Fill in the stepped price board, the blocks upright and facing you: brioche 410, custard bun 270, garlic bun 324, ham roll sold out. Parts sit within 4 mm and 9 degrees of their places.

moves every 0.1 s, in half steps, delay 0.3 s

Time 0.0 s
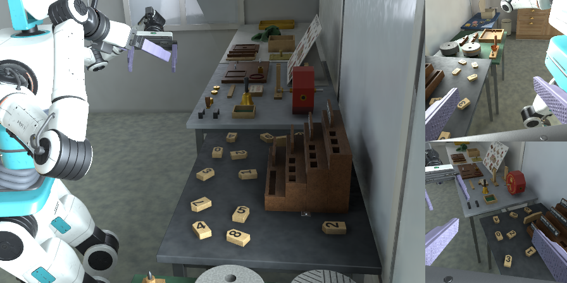C524 R451564540544549576582512444128e423587440 L443594611502542409401491493128e377600689

hold
R500494500 L500494500
R500482500e500482500 L500482500e500482500
R500466500e498466500 L500466500e500464500
R498454500e500454500 L500454500e500456500
R498448500e506450504 L500448500e504456500
R500452500e504454504 L500452500e502456500
R502458500e500458500 L500458500e500458500
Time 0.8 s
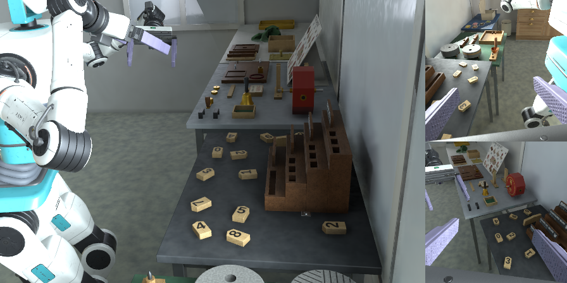C524 R451556540544549576582512444128e423580440 L443587611502542409401491493128e377593689

R500460500e498460498 L500460500e500458500
R500464500e496462498 L500464500e498460500
R500476500e492472494 L500476500e494466500
hold
hold
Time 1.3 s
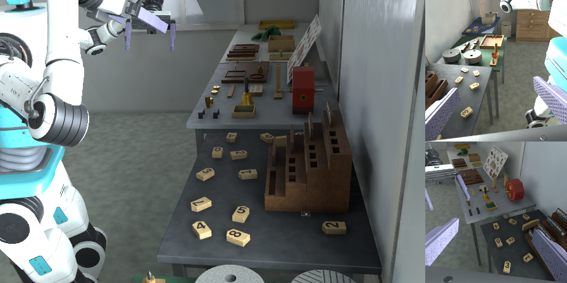C524 R451544540544549576582512444128e423568440 L443574611502542409401491493128e378582689

hold
hold
R500498500
B501500498
B504500491
B510500479
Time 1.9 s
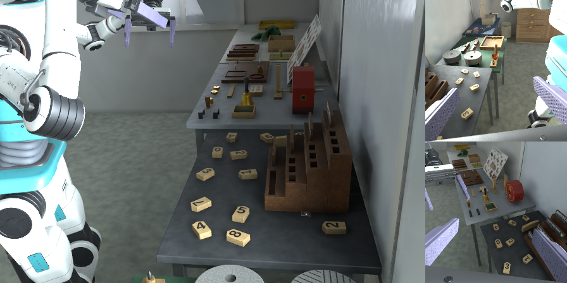C524 R451543540544549575582512444128e423567440 L443573611502542409401491493128e377580689

L502500498 B516499465
B521499453
R502500498 B526499443
R500500498 B529499435
L502500498 B531498430
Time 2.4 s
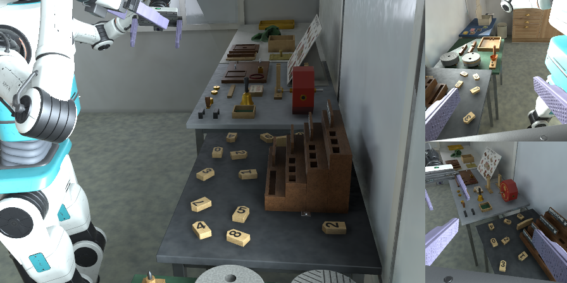C524 R454543533550549572577512438128e417567434 L452573604495542410400491501128e397580687

B533497428
B533498428
B531498430
B528498436
B525498444
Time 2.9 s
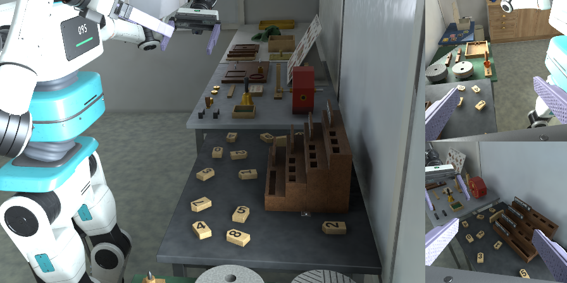C524 R462543507567549556559512420128e399567421 L478573576472542414404491527128e447580670

B521499454
B515500465
L499500503 B509500478
L498498504
R500498503
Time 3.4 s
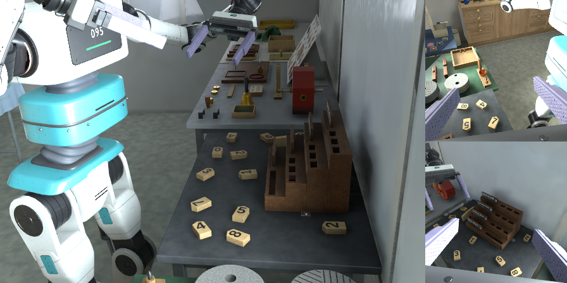C524 R463543486577549542541512410128e386567416 L492573551454542422412490546128e477580652

L500500503
L501500502
hold
hold
hold
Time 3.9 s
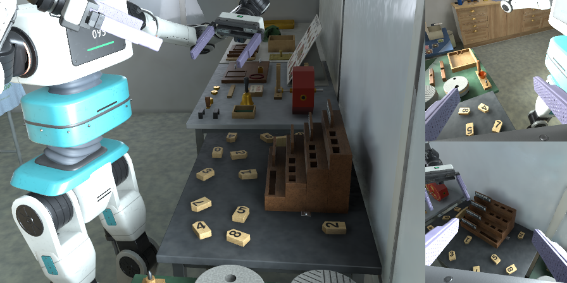C524 R462543483578549539538512408128e383567415 L494573547452542423414491549128e483580648

E502500
E519501
E546503
E571504
E578505
E563504
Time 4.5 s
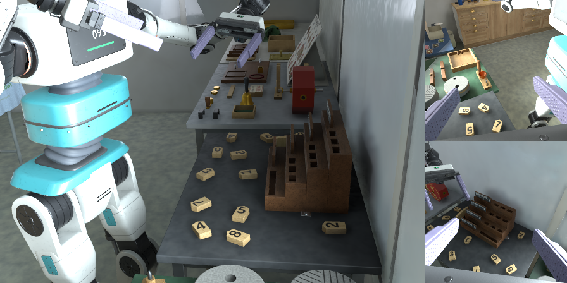C524 R462543483578549539538512408128e383567415 L494573546452542423414491549128e483580648

hold
hold
hold
hold
hold
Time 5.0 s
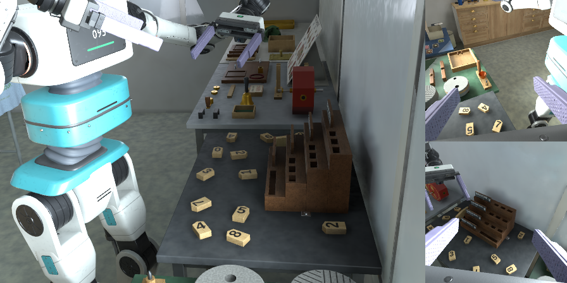C524 R462543483578549539538512408128e383567415 L494573546452542423414491549128e483580648

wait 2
L496510487499496511460
L494522471497490526460
L494534454496482545460
L496542441496472559460
L508542438495464564460
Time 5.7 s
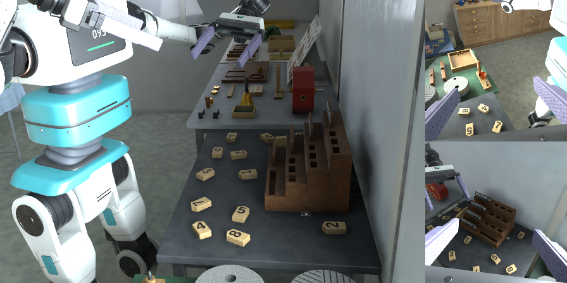C524 R462543483578549539538512408128e383567415 L494575544451539422413486547128e482582648

L521538442495456564477
L539536454497450563500
L554536464500448560500
L566538478503446557500
L576542489505444555500
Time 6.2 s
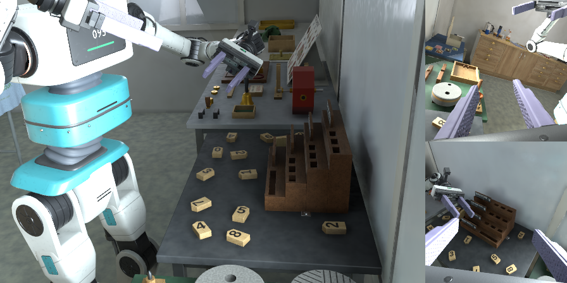C524 R462543483578549539538512408128e383567415 L496585529466510407423440522059e472593650

L582546504506442552500
L585550516508442552500
L575550525508448545500
L564544528507454540500
L560546535507454540500
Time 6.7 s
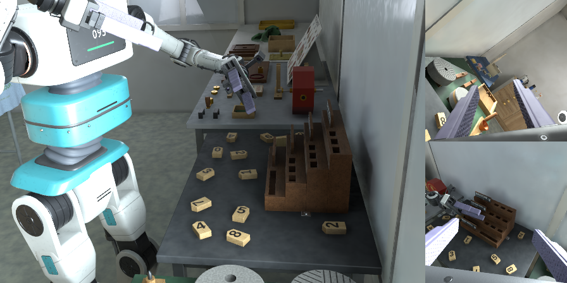C524 R462543483578549539538512408128e383567415 L516597526514507401464407488059e467588657

L559552548510452543500e535424505
L553562564515450548500e519446503
L539574574518448551500e511466501
L522578581519448555500
L505576588522448556500
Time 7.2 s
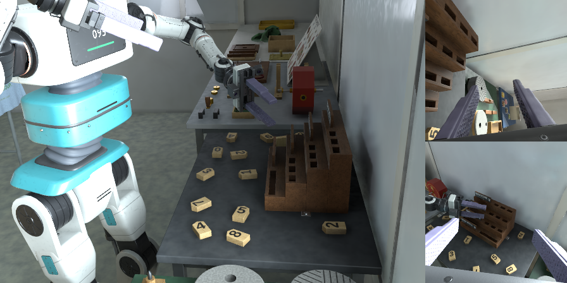C524 R462543483578549539538512408128e383567415 L532609534547524415507403477059e474572659

L482572592526452557500
L462568597530456556500
L449560601533460553500
L441554601536468546500
L437548602538474539500
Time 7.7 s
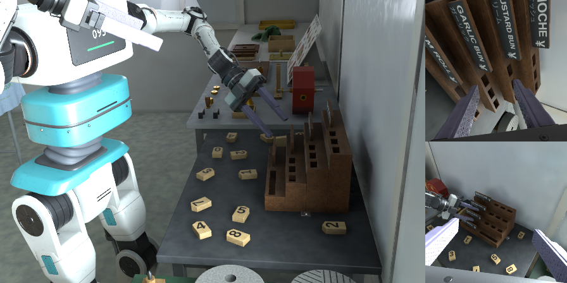C524 R462543483578549539538512408128e383567415 L535631560555570455569431478059e476564660

L438542606541480534500
L445540609541486530500
L450538613542490524500
L455536614545494519500
L458534613544498517500
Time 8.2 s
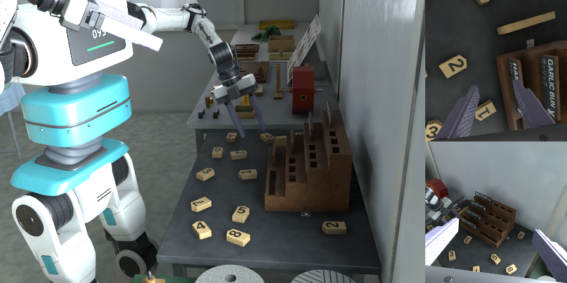C524 R462543483578549539538512408128e383567415 L519644589529596497594471482059e476563660

L464530603541502514500
L472522588536502509500
L479516566527502507500
L485508544516502504500
L492504525509502502500
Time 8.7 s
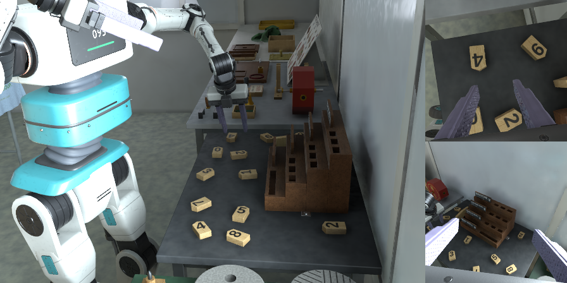C524 R462543483578549539538512408128e383567415 L507653619513593535597494478059e474564661

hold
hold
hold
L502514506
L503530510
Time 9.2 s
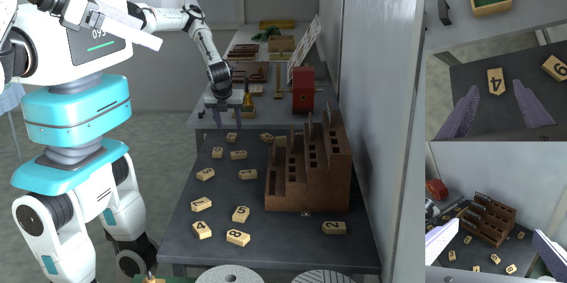C524 R462543483578549539538512408128e383567415 L504655627511588545597500476059e474564661

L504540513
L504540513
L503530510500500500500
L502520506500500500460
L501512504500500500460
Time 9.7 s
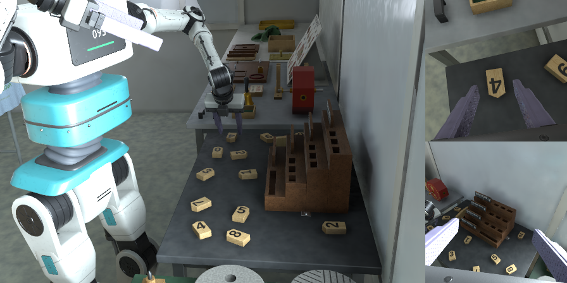C524 R462543483578549539538512408128e383567415 L505662630511588545597500476059e474566660

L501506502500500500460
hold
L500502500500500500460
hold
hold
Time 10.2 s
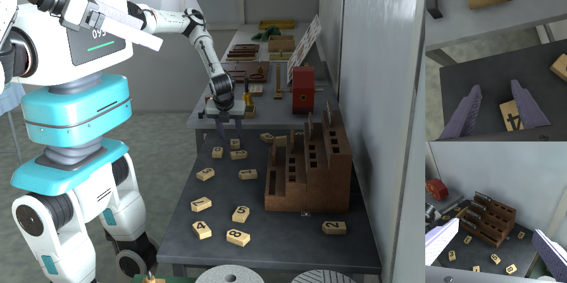C524 R462543483578549539538512408128e383567415 L505666631511588546597500476030e474567660

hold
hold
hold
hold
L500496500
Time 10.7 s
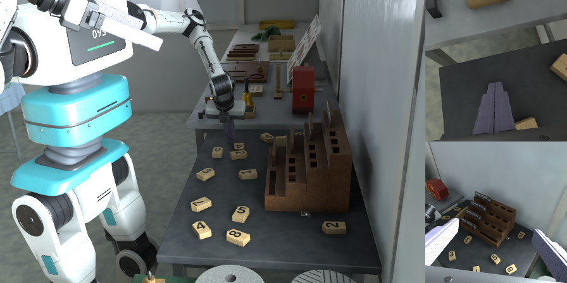C524 R462543483578549539538512408128e383567415 L505666631511588546597500476000e474568660

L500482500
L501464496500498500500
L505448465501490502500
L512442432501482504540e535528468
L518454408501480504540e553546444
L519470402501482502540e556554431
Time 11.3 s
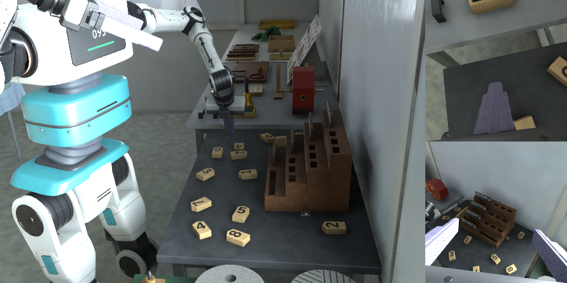C524 R462543483578549539538512408128e383567415 L506659628509588546598500480000e475566660

L515490413502484499540e545554431
L512508432501486498540
L508518461499490496533
L505520486
L501514498499498498500
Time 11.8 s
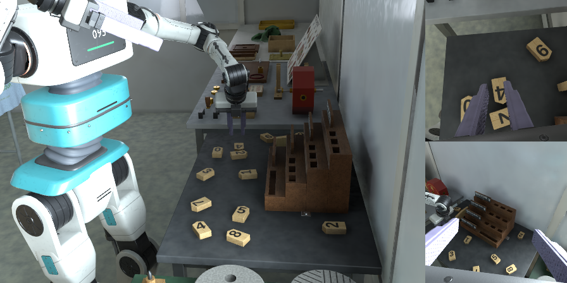C524 R462543483578549539538512408128e383567415 L510653605501588547600501496046e487579643

hold
hold
hold
L499506504
L500514508500502500500
L502532516
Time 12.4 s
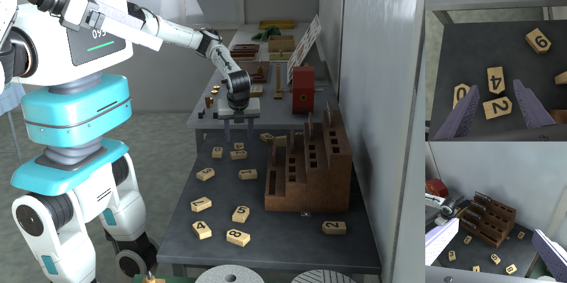C524 R462543483578549539538512408128e383567415 L511656603501588547600500499060e488581641

L501546520500502500500
L500540516
L500526508500502500460
L499516504500502500460
L499508502500500500460
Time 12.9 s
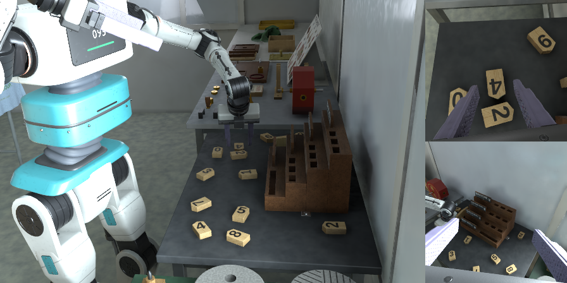C524 R462543483578549539538512408128e383567415 L511663607501588547600500497060e486583643

hold
L500500500498500501460
hold
L500500500500500500500
hold
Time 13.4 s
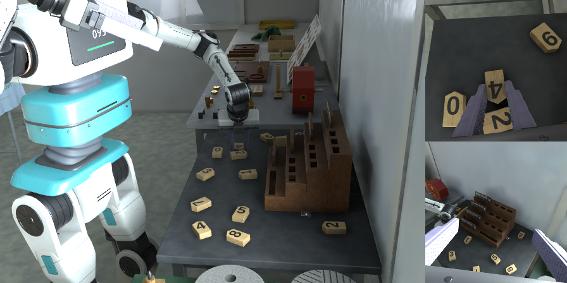C524 R462543483578549539538512408128e383567415 L511666607501588547600500497031e486583643

hold
hold
L500480500
L503456497499498496500
L515430479488490472500
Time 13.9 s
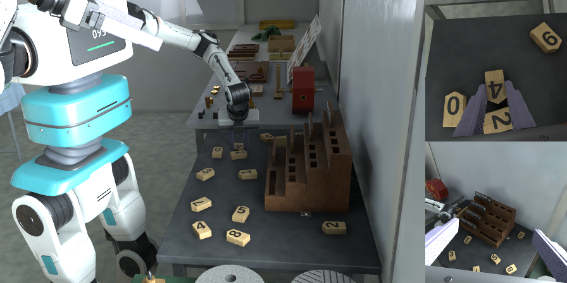C524 R462543483578549539538512408128e383567415 L511666608501588547600500497031e486583643

L531412460476482449500
L546408442468476443500
L557414426466474445500
L564422416463474450500
L567430413460474453500
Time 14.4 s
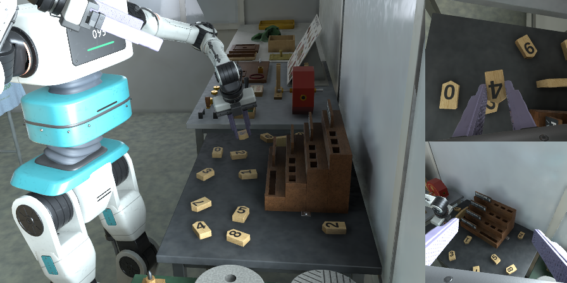C524 R462543483578549539538512408128e383567415 L517647599525591534595469511031e484576649

L571434412460474459500
L573438410459474464500
L574442407456472469500e527518453
L574444407455472471500
L576450407454472475500
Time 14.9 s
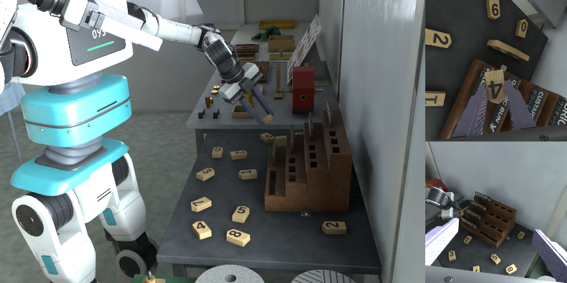C524 R462543483578549539538512408128e383567415 L536627575556582512568446550031e489579641

L578456406454472477500
L580464407453472482500
L579474412453472486500
L571492427456472491500e510520437
L559508442463476494500
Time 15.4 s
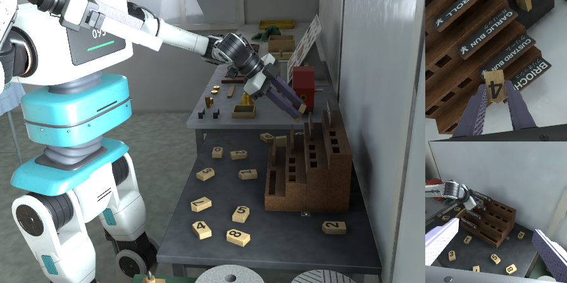C524 R462543483578549539538512408128e383567415 L555615552571570499540461583031e495585627

L540518466474484497500
L521522486485490498500
L508514498
hold
hold
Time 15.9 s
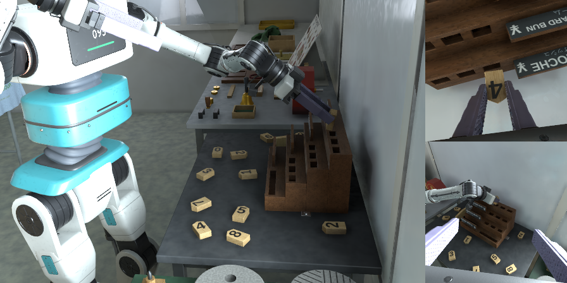C524 R462543483578549539538512408128e383567415 L571615536576564492518491598031e497591610

L500502500
L500504500
L506508498
L510514499
L512514497498500501500
L509514495498500499500
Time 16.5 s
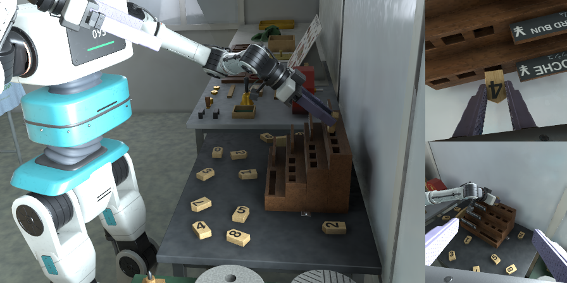C524 R462543483578549539538512408128e383567415 L571616536576564492517491598031e496592610

L500512500492500486500
L495516504485498475500
L495518505483498476500
L495512504488500480500
L496506501495500489500
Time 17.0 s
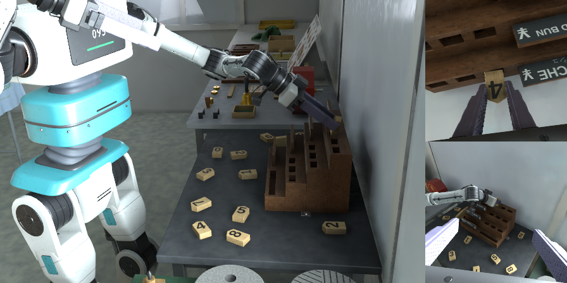C524 R462543483578549539538512408128e383567415 L573620536581558490517494598031e493596613

hold
hold
L500502500501500502512
hold
hold
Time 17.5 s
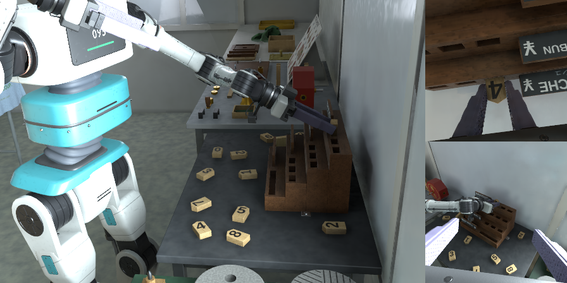C524 R462543483578549539538512408128e383567415 L572622536587547486516500599031e490599617

hold
L500502500
hold
L498496501
L486486502
L469474507
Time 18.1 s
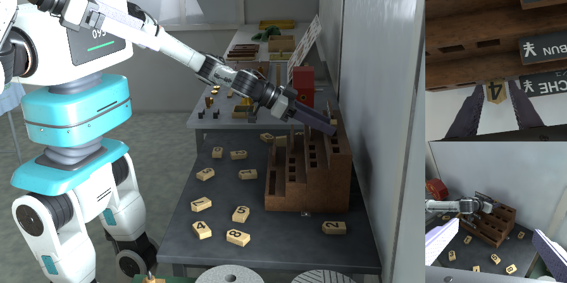C524 R462543483578549539538512408128e383567415 L572622537587547487516500599043e490599617

L436466516499498502500e499492525
L405468524496496507517
L389494533497496513500
L384526540499494519500
L389548543499492525500e474514528
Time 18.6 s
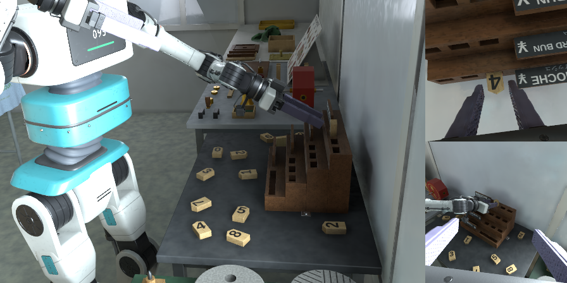C524 R462543483578549539538512408128e383567415 L558615539586549486515502599043e489598621

L394560544500492531500
L398570543502492537500
L403580541503490541500
L416588540506490544500
L427592535507490548500e478512512
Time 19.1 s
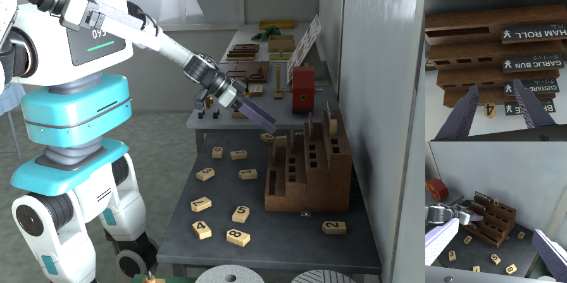C524 R462543483578549539538512408128e383567415 L528628551572569490508505600060e481602629

L447586527506490544500e487508506
L468574519506492536500
L486554510504494524500
L499534502502498514500
L502516499500500508500
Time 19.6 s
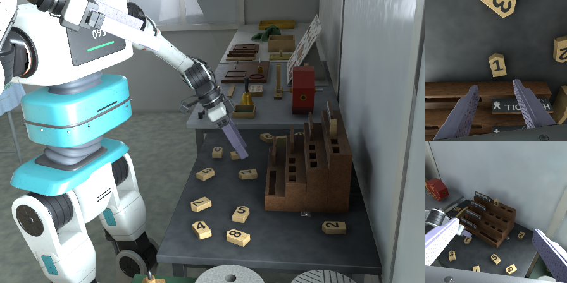C524 R462543483578549539538512408128e383567415 L511651559540592500498501600060e476606632

hold
hold
L504514499500498500500
L508532500
L511542501500498500500
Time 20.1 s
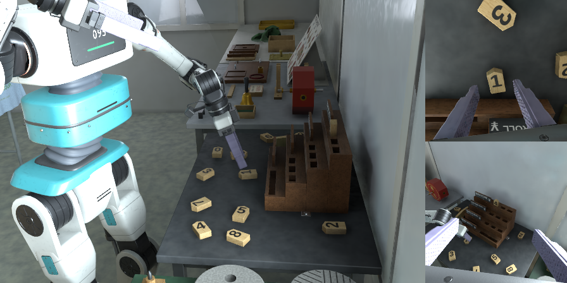C524 R462543483578549539538512408128e383567415 L511656560533594501496500600060e475606632

L511542501499496498500
L506532500
L504520501500498500460
L504512501500500500460
L502508499500500500460
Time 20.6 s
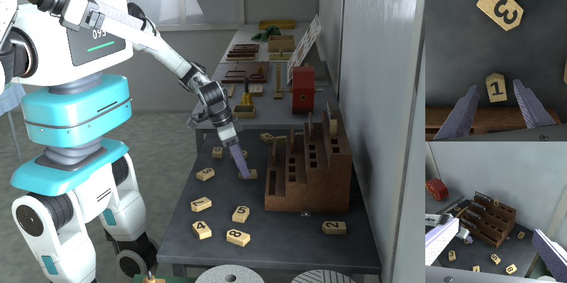C524 R462543483578549539538512408128e383567415 L513665560534594502494500600060e473609631

L500504500
L500502500500500500460
L500500500500500500469
hold
hold
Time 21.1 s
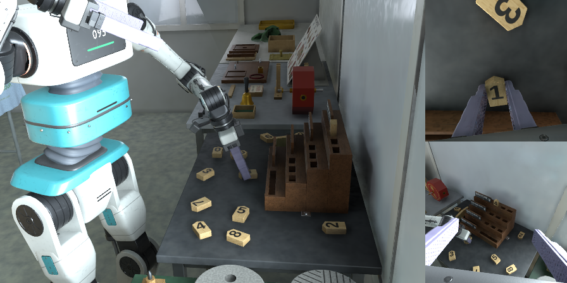C524 R462543483578549539538512408128e383567415 L514667560534594502493500600031e473609631

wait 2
L500480500
L502460499502504499500
L507444496509528495500
L516434489518552489500
L524432483525564487500e547460491
L532436479529568486500
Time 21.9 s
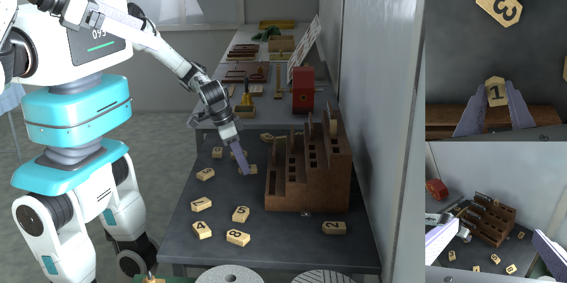C524 R462543483578549539538512408128e383567415 L514659559535594501503497600031e475607631

L539440475531570485500
L540444470531568485500
L543446469533566485500
L545448469535566484500
L545450467537566484500
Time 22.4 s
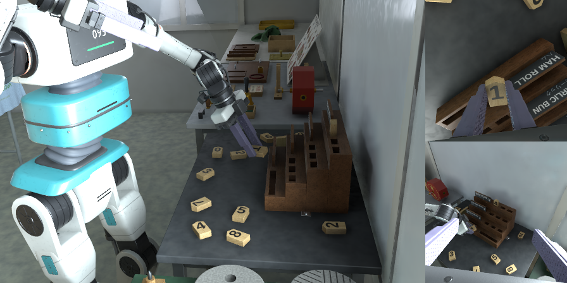C524 R462543483578549539538512408128e383567415 L523642553548588499559468574031e488596627

L545452467539566483500
L547454468543564482500
L549456468543562482500
L549460466545560481500
L549462466547558481500
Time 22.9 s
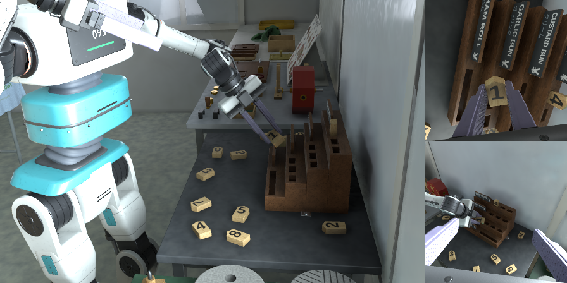C524 R462543483578549539538512408128e383567415 L536628544560580497579440511031e497586621

L549464466549558480500
L549466468549556480500
L549468468550554480500
L549472468552554479500e516458477
L550478470554552479500
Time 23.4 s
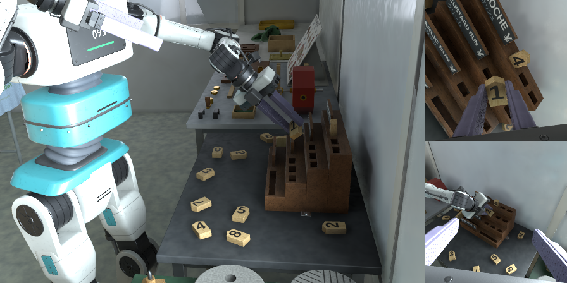C524 R462543483578549539538512408128e383567415 L550618535571570494555439443031e503576614

L548484470555550481500
L544492473555546481500
L543498476552542479500
L536508480545536481500
L527514486538528486500
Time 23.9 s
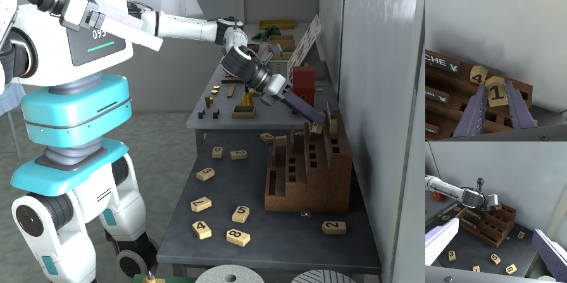C524 R462543483578549539538512408128e383567415 L563613527580559492508476403031e506567607

L517516493526520491500
L510514497515512494500
L504508501508506498500
hold
hold
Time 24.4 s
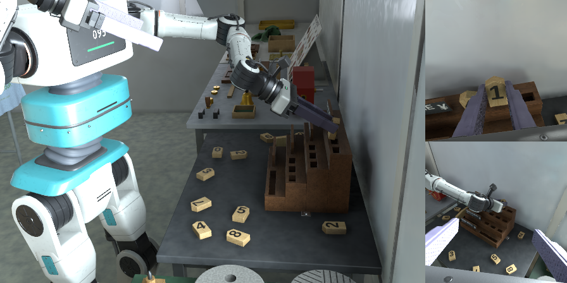C524 R462543483578549539538512408128e383567415 L570616523585552490483508402031e507565604

hold
L504506499
L509514495
L511516495
L507512496497500497500
L500512500490498486500
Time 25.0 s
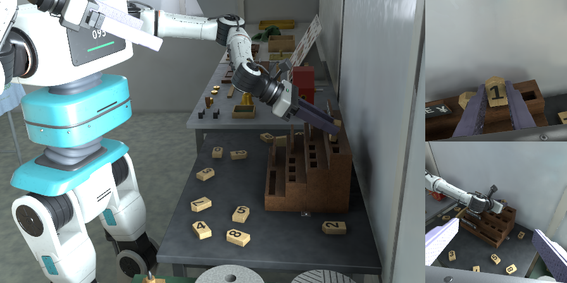C524 R462543483578549539538512408128e383567415 L571617523585552490483509402031e507566603

L495514504485498475500
L493516504485500475500
L494512502486500481500
L496506501493500489500
hold
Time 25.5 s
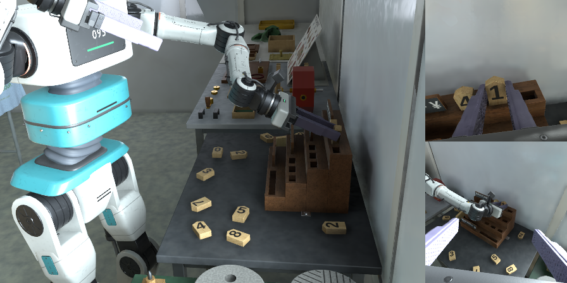C524 R462543483578549539538512408128e383567415 L571621523591538486484502401031e505572604

hold
L499502498501500502512
hold
hold
hold
L498498501
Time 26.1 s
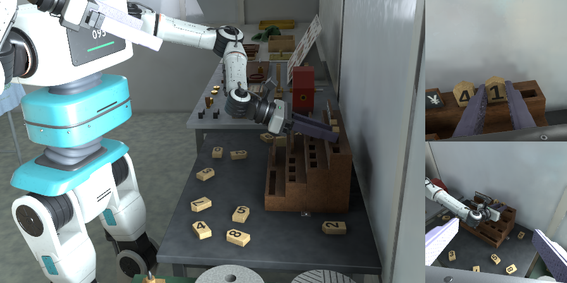C524 R462543483578549539538512408128e383567415 L571621523593533485484500401034e505574604

L487490504
L472476510497498503500
L461456523489490522500
L457442539480482541517e505450542
L465448561475474553500
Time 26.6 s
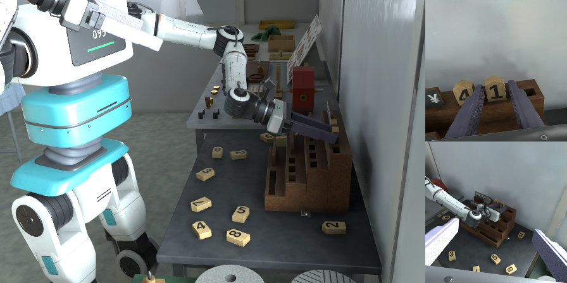C524 R462543483578549539538512408128e383567415 L568620524593534485484500401043e505573606

L478464585472468557500
L488482601471460560500
L495494611472456557500
L501508618477452554500
L506518621480448549500
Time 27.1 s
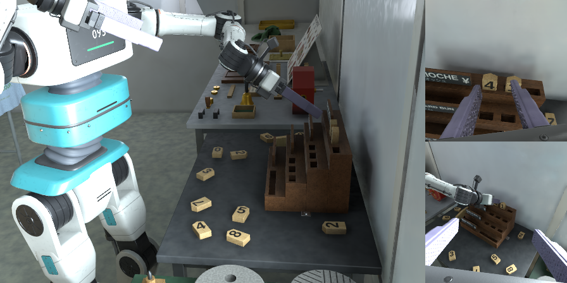C524 R462543483578549539538512408128e383567415 L559608540574567493512477403060e504562622

L508528620483446544500
L510534618488448539500
L511542615490448532500
L512550613493448527500
L514556610496448524500
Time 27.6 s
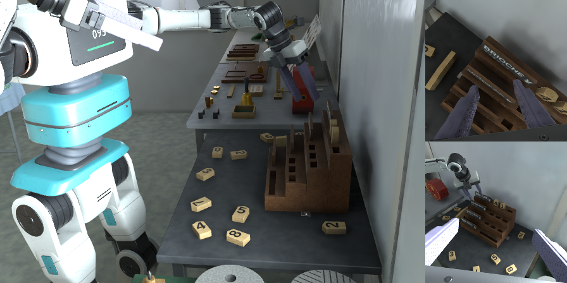C524 R462543483578549539538512408128e383567415 L560613573536593502565477428060e498560636

L515562606497450519500e496508507
L515570602500450515500e495508505
L514576596501452512500
L513582586501454510500
L514586573502458506500
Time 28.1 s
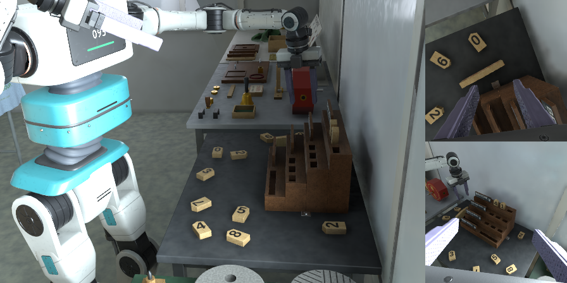C524 R462543483578549539538512408128e383567415 L564628603509599507595493470060e495563640

L509580554502466501500
L505566534502474499500
L505546517502482499500
L502530508502490499500
L501514502502496499500
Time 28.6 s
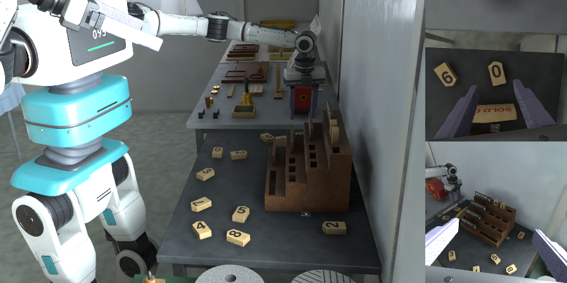C524 R462543483578549539538512408128e383567415 L567650623499600509600501509060e496570635

hold
hold
hold
L501516502
L501532502500502500500
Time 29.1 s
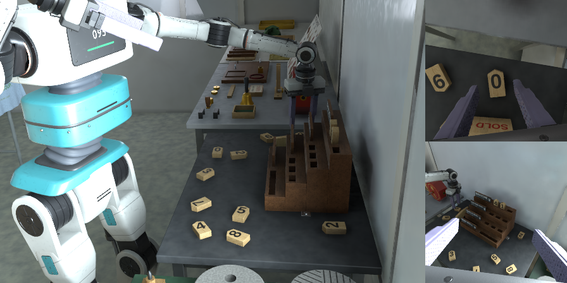C524 R462543483578549539538512408128e383567415 L567656624498599510599500516060e497572633

L501542502500504500500
L499544504499504498500
L499534502499504498500
L498520501500502500460
L500512500500502500460
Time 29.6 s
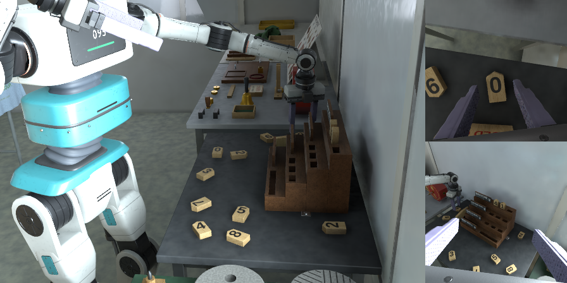C524 R462543483578549539538512408128e383567415 L567664625499599510599500513060e497576630

L500508500500500500460
L500504500500500500460
L500502500500500500469
hold
hold
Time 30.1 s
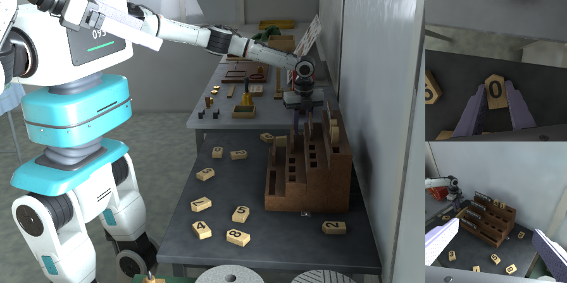C524 R462543483578549539538512408128e383567415 L567667625499600510599500512031e497577629

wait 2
L500482500
L499460498500504500500
L488428487499516498500e485460552
L474406468499530498500e476450565
L467402447499540496500e474456557
L469408426498544494500e485464535
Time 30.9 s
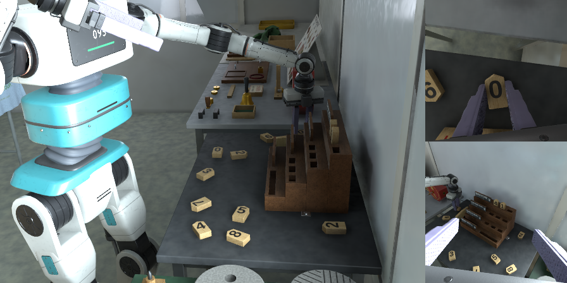C524 R462543483578549539538512408128e383567415 L567661625499599510600500509031e495572635

L474416412500546492500
L476422405501546489500
L481426400502546485500
L485432394503544481500
L489440391504544478500
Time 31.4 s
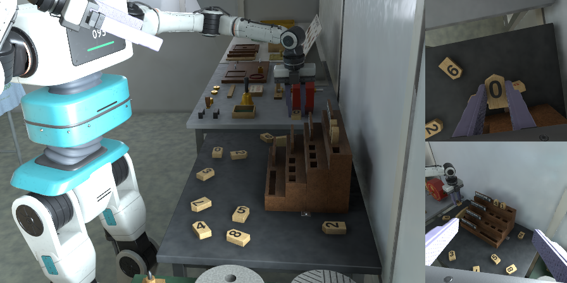C524 R462543483578549539538512408128e383567415 L559636606511599508595492470031e491563645

L490444389506546476500
L493448386509546471500
L497454385510546468500
L501460382513544463500e530498444
L503464381516544458500e530500436
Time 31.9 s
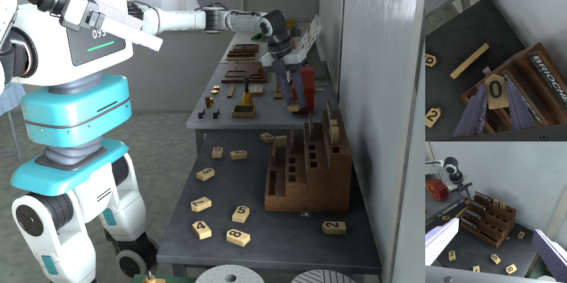C524 R462543483578549539538512408128e383567415 L555618576534594504570477432031e496562638

L506470380518544453500e528506428
L512478378522542450500e526510420
L519486381526538443500e522516413
L524496385527536439500e514522409
L532510396529530438500
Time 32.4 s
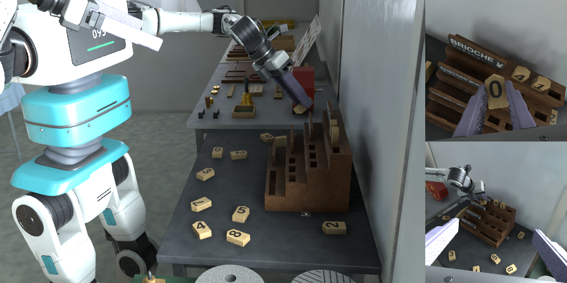C524 R462543483578549539538512408128e383566415 L556609547564577497530471409031e503563623

L536522411527524441500
L534532435525518447500
L532538458519512457500
L526534480513508472500
L517524495508504483500
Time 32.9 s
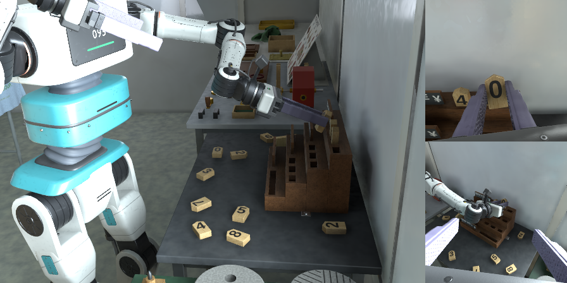C524 R462543483578549539538512408128e383566415 L564610515595529487487496401031e506571594

L509512502504502493500
hold
hold
hold
hold
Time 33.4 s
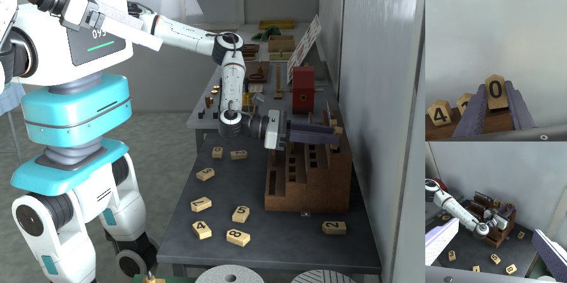C524 R462543483578549539538512408128e383567415 L568616510598511483482509402031e504576589

L501502502
hold
L501500502
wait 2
L506506498499500498500
L512512497
L511514495
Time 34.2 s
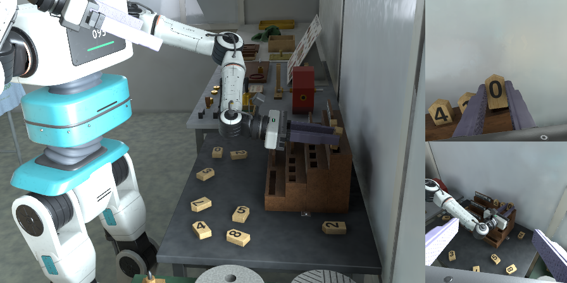C524 R462543483578549539538512408128e383567415 L568616511598511483482509402031e504576590

L509512495497498497500
L502512499490498486500
L497516503485498475500
L495518505485500475500
L497514503488500480500
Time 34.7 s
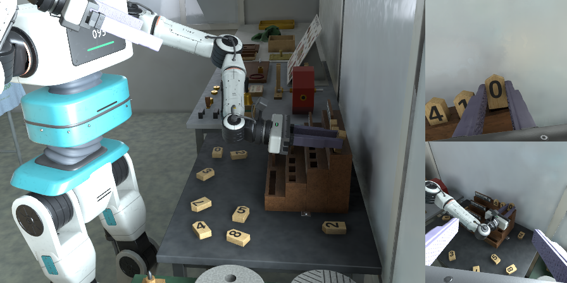C524 R462543483578549539538512408128e383567415 L570619510598508484483507402031e502580587

L499506502493500489500
hold
hold
hold
L500502500500500500512
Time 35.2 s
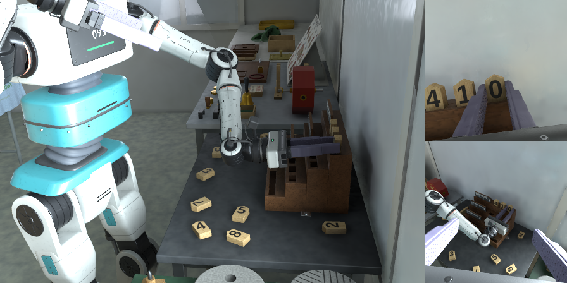C524 R462543483578549539538512408128e383567415 L569622510598489484484500401031e499587583

hold
hold
L500500500
hold
hold
L492498502
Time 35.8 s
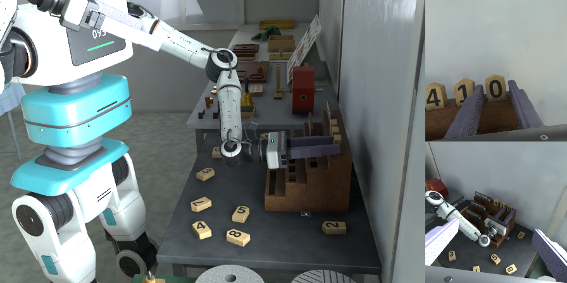C524 R462543483578549539538512408128e383567415 L569622511598489484484500401043e498587583

L474494505
L458492512501500512500e513480525
L444490522501502535500e526460551
L439492535502502553517
L442500551504502567500
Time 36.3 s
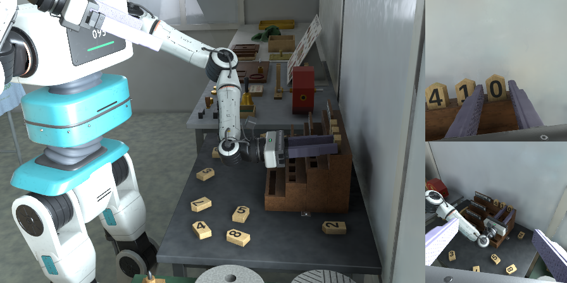C524 R462543483578549539538512408128e383567415 L565621511598491484484500401043e500585586

L443508565504502576500
L443514578503502578500
L443520586505500578500
L444524596505498579500
L441528603505496578500e473452599
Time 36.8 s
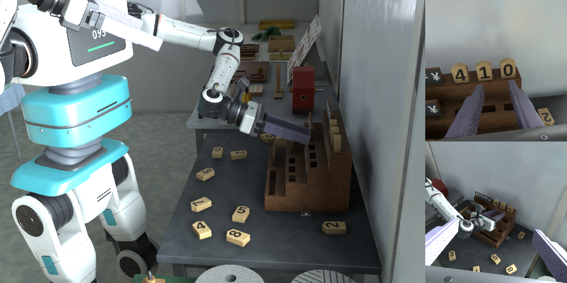C524 R462543483578549539538512408128e383567415 L549621525587547483484493402048e505571611

L442532607504494574500
L445534609505494569500
L447538610505492563500
L449542607507490556500
L451546607507490550500
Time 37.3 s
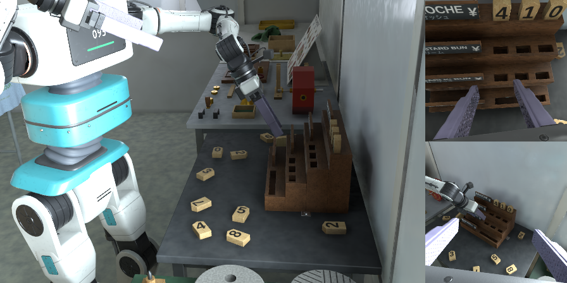C524 R462543483578549539538512408128e383567415 L534629553536592487494489401060e497561637

L453550606508490543500
L455556601508490535500
L460560588505490528500
L469558567505490519500
L479550543506492513500
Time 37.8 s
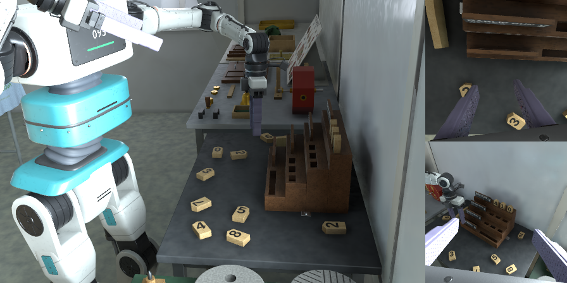C524 R462543483578549539538512408128e383567415 L521640579493600493506494400060e489561648

L487538522504496507500
L494524508
L499512502502498499500
hold
L500500500500500500500
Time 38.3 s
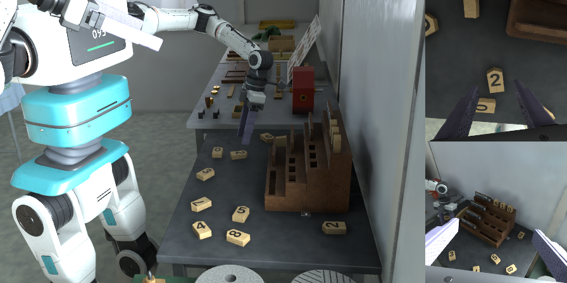C524 R462543483578549539538512408128e383567415 L513654595476597496514500401060e485563652

hold
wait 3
L499498498
hold
hold
hold
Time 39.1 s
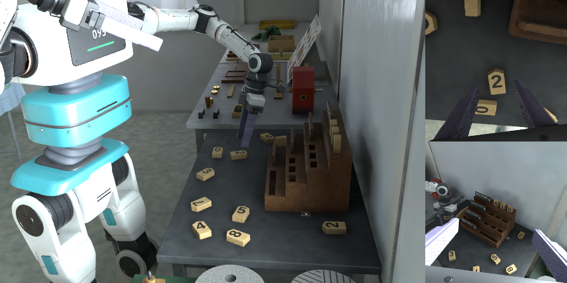C524 R462543483578549539538512408128e383567415 L513656596476597497515500401060e485563652

L498516499
L495532497500502500500
L493542498500504500500
L491544498500504500500e511508487
L493534498
L498520499499502498460
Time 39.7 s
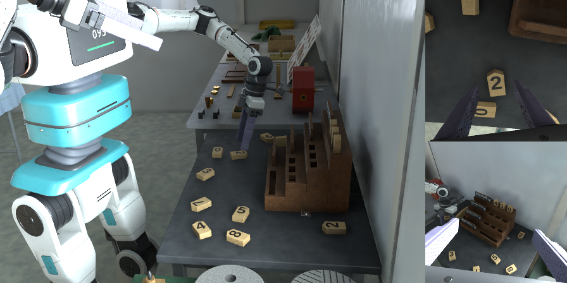C524 R462543483578549539538512408128e383567415 L512660595476597497514500401060e486565651

L498512501500502500460
L500506500500500500460
L500504500
hold
L500500500500500500460
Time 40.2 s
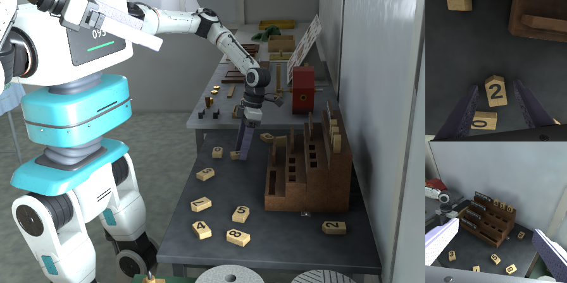C524 R462543483578549539538512408128e383567415 L511667595476597497511500401060e487566649

hold
hold
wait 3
L500480500
L501458498499500498500
L512432482497504482500
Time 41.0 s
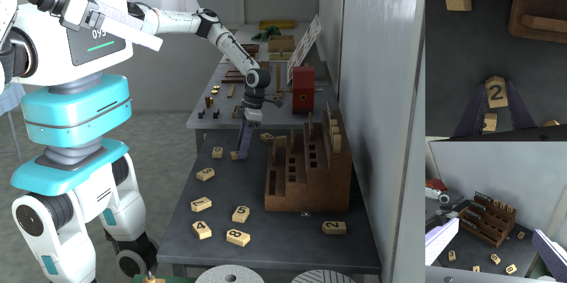C524 R462543483578549539538512408128e383567415 L511667595476597497512500401031e487566649

L524412466494508464500
L539408446494512454500
L551416430495512452500
L559426421497512451500
L563432418496512449500
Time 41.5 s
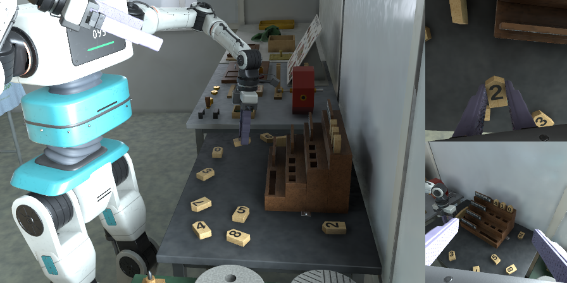C524 R462543483578549539538512408128e383567415 L516648588500600495505495400031e482560655

L568438415498510449500
L569444412500510448500e547510444
L573452410500510446500e548512433
L575458409501510444500
L576468413503510443500
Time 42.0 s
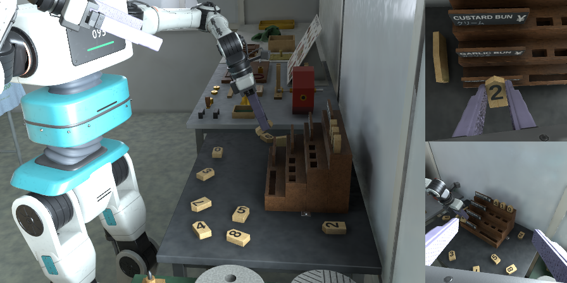C524 R462543483578549539538512408128e383567415 L534629565545589491492494401031e492561645

L575482419505508445500
L567502434505506451500
L553516452505504459500
L534522474505504472500
L518522491502502485500
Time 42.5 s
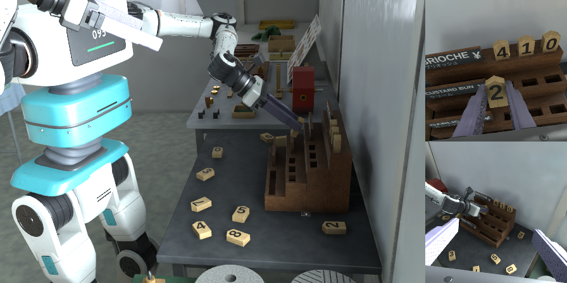C524 R462543483578549539538512408128e383567415 L554622542582556489483504401031e502569623

L508516500500502494500
hold
hold
hold
hold
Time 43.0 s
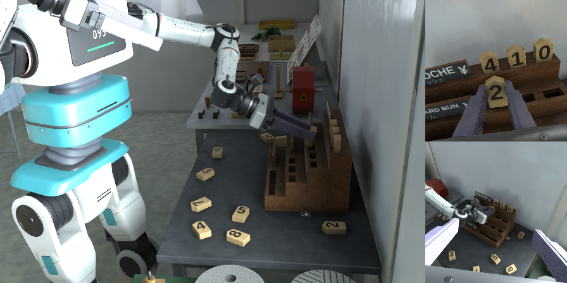C524 R462543483578549539538512408128e383567415 L559626538589543487482508402031e502574618

hold
L504506501
L510512499500498500500
L509514495
L507512494499500496500
L500514500492500486500
L493514504485498475500
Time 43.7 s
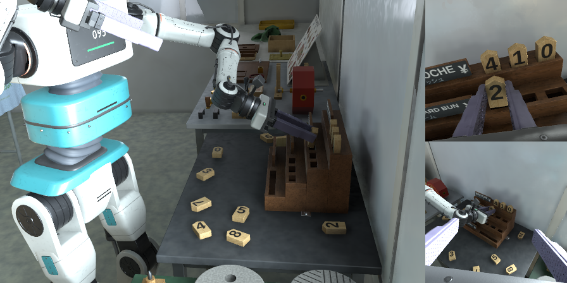C524 R462543483578549539538512408128e383567415 L560628538589544488483508402031e502575617

L493514504485500475500
L493510504488500480500
L494506502493500489500
hold
L500500500
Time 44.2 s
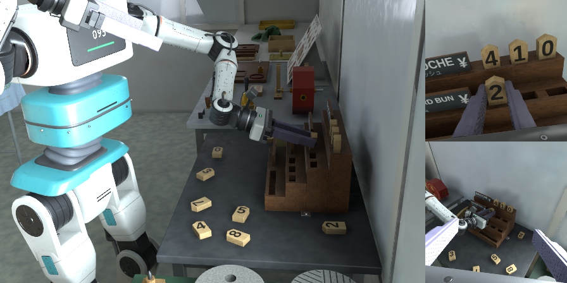C524 R462543483578549539538512408128e383567415 L560631538595527485484502401031e500583616

hold
L500500500500500500512
hold
hold
hold
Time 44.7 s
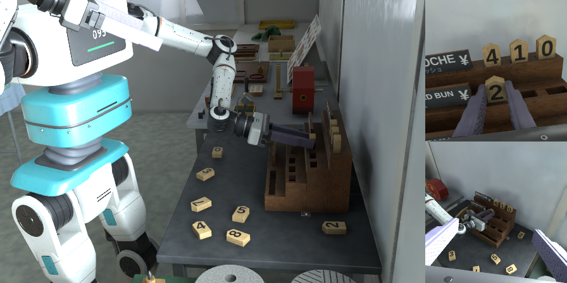C524 R462543483578549539538512408128e383567415 L559632538596524485484500401031e499583616

hold
hold
L498498501
L485490504e502490501
L466480505501498504500
L432474502498490523500
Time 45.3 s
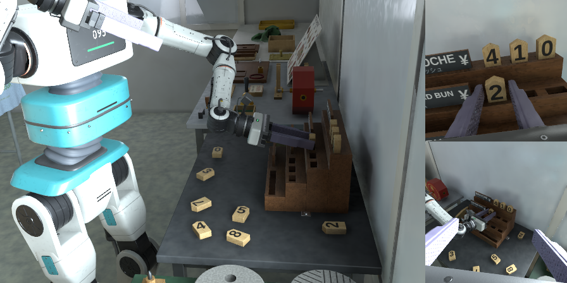C524 R462543483578549539538512408128e383567415 L559632538596524485484500401043e499584616

L403472495496482545517
L386482484495476555500
L379500473496472559500
L381514468496472555500
L387520465495472549500e502508408
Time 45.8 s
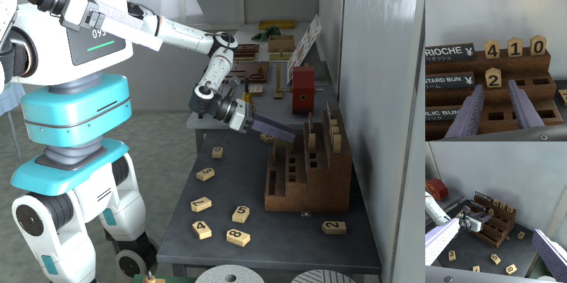C524 R462543483578549539538512408128e383567415 L538626537587550494497494400057e501581613

L386526463496470545500e511474404
L386530461497470540500e509462406
L386538461497468536500e497478414
L387546460496468532500e488486420
L392554461495470528500e484488428
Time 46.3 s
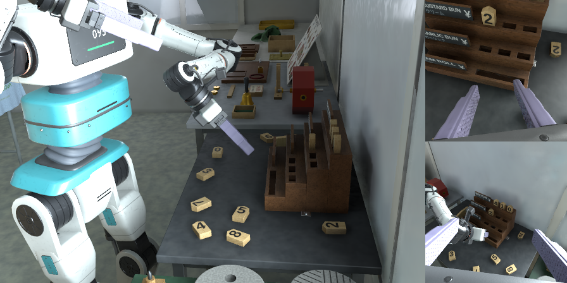C524 R462543483578549539538512408128e383567415 L507632528555583511526495404060e502580588

L401560465496472522500e484482434
L424564473495476514500e485484446
L450562483496480507500e487500466
L473550491495486505500e491512488
L491534498497492503500
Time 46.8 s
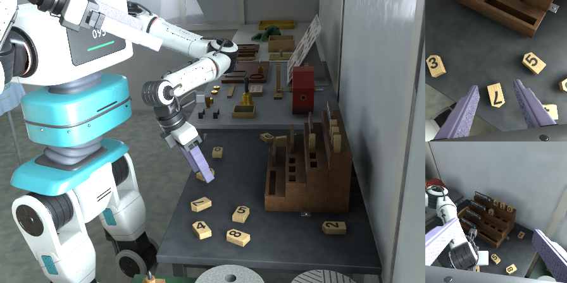C524 R462543483578549539538512408128e383566415 L479647518532593520552500415060e498576568

L500518500
hold
hold
hold
L503516503
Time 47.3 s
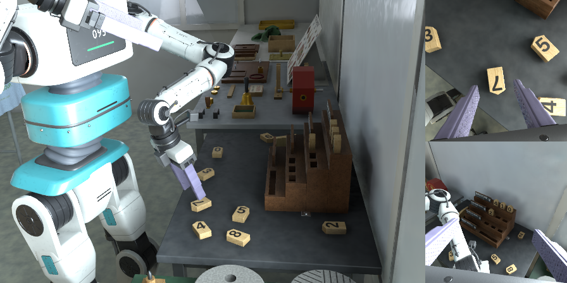C524 R462543483578549539538512408128e383567415 L476655517528594520558500419060e496579566

L507532504
L510540506
L508542506
L507532504
L503520503499500502460
L502512501501500502460
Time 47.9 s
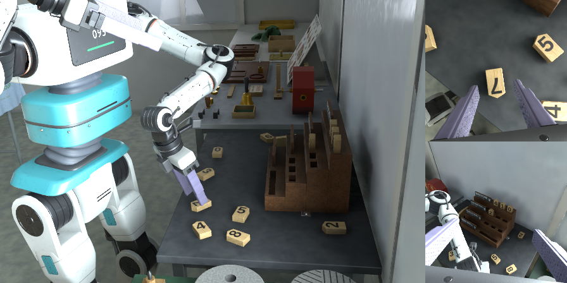C524 R462543483578549539538512408128e383567415 L477662518528594520558500419060e496582568

L502508499500500500460
L500504500
L501500502500500500460
L500500500500500500469
hold
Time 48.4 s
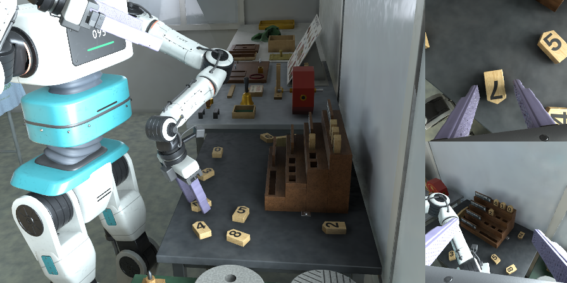C524 R462543483578549539538512408128e383567415 L478667519527594520558500419039e495584568

hold
hold
L500480500
L502458501498496499500
L519436503492474492500
L536420504484448486500e521464517
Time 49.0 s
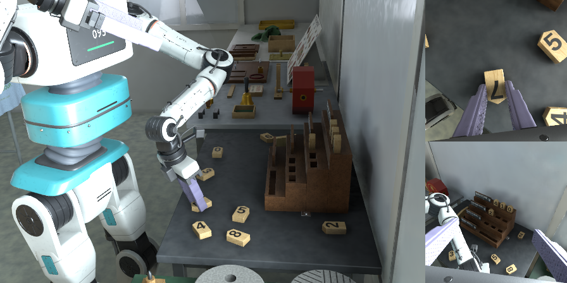C524 R462543483578549539538512408128e383567415 L478666519527594520558500419031e496583569

L557418505478436479500e526446520
L572426507475432476500e526448528
L581434509472434474500e526442534
L588440511470434475500e523446539
L592444510466436474500
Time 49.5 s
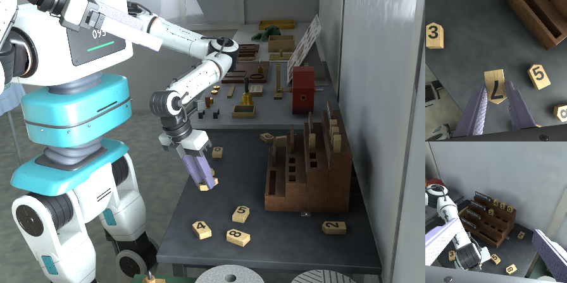C524 R462543483578549539538512408128e383567415 L488647520532593518584481449031e502572575

L591450508463438471500
L593454508460442469500
L593458508458444468500
L594464509454446469500
L591470508452450468500
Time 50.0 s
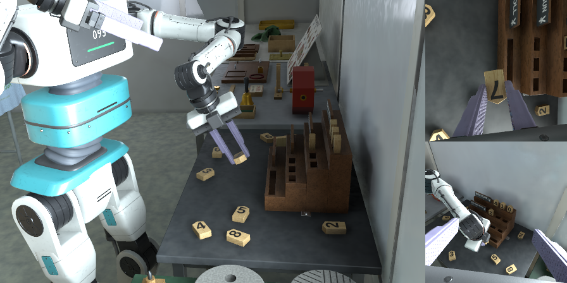C524 R462543483578549539538512408128e383567415 L513631522546588511587453515031e506563586

L589476507450454468500
L586482505446456469500e498518544
L583492506442460470500e493530543
L576502504444466470500e490540540
L561512502451474474500e488544532
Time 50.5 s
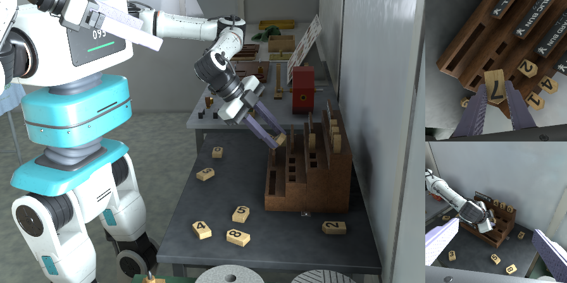C524 R462543483578549539538512408128e383567415 L538623524567574501550454573031e507566598

L544518500459482480500e488538524
L527518499471490485500
L513516501483494492500
L504510501491498496500
L502504499498500499500
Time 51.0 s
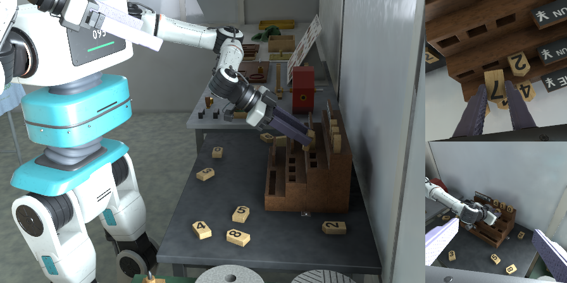C524 R462543483578549539538512408128e383567415 L555625525583555491520486597031e504576606

hold
hold
L504506499
L510512497
L511514495500498500500
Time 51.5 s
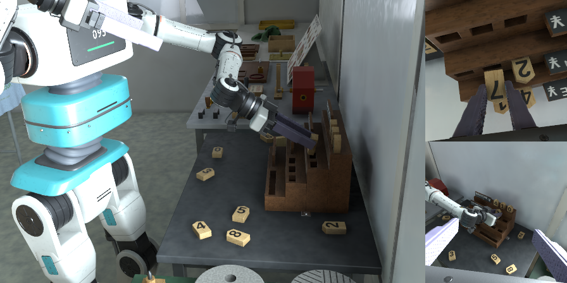C524 R462543483578549539538512408128e383567415 L556626525585552489518491598031e503578607

L507512496499498496500
L500512500492500486500
L495516505485500477500
L493520506485500477500
L495522504489500484500
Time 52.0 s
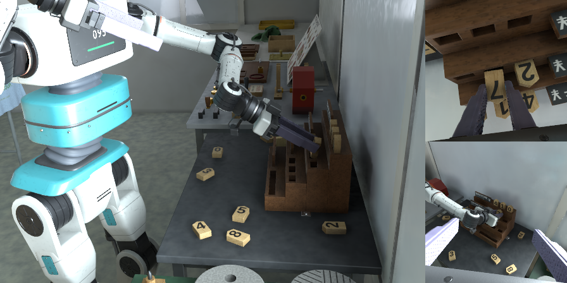C524 R462543483578549539538512408128e383567415 L558629525586550489517492598031e502581606

L498508501493500491500
hold
hold
hold
L500500500500500500512
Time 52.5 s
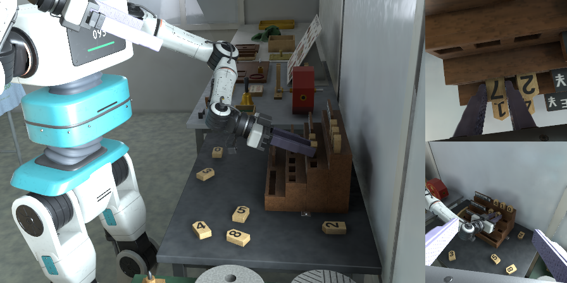C524 R462543483578549539538512408128e383567415 L557632526593534485516500599031e500586607

hold
hold
hold
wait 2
L498498501e503494497
L485488504e503492503
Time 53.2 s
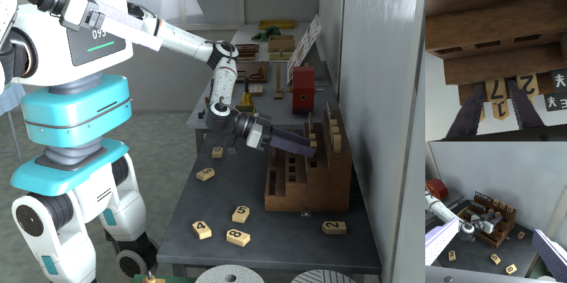C524 R462543483578549539538512408128e383567415 L557632526593534485516500599043e500586607

L467476509503500503500e503490510
L446470523516508520500e509466533
L429468542531520539517e512440559
L419480566540530549500e504426584
L418496585543538552500
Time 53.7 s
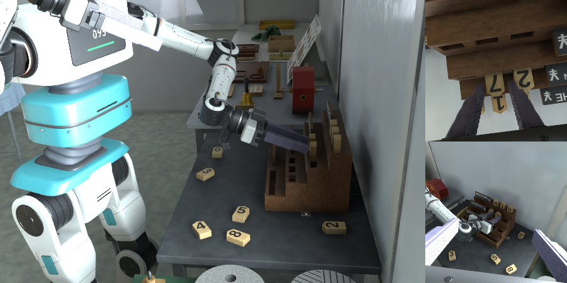C524 R462543483578549539538512408128e383567415 L550628528590541485519496598043e501582610

L419508597543544552500
L418516603539546550500
L421522607533548545500
L424528608528550540500
L428532607522550535500
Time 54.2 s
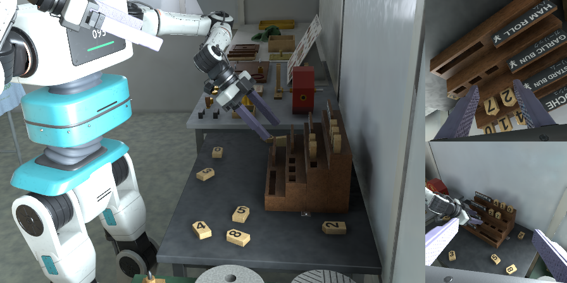C524 R462543483578549539538512408128e383567415 L528627551555582482558478578060e496564638

L430536606519552532500
L432540606516552527500
L435544603512552522500
L438552600509554518500
L442558593506554515500
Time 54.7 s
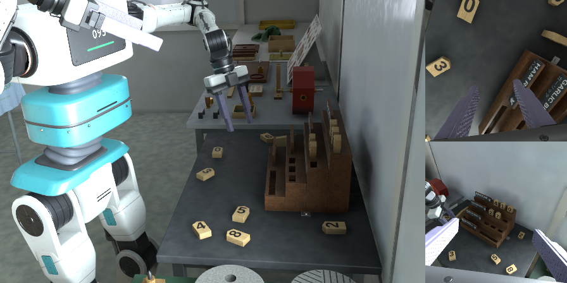C524 R462543483578549539538512408128e383567415 L508636581518597484593489536060e474555662

L454560573505548509500
L469558552503540503500e482498509
L483546528502528501500
L492530510500516500500
L495516504
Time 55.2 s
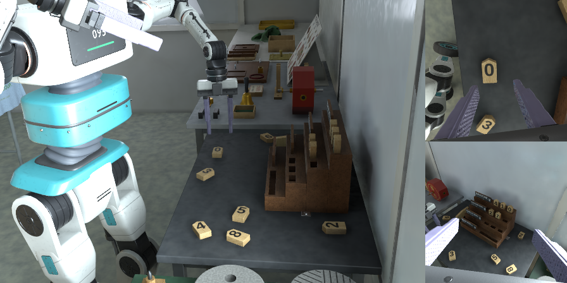C524 R462543483578549539538512408128e383567415 L494651603499599486600500491060e459551670

L500504500502502499500
hold
hold
L500516500500498500500
L501532498
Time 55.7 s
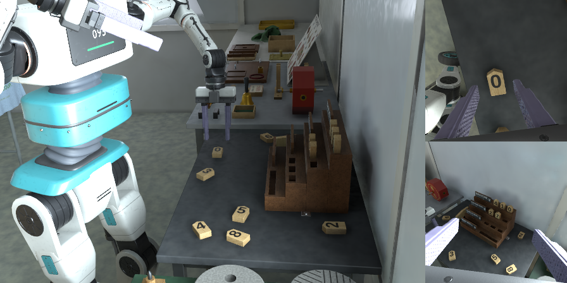C524 R462543483578549539538512408128e383566415 L493656604498599486599500483060e460551669

L498542494501498502500
L500542494500496500500
L499532496
L499520498500498500460
L500512500500500500460
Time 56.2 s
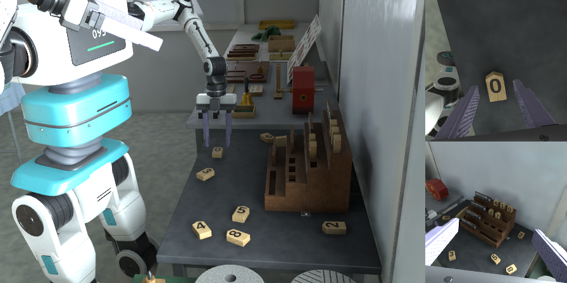C524 R462543483578549539538512408128e383566415 L493664603498599486599500485060e465554667

L500508500500500500460
hold
hold
L500500500500500500461
hold
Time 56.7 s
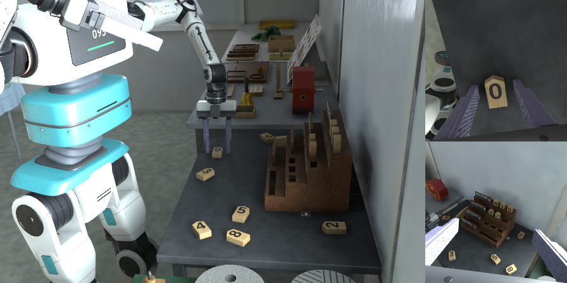C524 R462543483578549539538512408128e383566415 L492667603498599486599500486039e467555666

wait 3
L500480500
L503454495499504498500
L517430472498524492500
L533416447498544486500
L548418425501550481500
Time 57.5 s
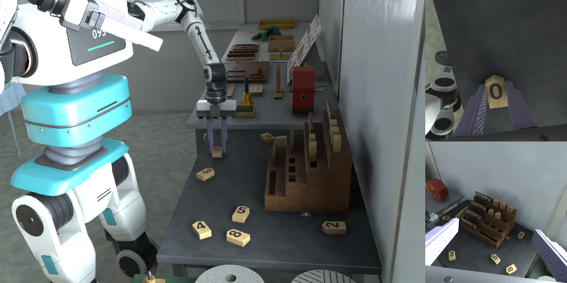C524 R462543483578549539538512408128e383566415 L493664603498599486599500486031e465554667

L556428410502550477500
L562438402503550472500
L563444398504548470500
L565450397506544467500e580512430
L567454397507542465500e578504421
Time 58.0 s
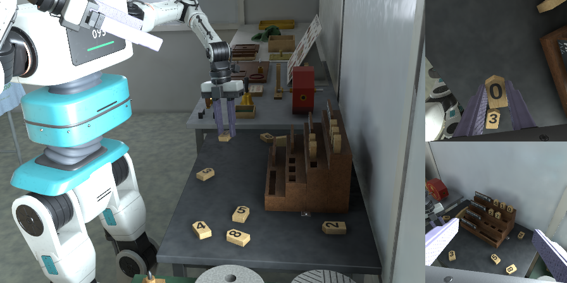C524 R462543483578549539538512408128e383566415 L504643585509599485583484447031e475557661

L569456396510542460500
L568460394513542457500
L570464394516540454500
L573468395517538450500
L573474395522536444500e542502389
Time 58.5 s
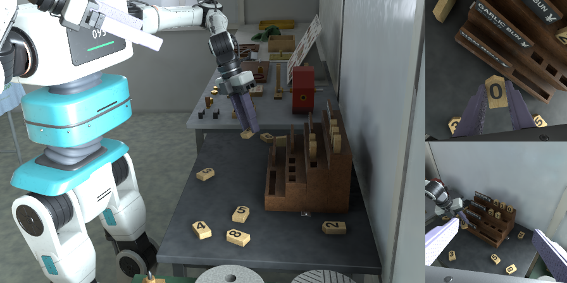C524 R462543483578549539538512408128e383566415 L522630556535592484545469416031e496559638

L573480395527534441500
L572488401531530438500
L569500412532524437500
L557512435528518445500
L542520455525512454500
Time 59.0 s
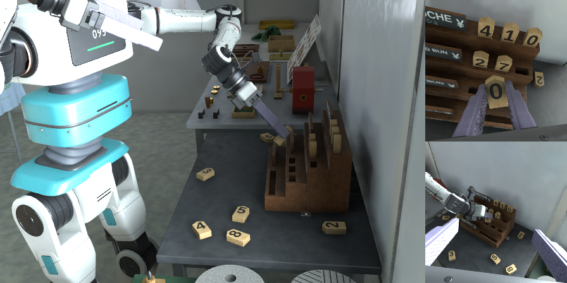C524 R462543483578549538538512408128e383566415 L543622526571568485499480402031e507561606

L527522478518508468500
L514520492512504482500
L506512500504502493500
L501508504501500498500
hold
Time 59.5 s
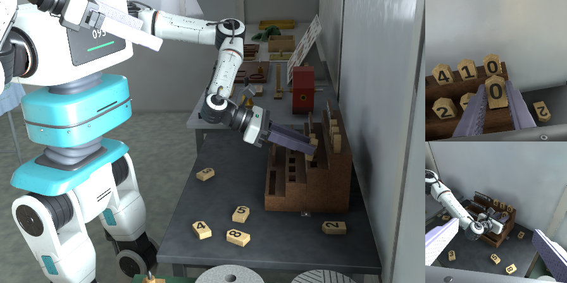C524 R462543483578549539538512408128e383566415 L555625512592536486483507402031e506568587

hold
L500500500
hold
L504504499
L508510498
L510514497
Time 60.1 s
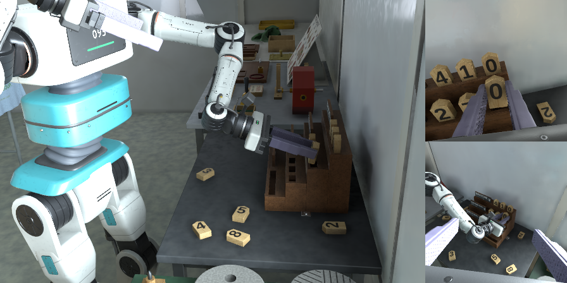C524 R462543483578549539538512408128e383567415 L555626512593534487483509402031e505569587

L509514495
L505512496493500491500
L497512503486500479500e491528488
L495516504483500476500
L495514504485500477500
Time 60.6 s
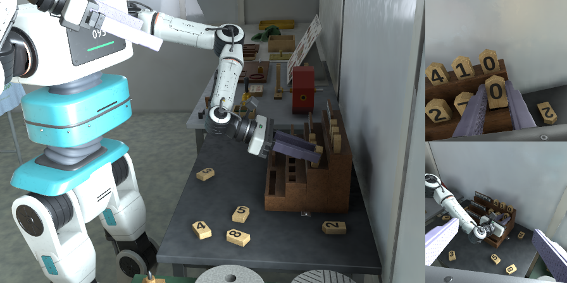C524 R462543483578549539538512408128e383566415 L557629512594531486483508402031e505571585

L497510503491500484500
L498504501496500493500
hold
hold
L500500500500500500512
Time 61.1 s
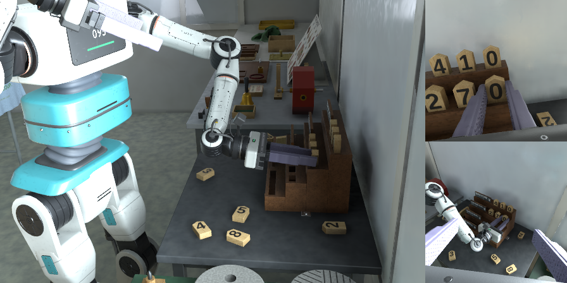C524 R462543483578549539538512408128e383566415 L555632513598513484484500401031e502578583

hold
hold
hold
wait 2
L498500501
L485492504
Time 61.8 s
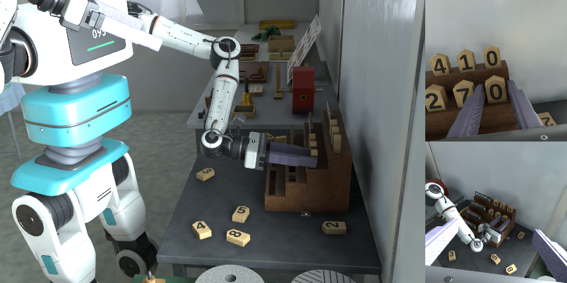C524 R462543483578549539538512408128e383566415 L555632513598514484484500401043e502578583

L467484507499500504500
L446478515494502524500
L430478525489504549517
L426484539485502564500e520448588
L424496548482498571500e512450598
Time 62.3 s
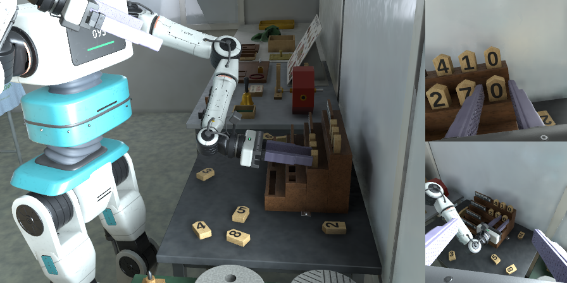C524 R462543483578549539538512408128e383566415 L550630514597518484484498401043e504576587

L424504554483494575500
L421510561483492575500
L419516568485486575500
L416522573488480576500
L413528576491476573500
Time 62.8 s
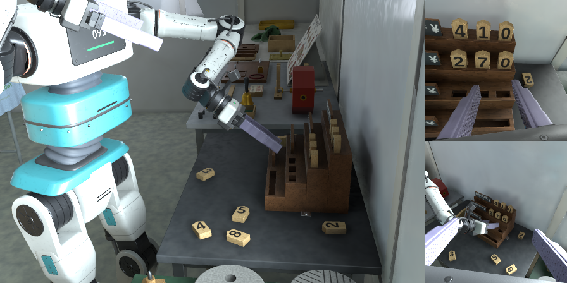C524 R462543483578549539538512408128e383567415 L530628526569569478494475403060e505564614

L410532581494472570500
L411540583497468565500
L415546582501464558500e460498567
L419554576504462551500e462502552
L427558568505464542500e465506545
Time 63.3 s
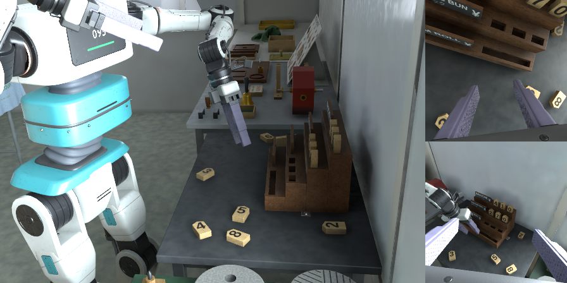C524 R462543483578549539538512408128e383567415 L506635547517596478533474409060e496562638

L442560553506468529500
L458556534507474519500
L476544517505482511500
L491530505504488505500
L498514501
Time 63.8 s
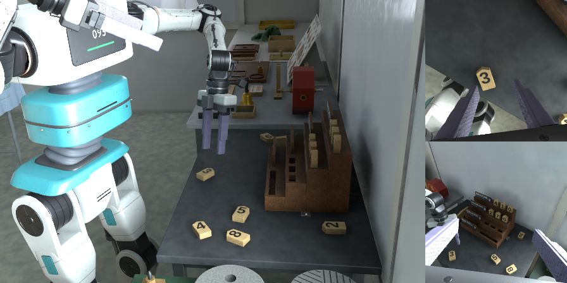C524 R462543483578549539538512408128e383567415 L487650565486597482567496426060e488564649

hold
L500500500
hold
L500502500
L498516499
L496530495
L496540495
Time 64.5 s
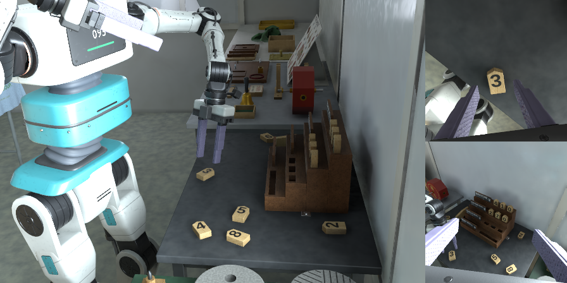C524 R462543483578549539538512408128e383567415 L485655566483597483572500431060e488565648

L496542495500498500500
L497534497
L497520497500500500460
L498512499500500500460
L500508500500500500460
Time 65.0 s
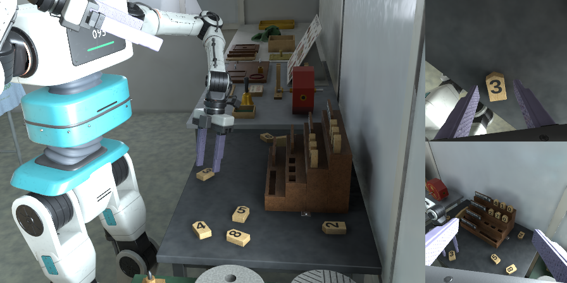C524 R462543483578549539538512408128e383566415 L484665565483597483573500431060e490570645

L500504500
L500500500500500500460
L500500500500500500490
L500500500500500500490
L500500500500500500490
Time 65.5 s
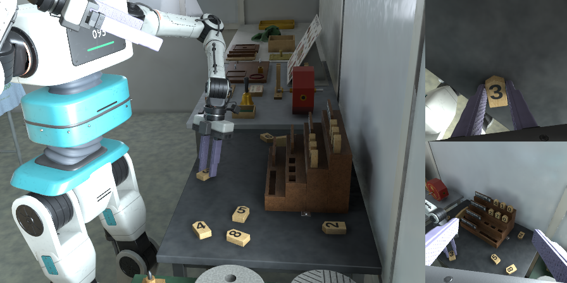C524 R462543483578549539538512408128e383566415 L483667565483597483573500431031e490570644

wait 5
L500480500
L503458497498502499500
L521430492495516491500
L541410483495532483500
L565412472497542474500
L584422465497546466500e522474475
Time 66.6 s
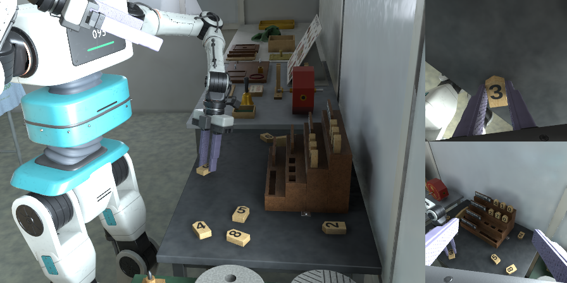C524 R462543483578549539538512408128e383567415 L485658564485597482569497428031e489567647

L597434459498546455500e525474470
L605444459502542446500
L605454459506538438500
L603464459511536433500
L597476461514532432500
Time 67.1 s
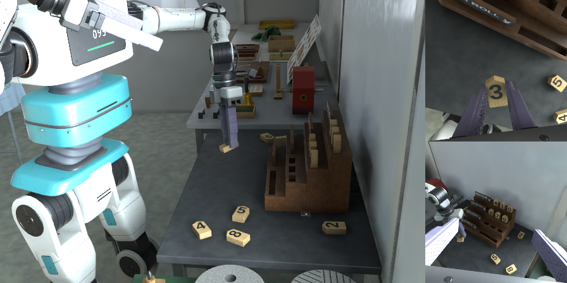C524 R462543483578549539538512408128e383567415 L509638554514597481529478407031e495560641

L591484462518526429500
L585498468520520430500
L573508472521514432500
L559518480519510441500e515538436
L540526487514506455500
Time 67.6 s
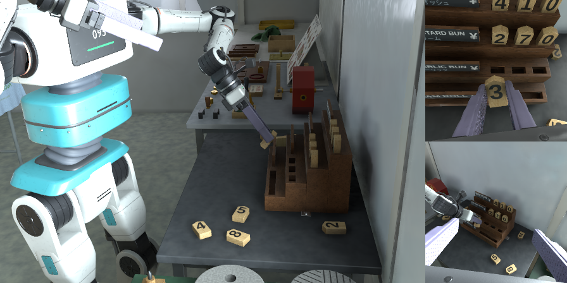C524 R462543483578549539538512408128e383566415 L533631545561577484491486401031e500562630

L525526491510504470500
L513520496507502481500
L504510501504500491500
L500504500
hold
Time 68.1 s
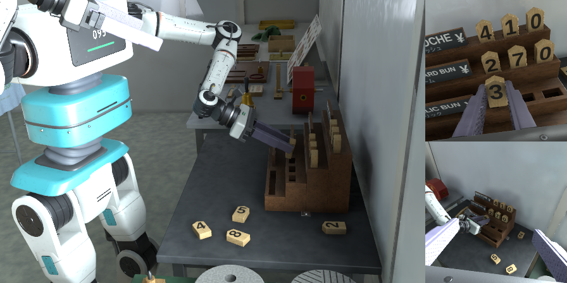C524 R462543483578549539538512408128e383567415 L545637540588545488482508402031e504573614

hold
L504506499
L510512497
L512514497
L507512496497500497500
L500512500490500486500
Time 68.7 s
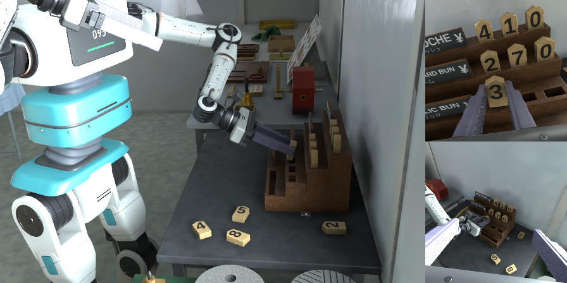C524 R462543483578549539538512408128e383567415 L546638540589544488483509402031e503574613

L493514504485498475500
L493514504485498475500
L495510504488500480500
L496506501493500489500
L498502501
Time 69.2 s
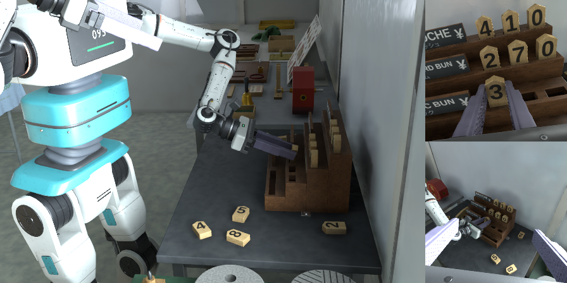C524 R462543483578549539538512408128e383567415 L546642540594532486484503401031e501582611

L500500500500500500500
hold
L500500500500500500512
hold
hold
hold
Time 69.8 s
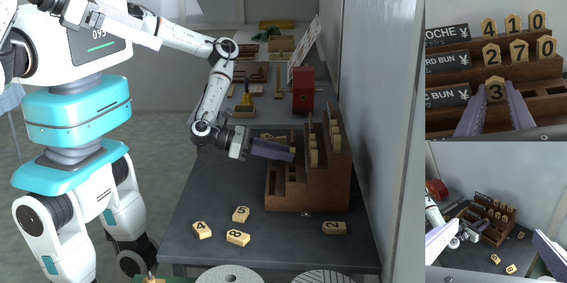C524 R462543483578549539538512408128e383567415 L546642540596524485484500401031e500584610

L496498501
L484490502
L468480505501500502500
L444460499502500508500
L426442487502498516517e511478493
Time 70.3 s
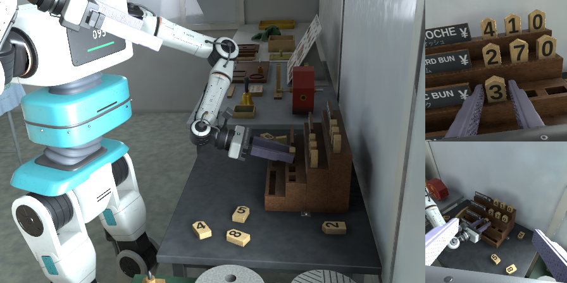C524 R462543483578549539538512408128e383567415 L545642541596524485484500401043e500584610

L430440455504498528500
L447450421507498533500
L476474397507498533500
L503500383505498532500
L526522385503498526500
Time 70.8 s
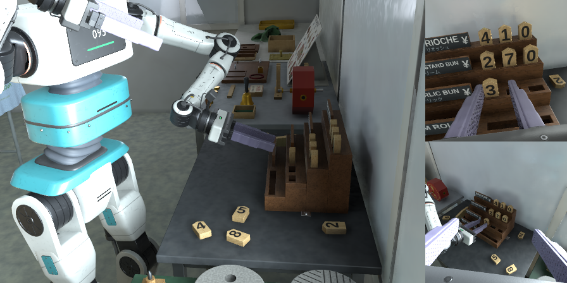C524 R462543483578549539538512408128e383567415 L529629534591540486485499401060e503579604

L543536391501500520500
L553548400500500516500
L562558410501500512500
L566566424500502506500
L568570438499502504500
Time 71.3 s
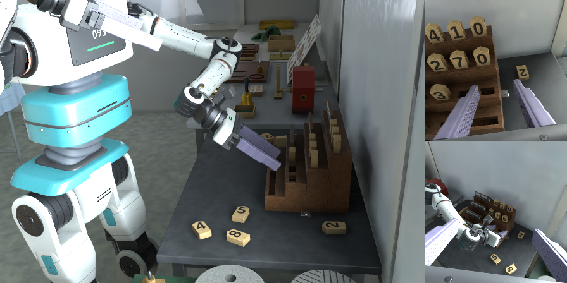C524 R462543483578549538538512408128e383566415 L534633504578562491488501401060e501580580

L561566456499502502500
L549554474
L534540487
L523526494
L513512501
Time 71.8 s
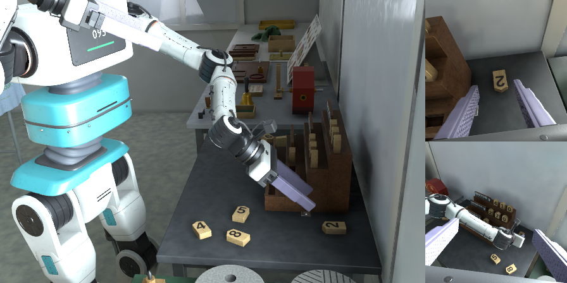C524 R462543483578549538538512408128e383566415 L550651487574567492488501401060e492585563

L504504501
L501500502500500500500
hold
L502502499
L512514499
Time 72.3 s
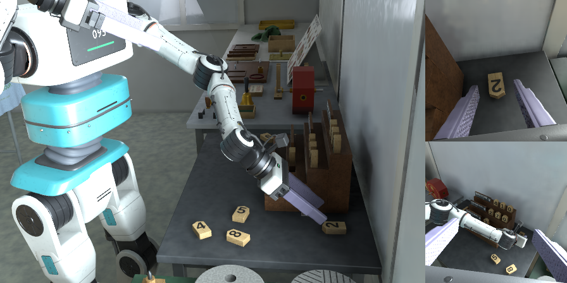C524 R462543483578549539538512408128e383567415 L554656486574567491488500401060e490586561

L518530497
L522538498
L524536497
L518526499
L510514499498500501460
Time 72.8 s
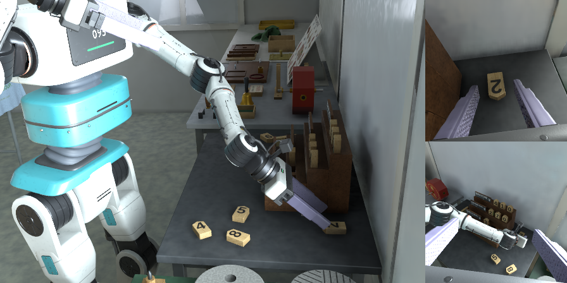C524 R462543483578549539538512408128e383566415 L558661485574567491488500401060e487588557

L506508500500500500460
L502506499500500500460
hold
hold
L502500501500500500461
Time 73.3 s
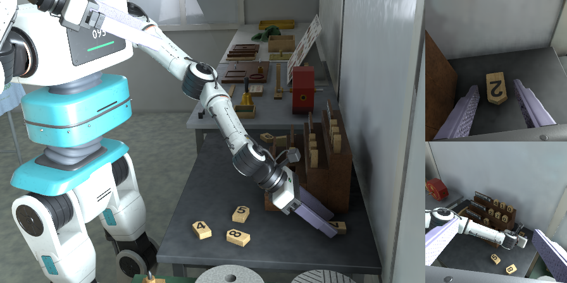C524 R462543483578549539538512408128e383566415 L561665485574567491488500401060e482589553

hold
hold
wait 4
L500482500
L494462500498498501500
L471450508489490505500
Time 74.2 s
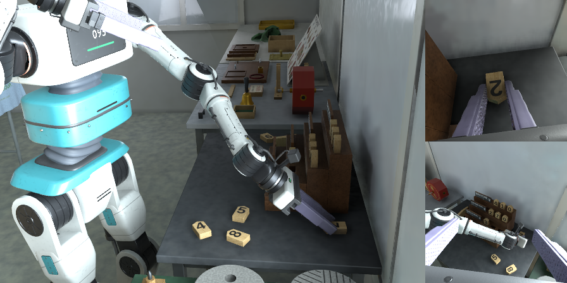C524 R462543483578549539538512408128e383567415 L561665485574567491488500401031e482589553

L444446515479478508500e546482556
L430438525468466513500
L427430535459454517500
L436430540453444519500
L450436543453440517500
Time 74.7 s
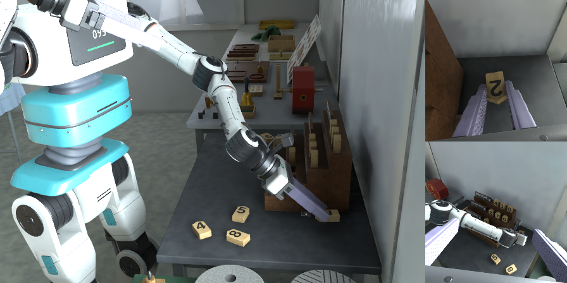C524 R462543483578549539538512408128e383567415 L552654487572569491499488401031e493585566

L460444544454440515500
L470450543454438515500
L479458545454438515500
L485462544454438515500
L489468542456436514500
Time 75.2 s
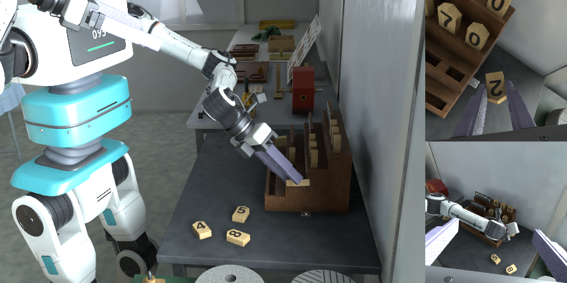C524 R462543483578549539538512408128e383567415 L538636498564576494550452428031e497587579

L495474543458436512500
L499480542459436509500
L501484541461434509500
L505488540461434509500
L507494540460436507500
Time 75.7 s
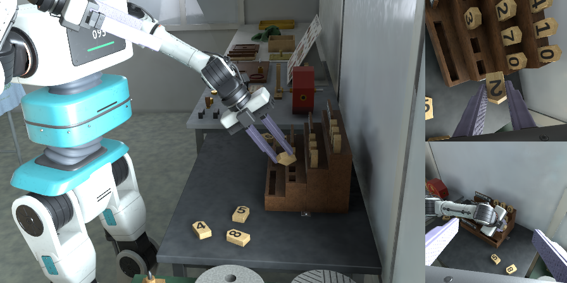C524 R462543483578549539538512408128e383567415 L535626510557582496582442494031e495594586

L511504539460436507500
L514510536460434507500e481528514
L515518531462434504500e478528512
L516530529464436504500
L517536522468444503500
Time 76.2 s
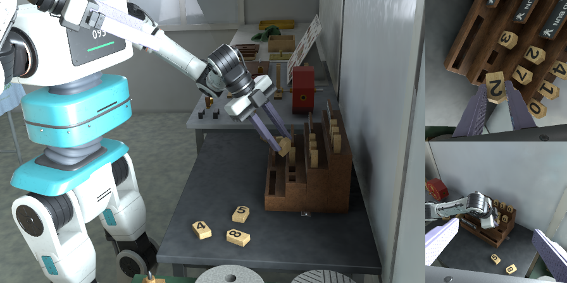C524 R462543483578549539538512408128e383567415 L536625521553585497567460563031e490602590

L516540514473454501500
L514534506482466501500
L509526502488480501500
L504516501494490500500
hold
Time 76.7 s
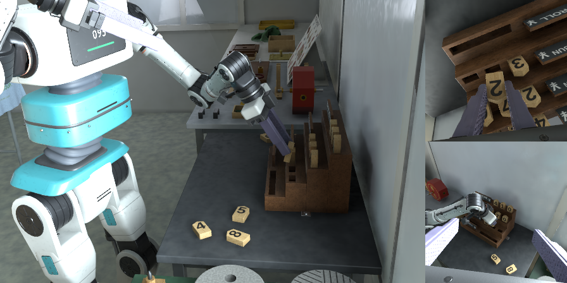C524 R462543483578549539538512408128e383567415 L541634528551586499524487596031e483610591

hold
L501500498500500500500
L506506498
L510512497
L511514495
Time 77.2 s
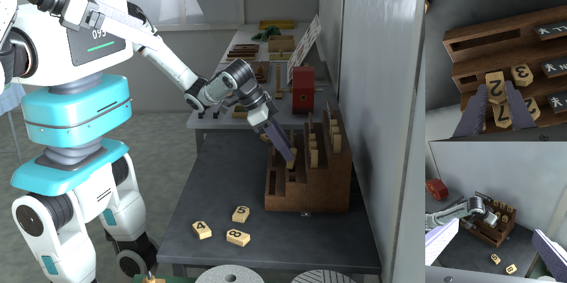C524 R462543483578549539538512408128e383567415 L542637528551586499517491598031e482611591

L507512494497500497500
L500512500490500486500
L495518504483500476500
L493522504485500475500
L494516502488500480500
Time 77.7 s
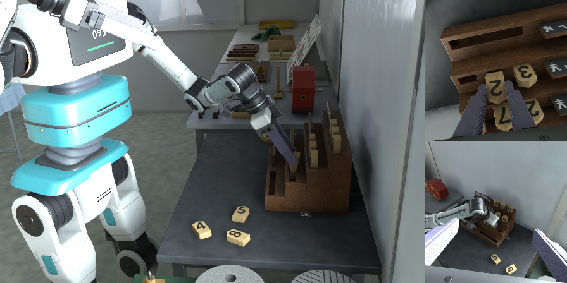C524 R462543483578549539538512408128e383567415 L544639527555583497517493598031e480612593

L496506501493500489500
hold
hold
L499502498501500502512
hold
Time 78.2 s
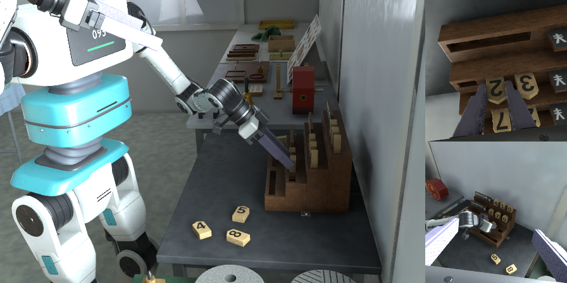C524 R462543483578549539538512408128e383567415 L542642528567574489516500599031e473617602

hold
hold
hold
hold
L499496502
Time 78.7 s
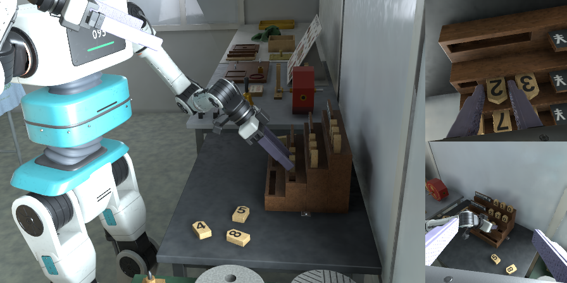C524 R462543483578549539538512408128e383567415 L542643528566574489516500599043e473617601

L492484502
L480468503
L459442503501506504500
L440428500501514510517e518488497
L417444485503530518500
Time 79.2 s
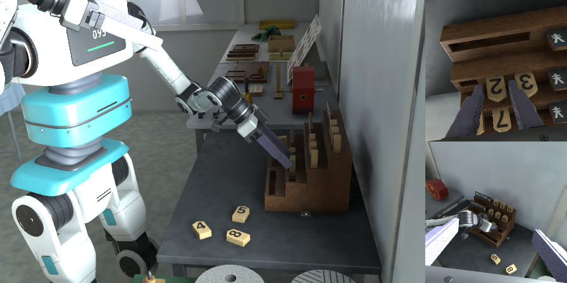C524 R462543483578549539538512408128e383567415 L540639528566574489516500599043e474617601

L400470467504544524500
L394494453504548524500
L393514444505548519500
L395530442504548515500
L399538441503546512500
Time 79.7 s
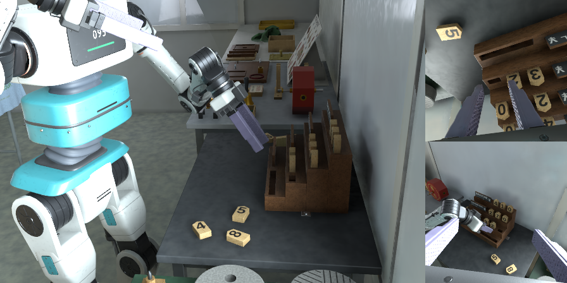C524 R462543483578549539538512408128e383567415 L517627522548584473545503589060e476616599

L405544441502542508500
L411552439503540503500
L420560441502536499500
L431562444501534498500
L451560457503528495500
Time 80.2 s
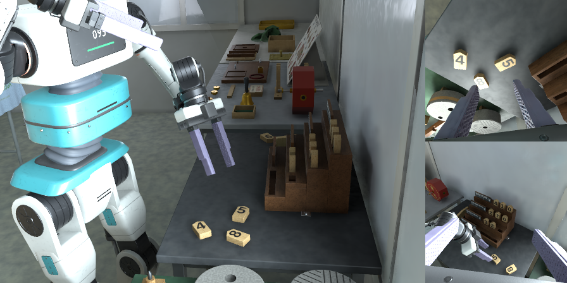C524 R462543483578549539538512408128e383567415 L490638505526589462577504563060e470619595

L470554467501520496500
L488542478499512498500
L497526488499508498500
L501512496
hold
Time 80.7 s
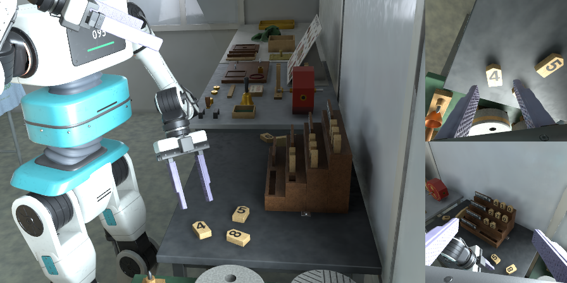C524 R462543483578549539538512408128e383567415 L478653495520589458589501545060e467621593

hold
hold
L503514495
L504530493
L505540488
L505542488
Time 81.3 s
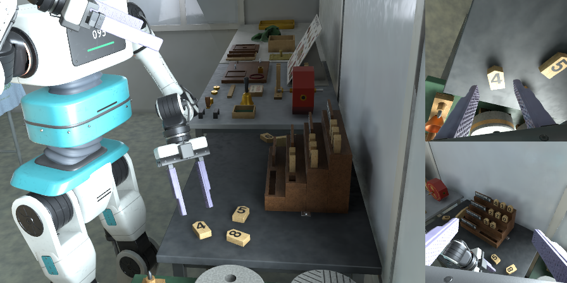C524 R462543483578549539538512408128e383567415 L478656494520588457591500542060e466622593

L504532491
L503520495500500500460
L503512497500500500460
L501506498500500500460
hold
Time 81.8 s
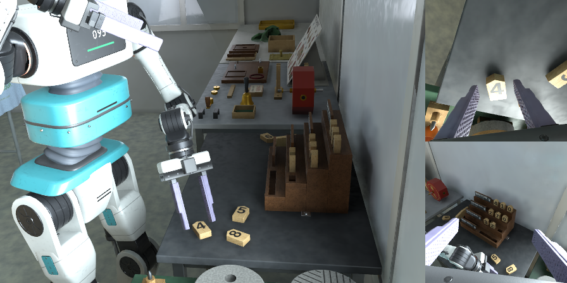C524 R462543483578549539538512408128e383567415 L480665491520588458591500542060e464623593

L500500500500500500463
hold
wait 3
L500482500
L502460501501504498500
L512440505510520483500
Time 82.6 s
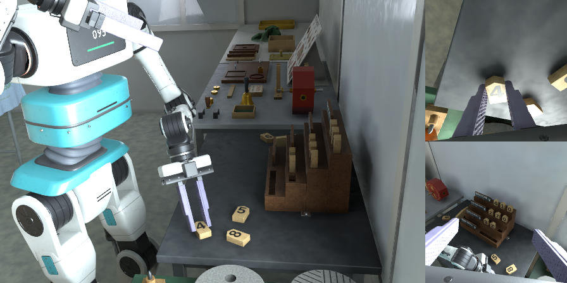C524 R462543483578549539538512408128e383567415 L480667491520588458591500542031e464623593

L524428510518538466500e559462482
L540430518524550458500
L553440525529554455500
L559448527531552456500
L564452528534552457500
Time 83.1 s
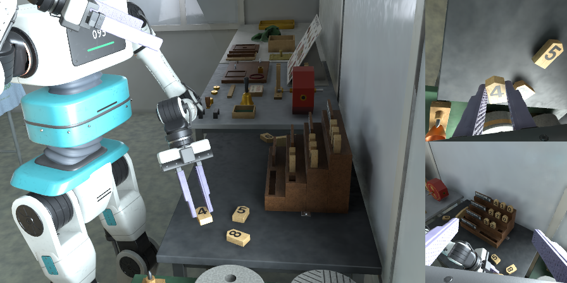C524 R462543483578549539538512408128e383566415 L484652492527588461595480523031e476615589

L568458529536552459500
L569462531539550460500
L571468530541550462500
L573470530544548463500
L573476530546548464500
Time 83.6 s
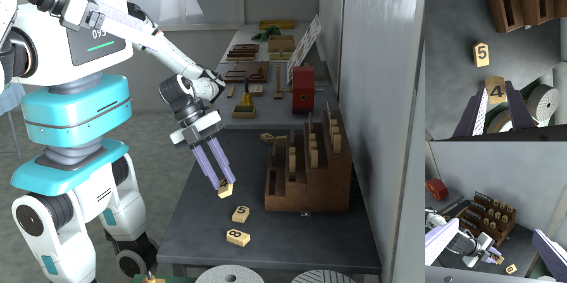C524 R462543483578549539538512408128e383567415 L501639500546584470576446464031e492599590

L573480530549546466500
L573486530551546467500
L572492528552544469500
L567500525552542471500
L564508522553538473500
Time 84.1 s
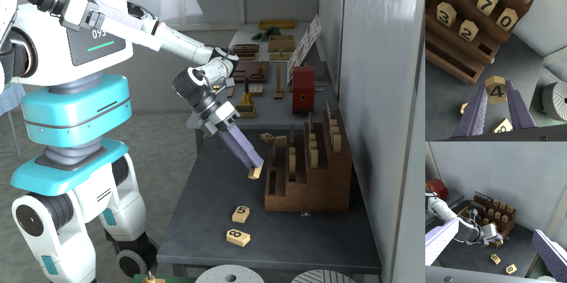C524 R462543483578549539538512408128e383566415 L521632509562576481529455415031e501583594

L554516514546532479500
L539522508535524484500
L524522504524516489500
L513518501517510493500
L504510499
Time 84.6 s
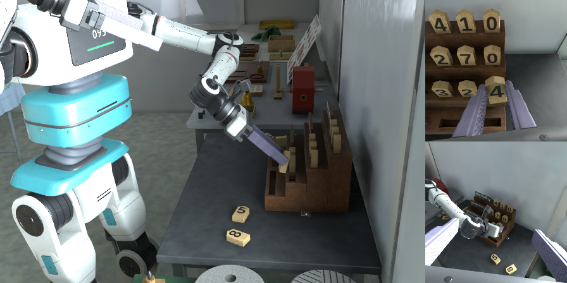C524 R462543483578549539538512408128e383566415 L538634514574566490489498401031e504576593

hold
hold
hold
hold
L506506498
L512514497
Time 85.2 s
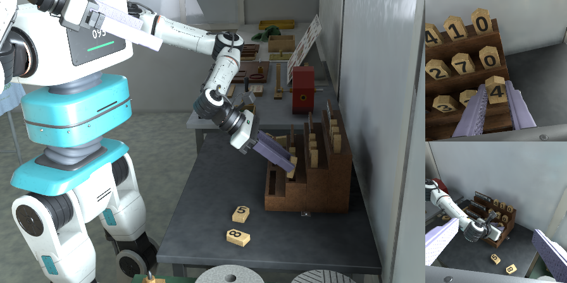C524 R462543483578549539538512408128e383566415 L541637515577564492483509402031e504576591

L511514495
L507512496497502497500
L500512500492500486500
L495518504485498475500
L493522504485500477500
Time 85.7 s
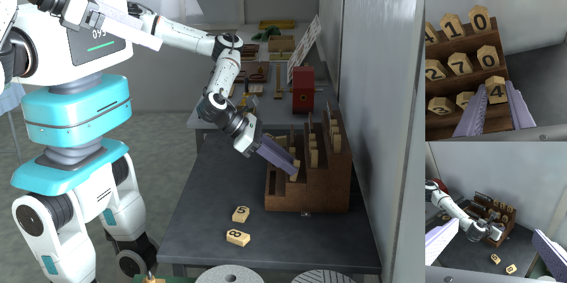C524 R462543483578549539538512408128e383566415 L543639514577563492483508402031e504577591

L495524504488500485500
hold
L499522498501502504500
L501506498
hold
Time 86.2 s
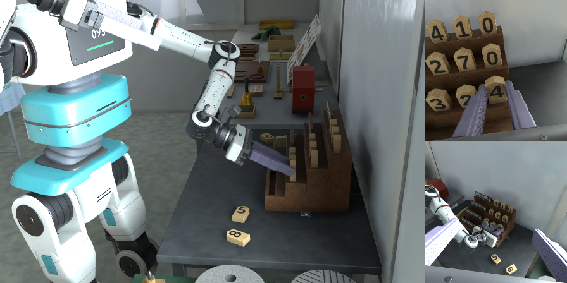C524 R462543483578549539538512408128e383567415 L541642515588546486484500401031e501584592

L499500498498500501512
hold
hold
hold
hold
hold
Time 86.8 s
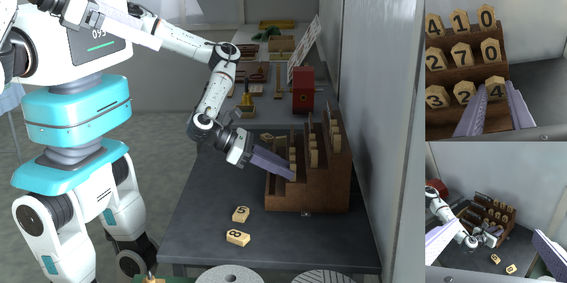C524 R462543483578549539538512408128e383566415 L541643515587547486485500401031e501584592

L499498502
L487488504
L474472509501500502500
L464450528502498514500e516466527
L462432552504498528500
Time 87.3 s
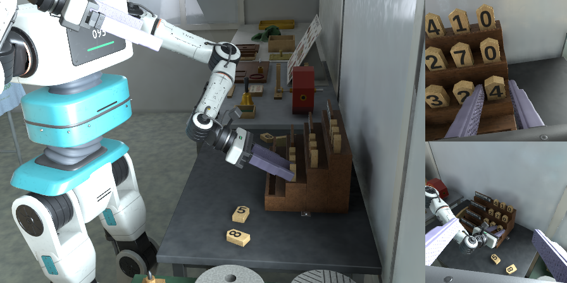C524 R462543483578549539538512408128e383566415 L540642515587547486484500401043e501584592

L479438581506496538500
L498452606507496540500
L514468619504496538500
L521480623504496536500
L526490624505496532500
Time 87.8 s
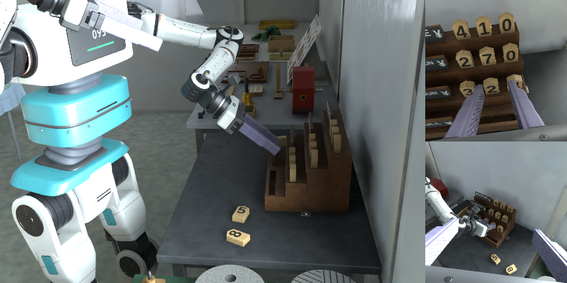C524 R462543483578549539538512408128e383567415 L533627532573568490486499401043e505571611

L530498623505496528500
L533506621505494526500
L537514619502494522500
L538524616501496520500
L540534614502496516500
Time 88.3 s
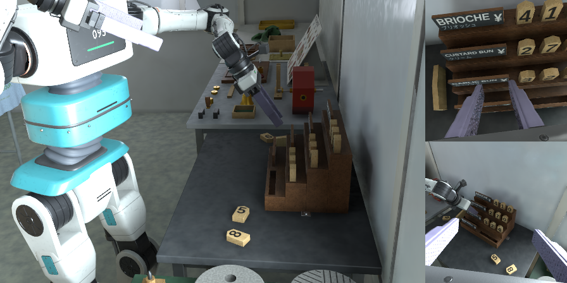C524 R462543483578549539538512408128e383567415 L541625566550586495490500400043e493560643

L540546607501496512500
L537556596503498510500
L532558570502498508500
L525556545
L515544523501498502500
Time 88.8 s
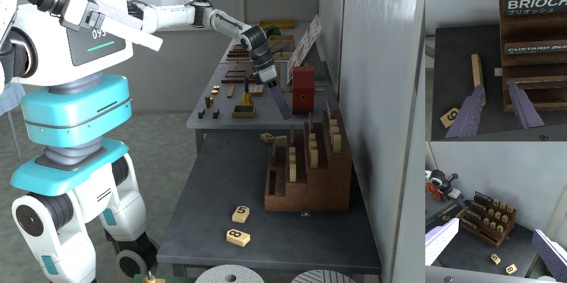C524 R462543483578549539538512408128e383567415 L551635596537593497494499400043e481558656

L507528511
L502514501
hold
L500500500
hold
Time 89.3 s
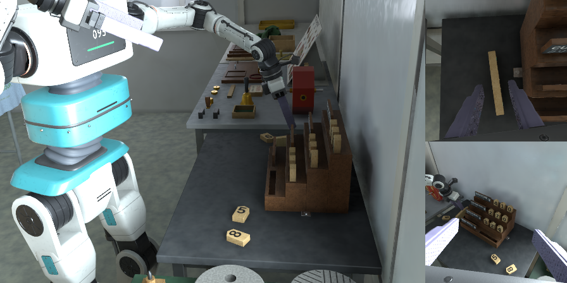C524 R462543483578549539538512408128e383567415 L555646603534594498495500400043e482560656

L502502501
L506522500
L510544499e515506486
L514558498
L516558498
L510548499
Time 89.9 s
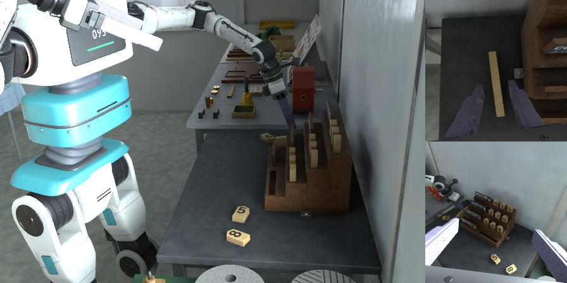C524 R462543483578549539538512408128e383566415 L556649603534594498495500400043e483561654

L506528500500502500460
L504514501500502500460
L502508499500500500460
L502504499500500500460
hold
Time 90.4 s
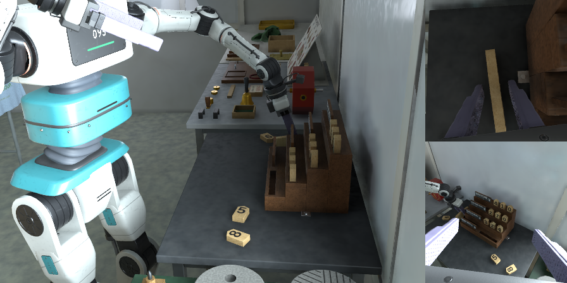C524 R462543483578549539538512408128e383566415 L559661603534594498494500400043e487565650

hold
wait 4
L500480500
L492458500500498500500
L456442500501490502500
L418436496502480501500
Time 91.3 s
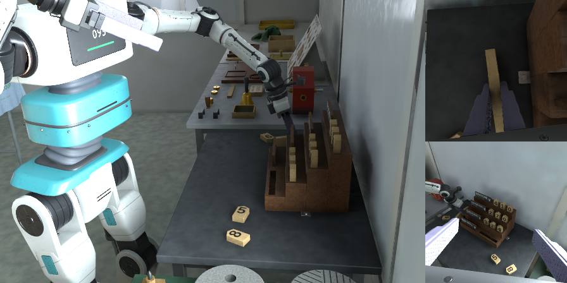C524 R462543483578549539538512408128e383566415 L559662603534594498494500400015e486564650

L403430481502470501500
L404426462503460503500
L415430438503452503500
L430438418502448499500
L445450399501444498500e582514405
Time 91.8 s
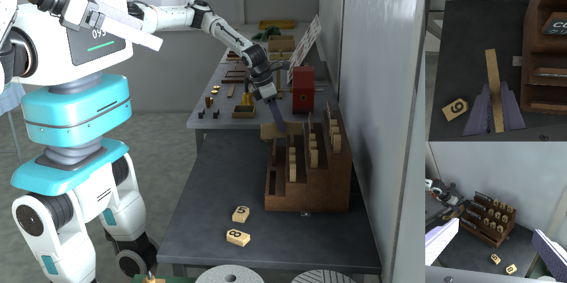C524 R462543483578549539538512408128e383566415 L542644600533594505512501401015e481559657

L457462387499442496500e587516379
L473474379498440494500e580520360
L484490374497440490500e564518350
L494506373494442487500e546504350
L503522375494444485500e529492355
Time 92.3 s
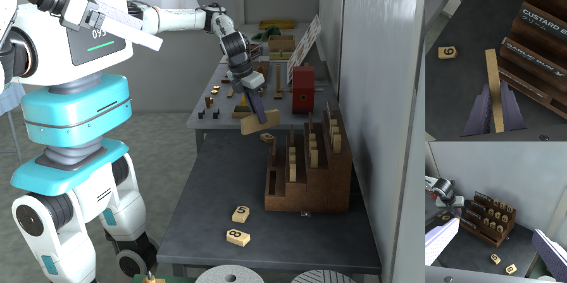C524 R462543483578549539538512408128e383566415 L526630574529593521560500420015e500563630

L513540382491446484500e511504366
L521554395489450484500
L522564423490458486500
L522564450491470488500
L518550474493482491500
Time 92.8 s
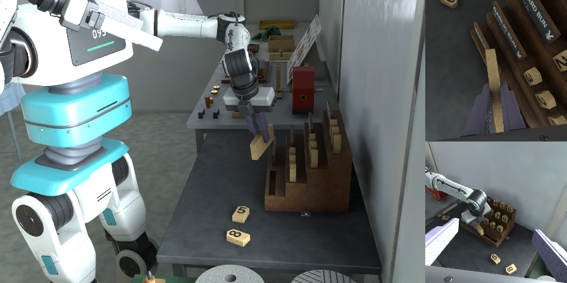C524 R462543483578549538538512408128e383566415 L526634543525591532590489458015e507564597

L512534491496490495500
L506518498498496499500
hold
hold
hold
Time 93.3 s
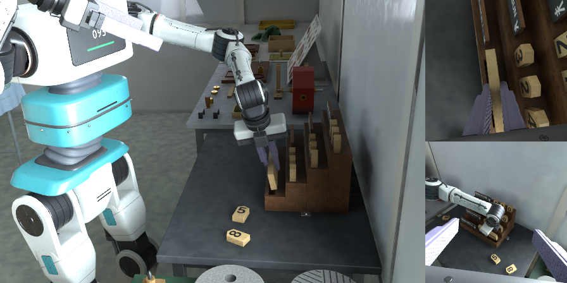C524 R462543483578549539538512408128e383566415 L531648531525591533597479485015e504572581

L496506499
L490512501
L487514499
L491512498501500504500
L498514499500500516500
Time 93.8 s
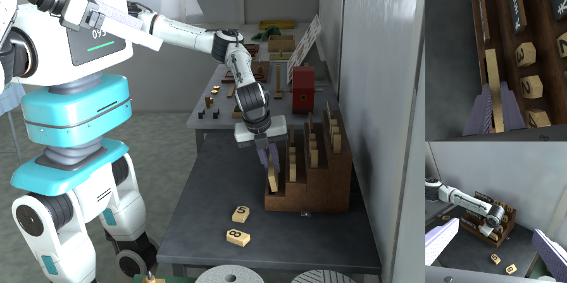C524 R462543483578549539538512408128e383566415 L530650531525591533597480485015e503573582

L506514500501500527500
L506514500501500527500
L504510499501500518500
L502506499500500508500
L502502499499500502500
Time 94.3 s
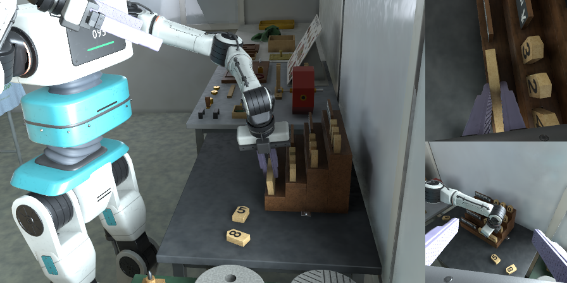C524 R462543483578549539538512408128e383566415 L529653531511593534599494485015e502575578

hold
hold
L500502500500502500512
hold
L500502500500500500500
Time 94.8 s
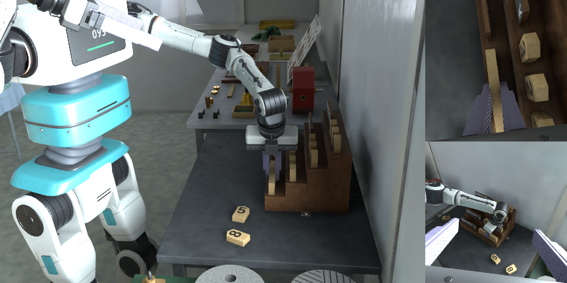C524 R462543483578549539538512408128e383566415 L530654531505594534599500485015e502575577

hold
hold
hold
L499488498
L500468492
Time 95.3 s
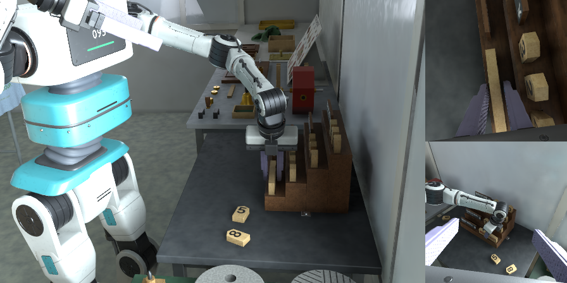C524 R462543483578549539538512408128e383566415 L530655531505594534599500484027e502575577

L494440493
L485412504496500501500e519456530
L473414537494500502540e525456568
L460446580492500502540
L449476609490500503540
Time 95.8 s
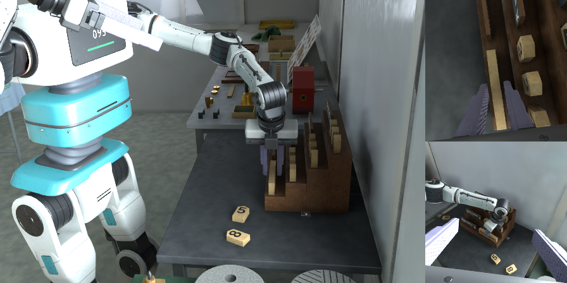C524 R462543483578549539538512408128e383566415 L529645530505594533599500484027e504569580

L448492620490498503538
L450502613493498504500
L456508597495500505500
L468508573495500504500
L480506547497498503500
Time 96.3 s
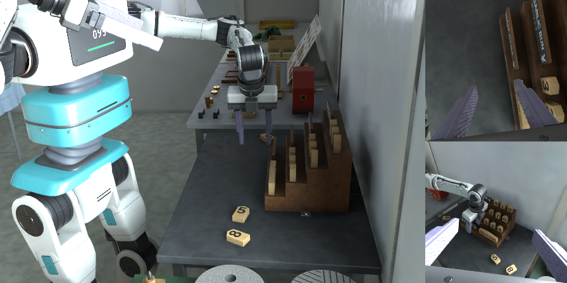C524 R462543483578549539538512408128e383567415 L517634554505597524599498484067e505567616

L488504526499498502500
L495502512
hold
hold
hold
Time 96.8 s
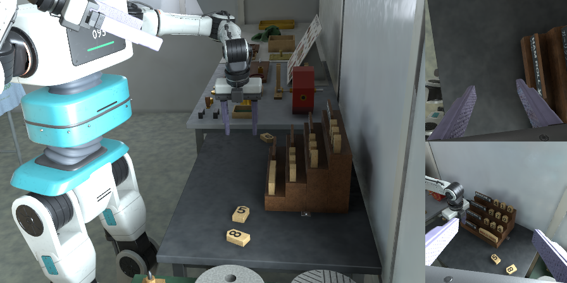C524 R462543483578549539538512408128e383567415 L511635569504598520599500485070e500566630

hold
hold
hold
hold
hold
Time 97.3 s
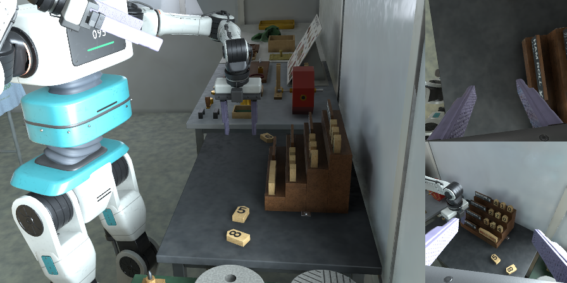C524 R462543483578549539538512408128e383566415 L511635569503598521599500485070e500566629

hold
hold
hold
hold
hold
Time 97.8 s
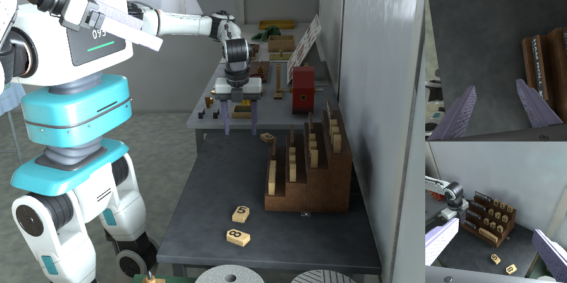C524 R462543483578549539538512408128e383566415 L511635569503598521599500485070e500566629

done
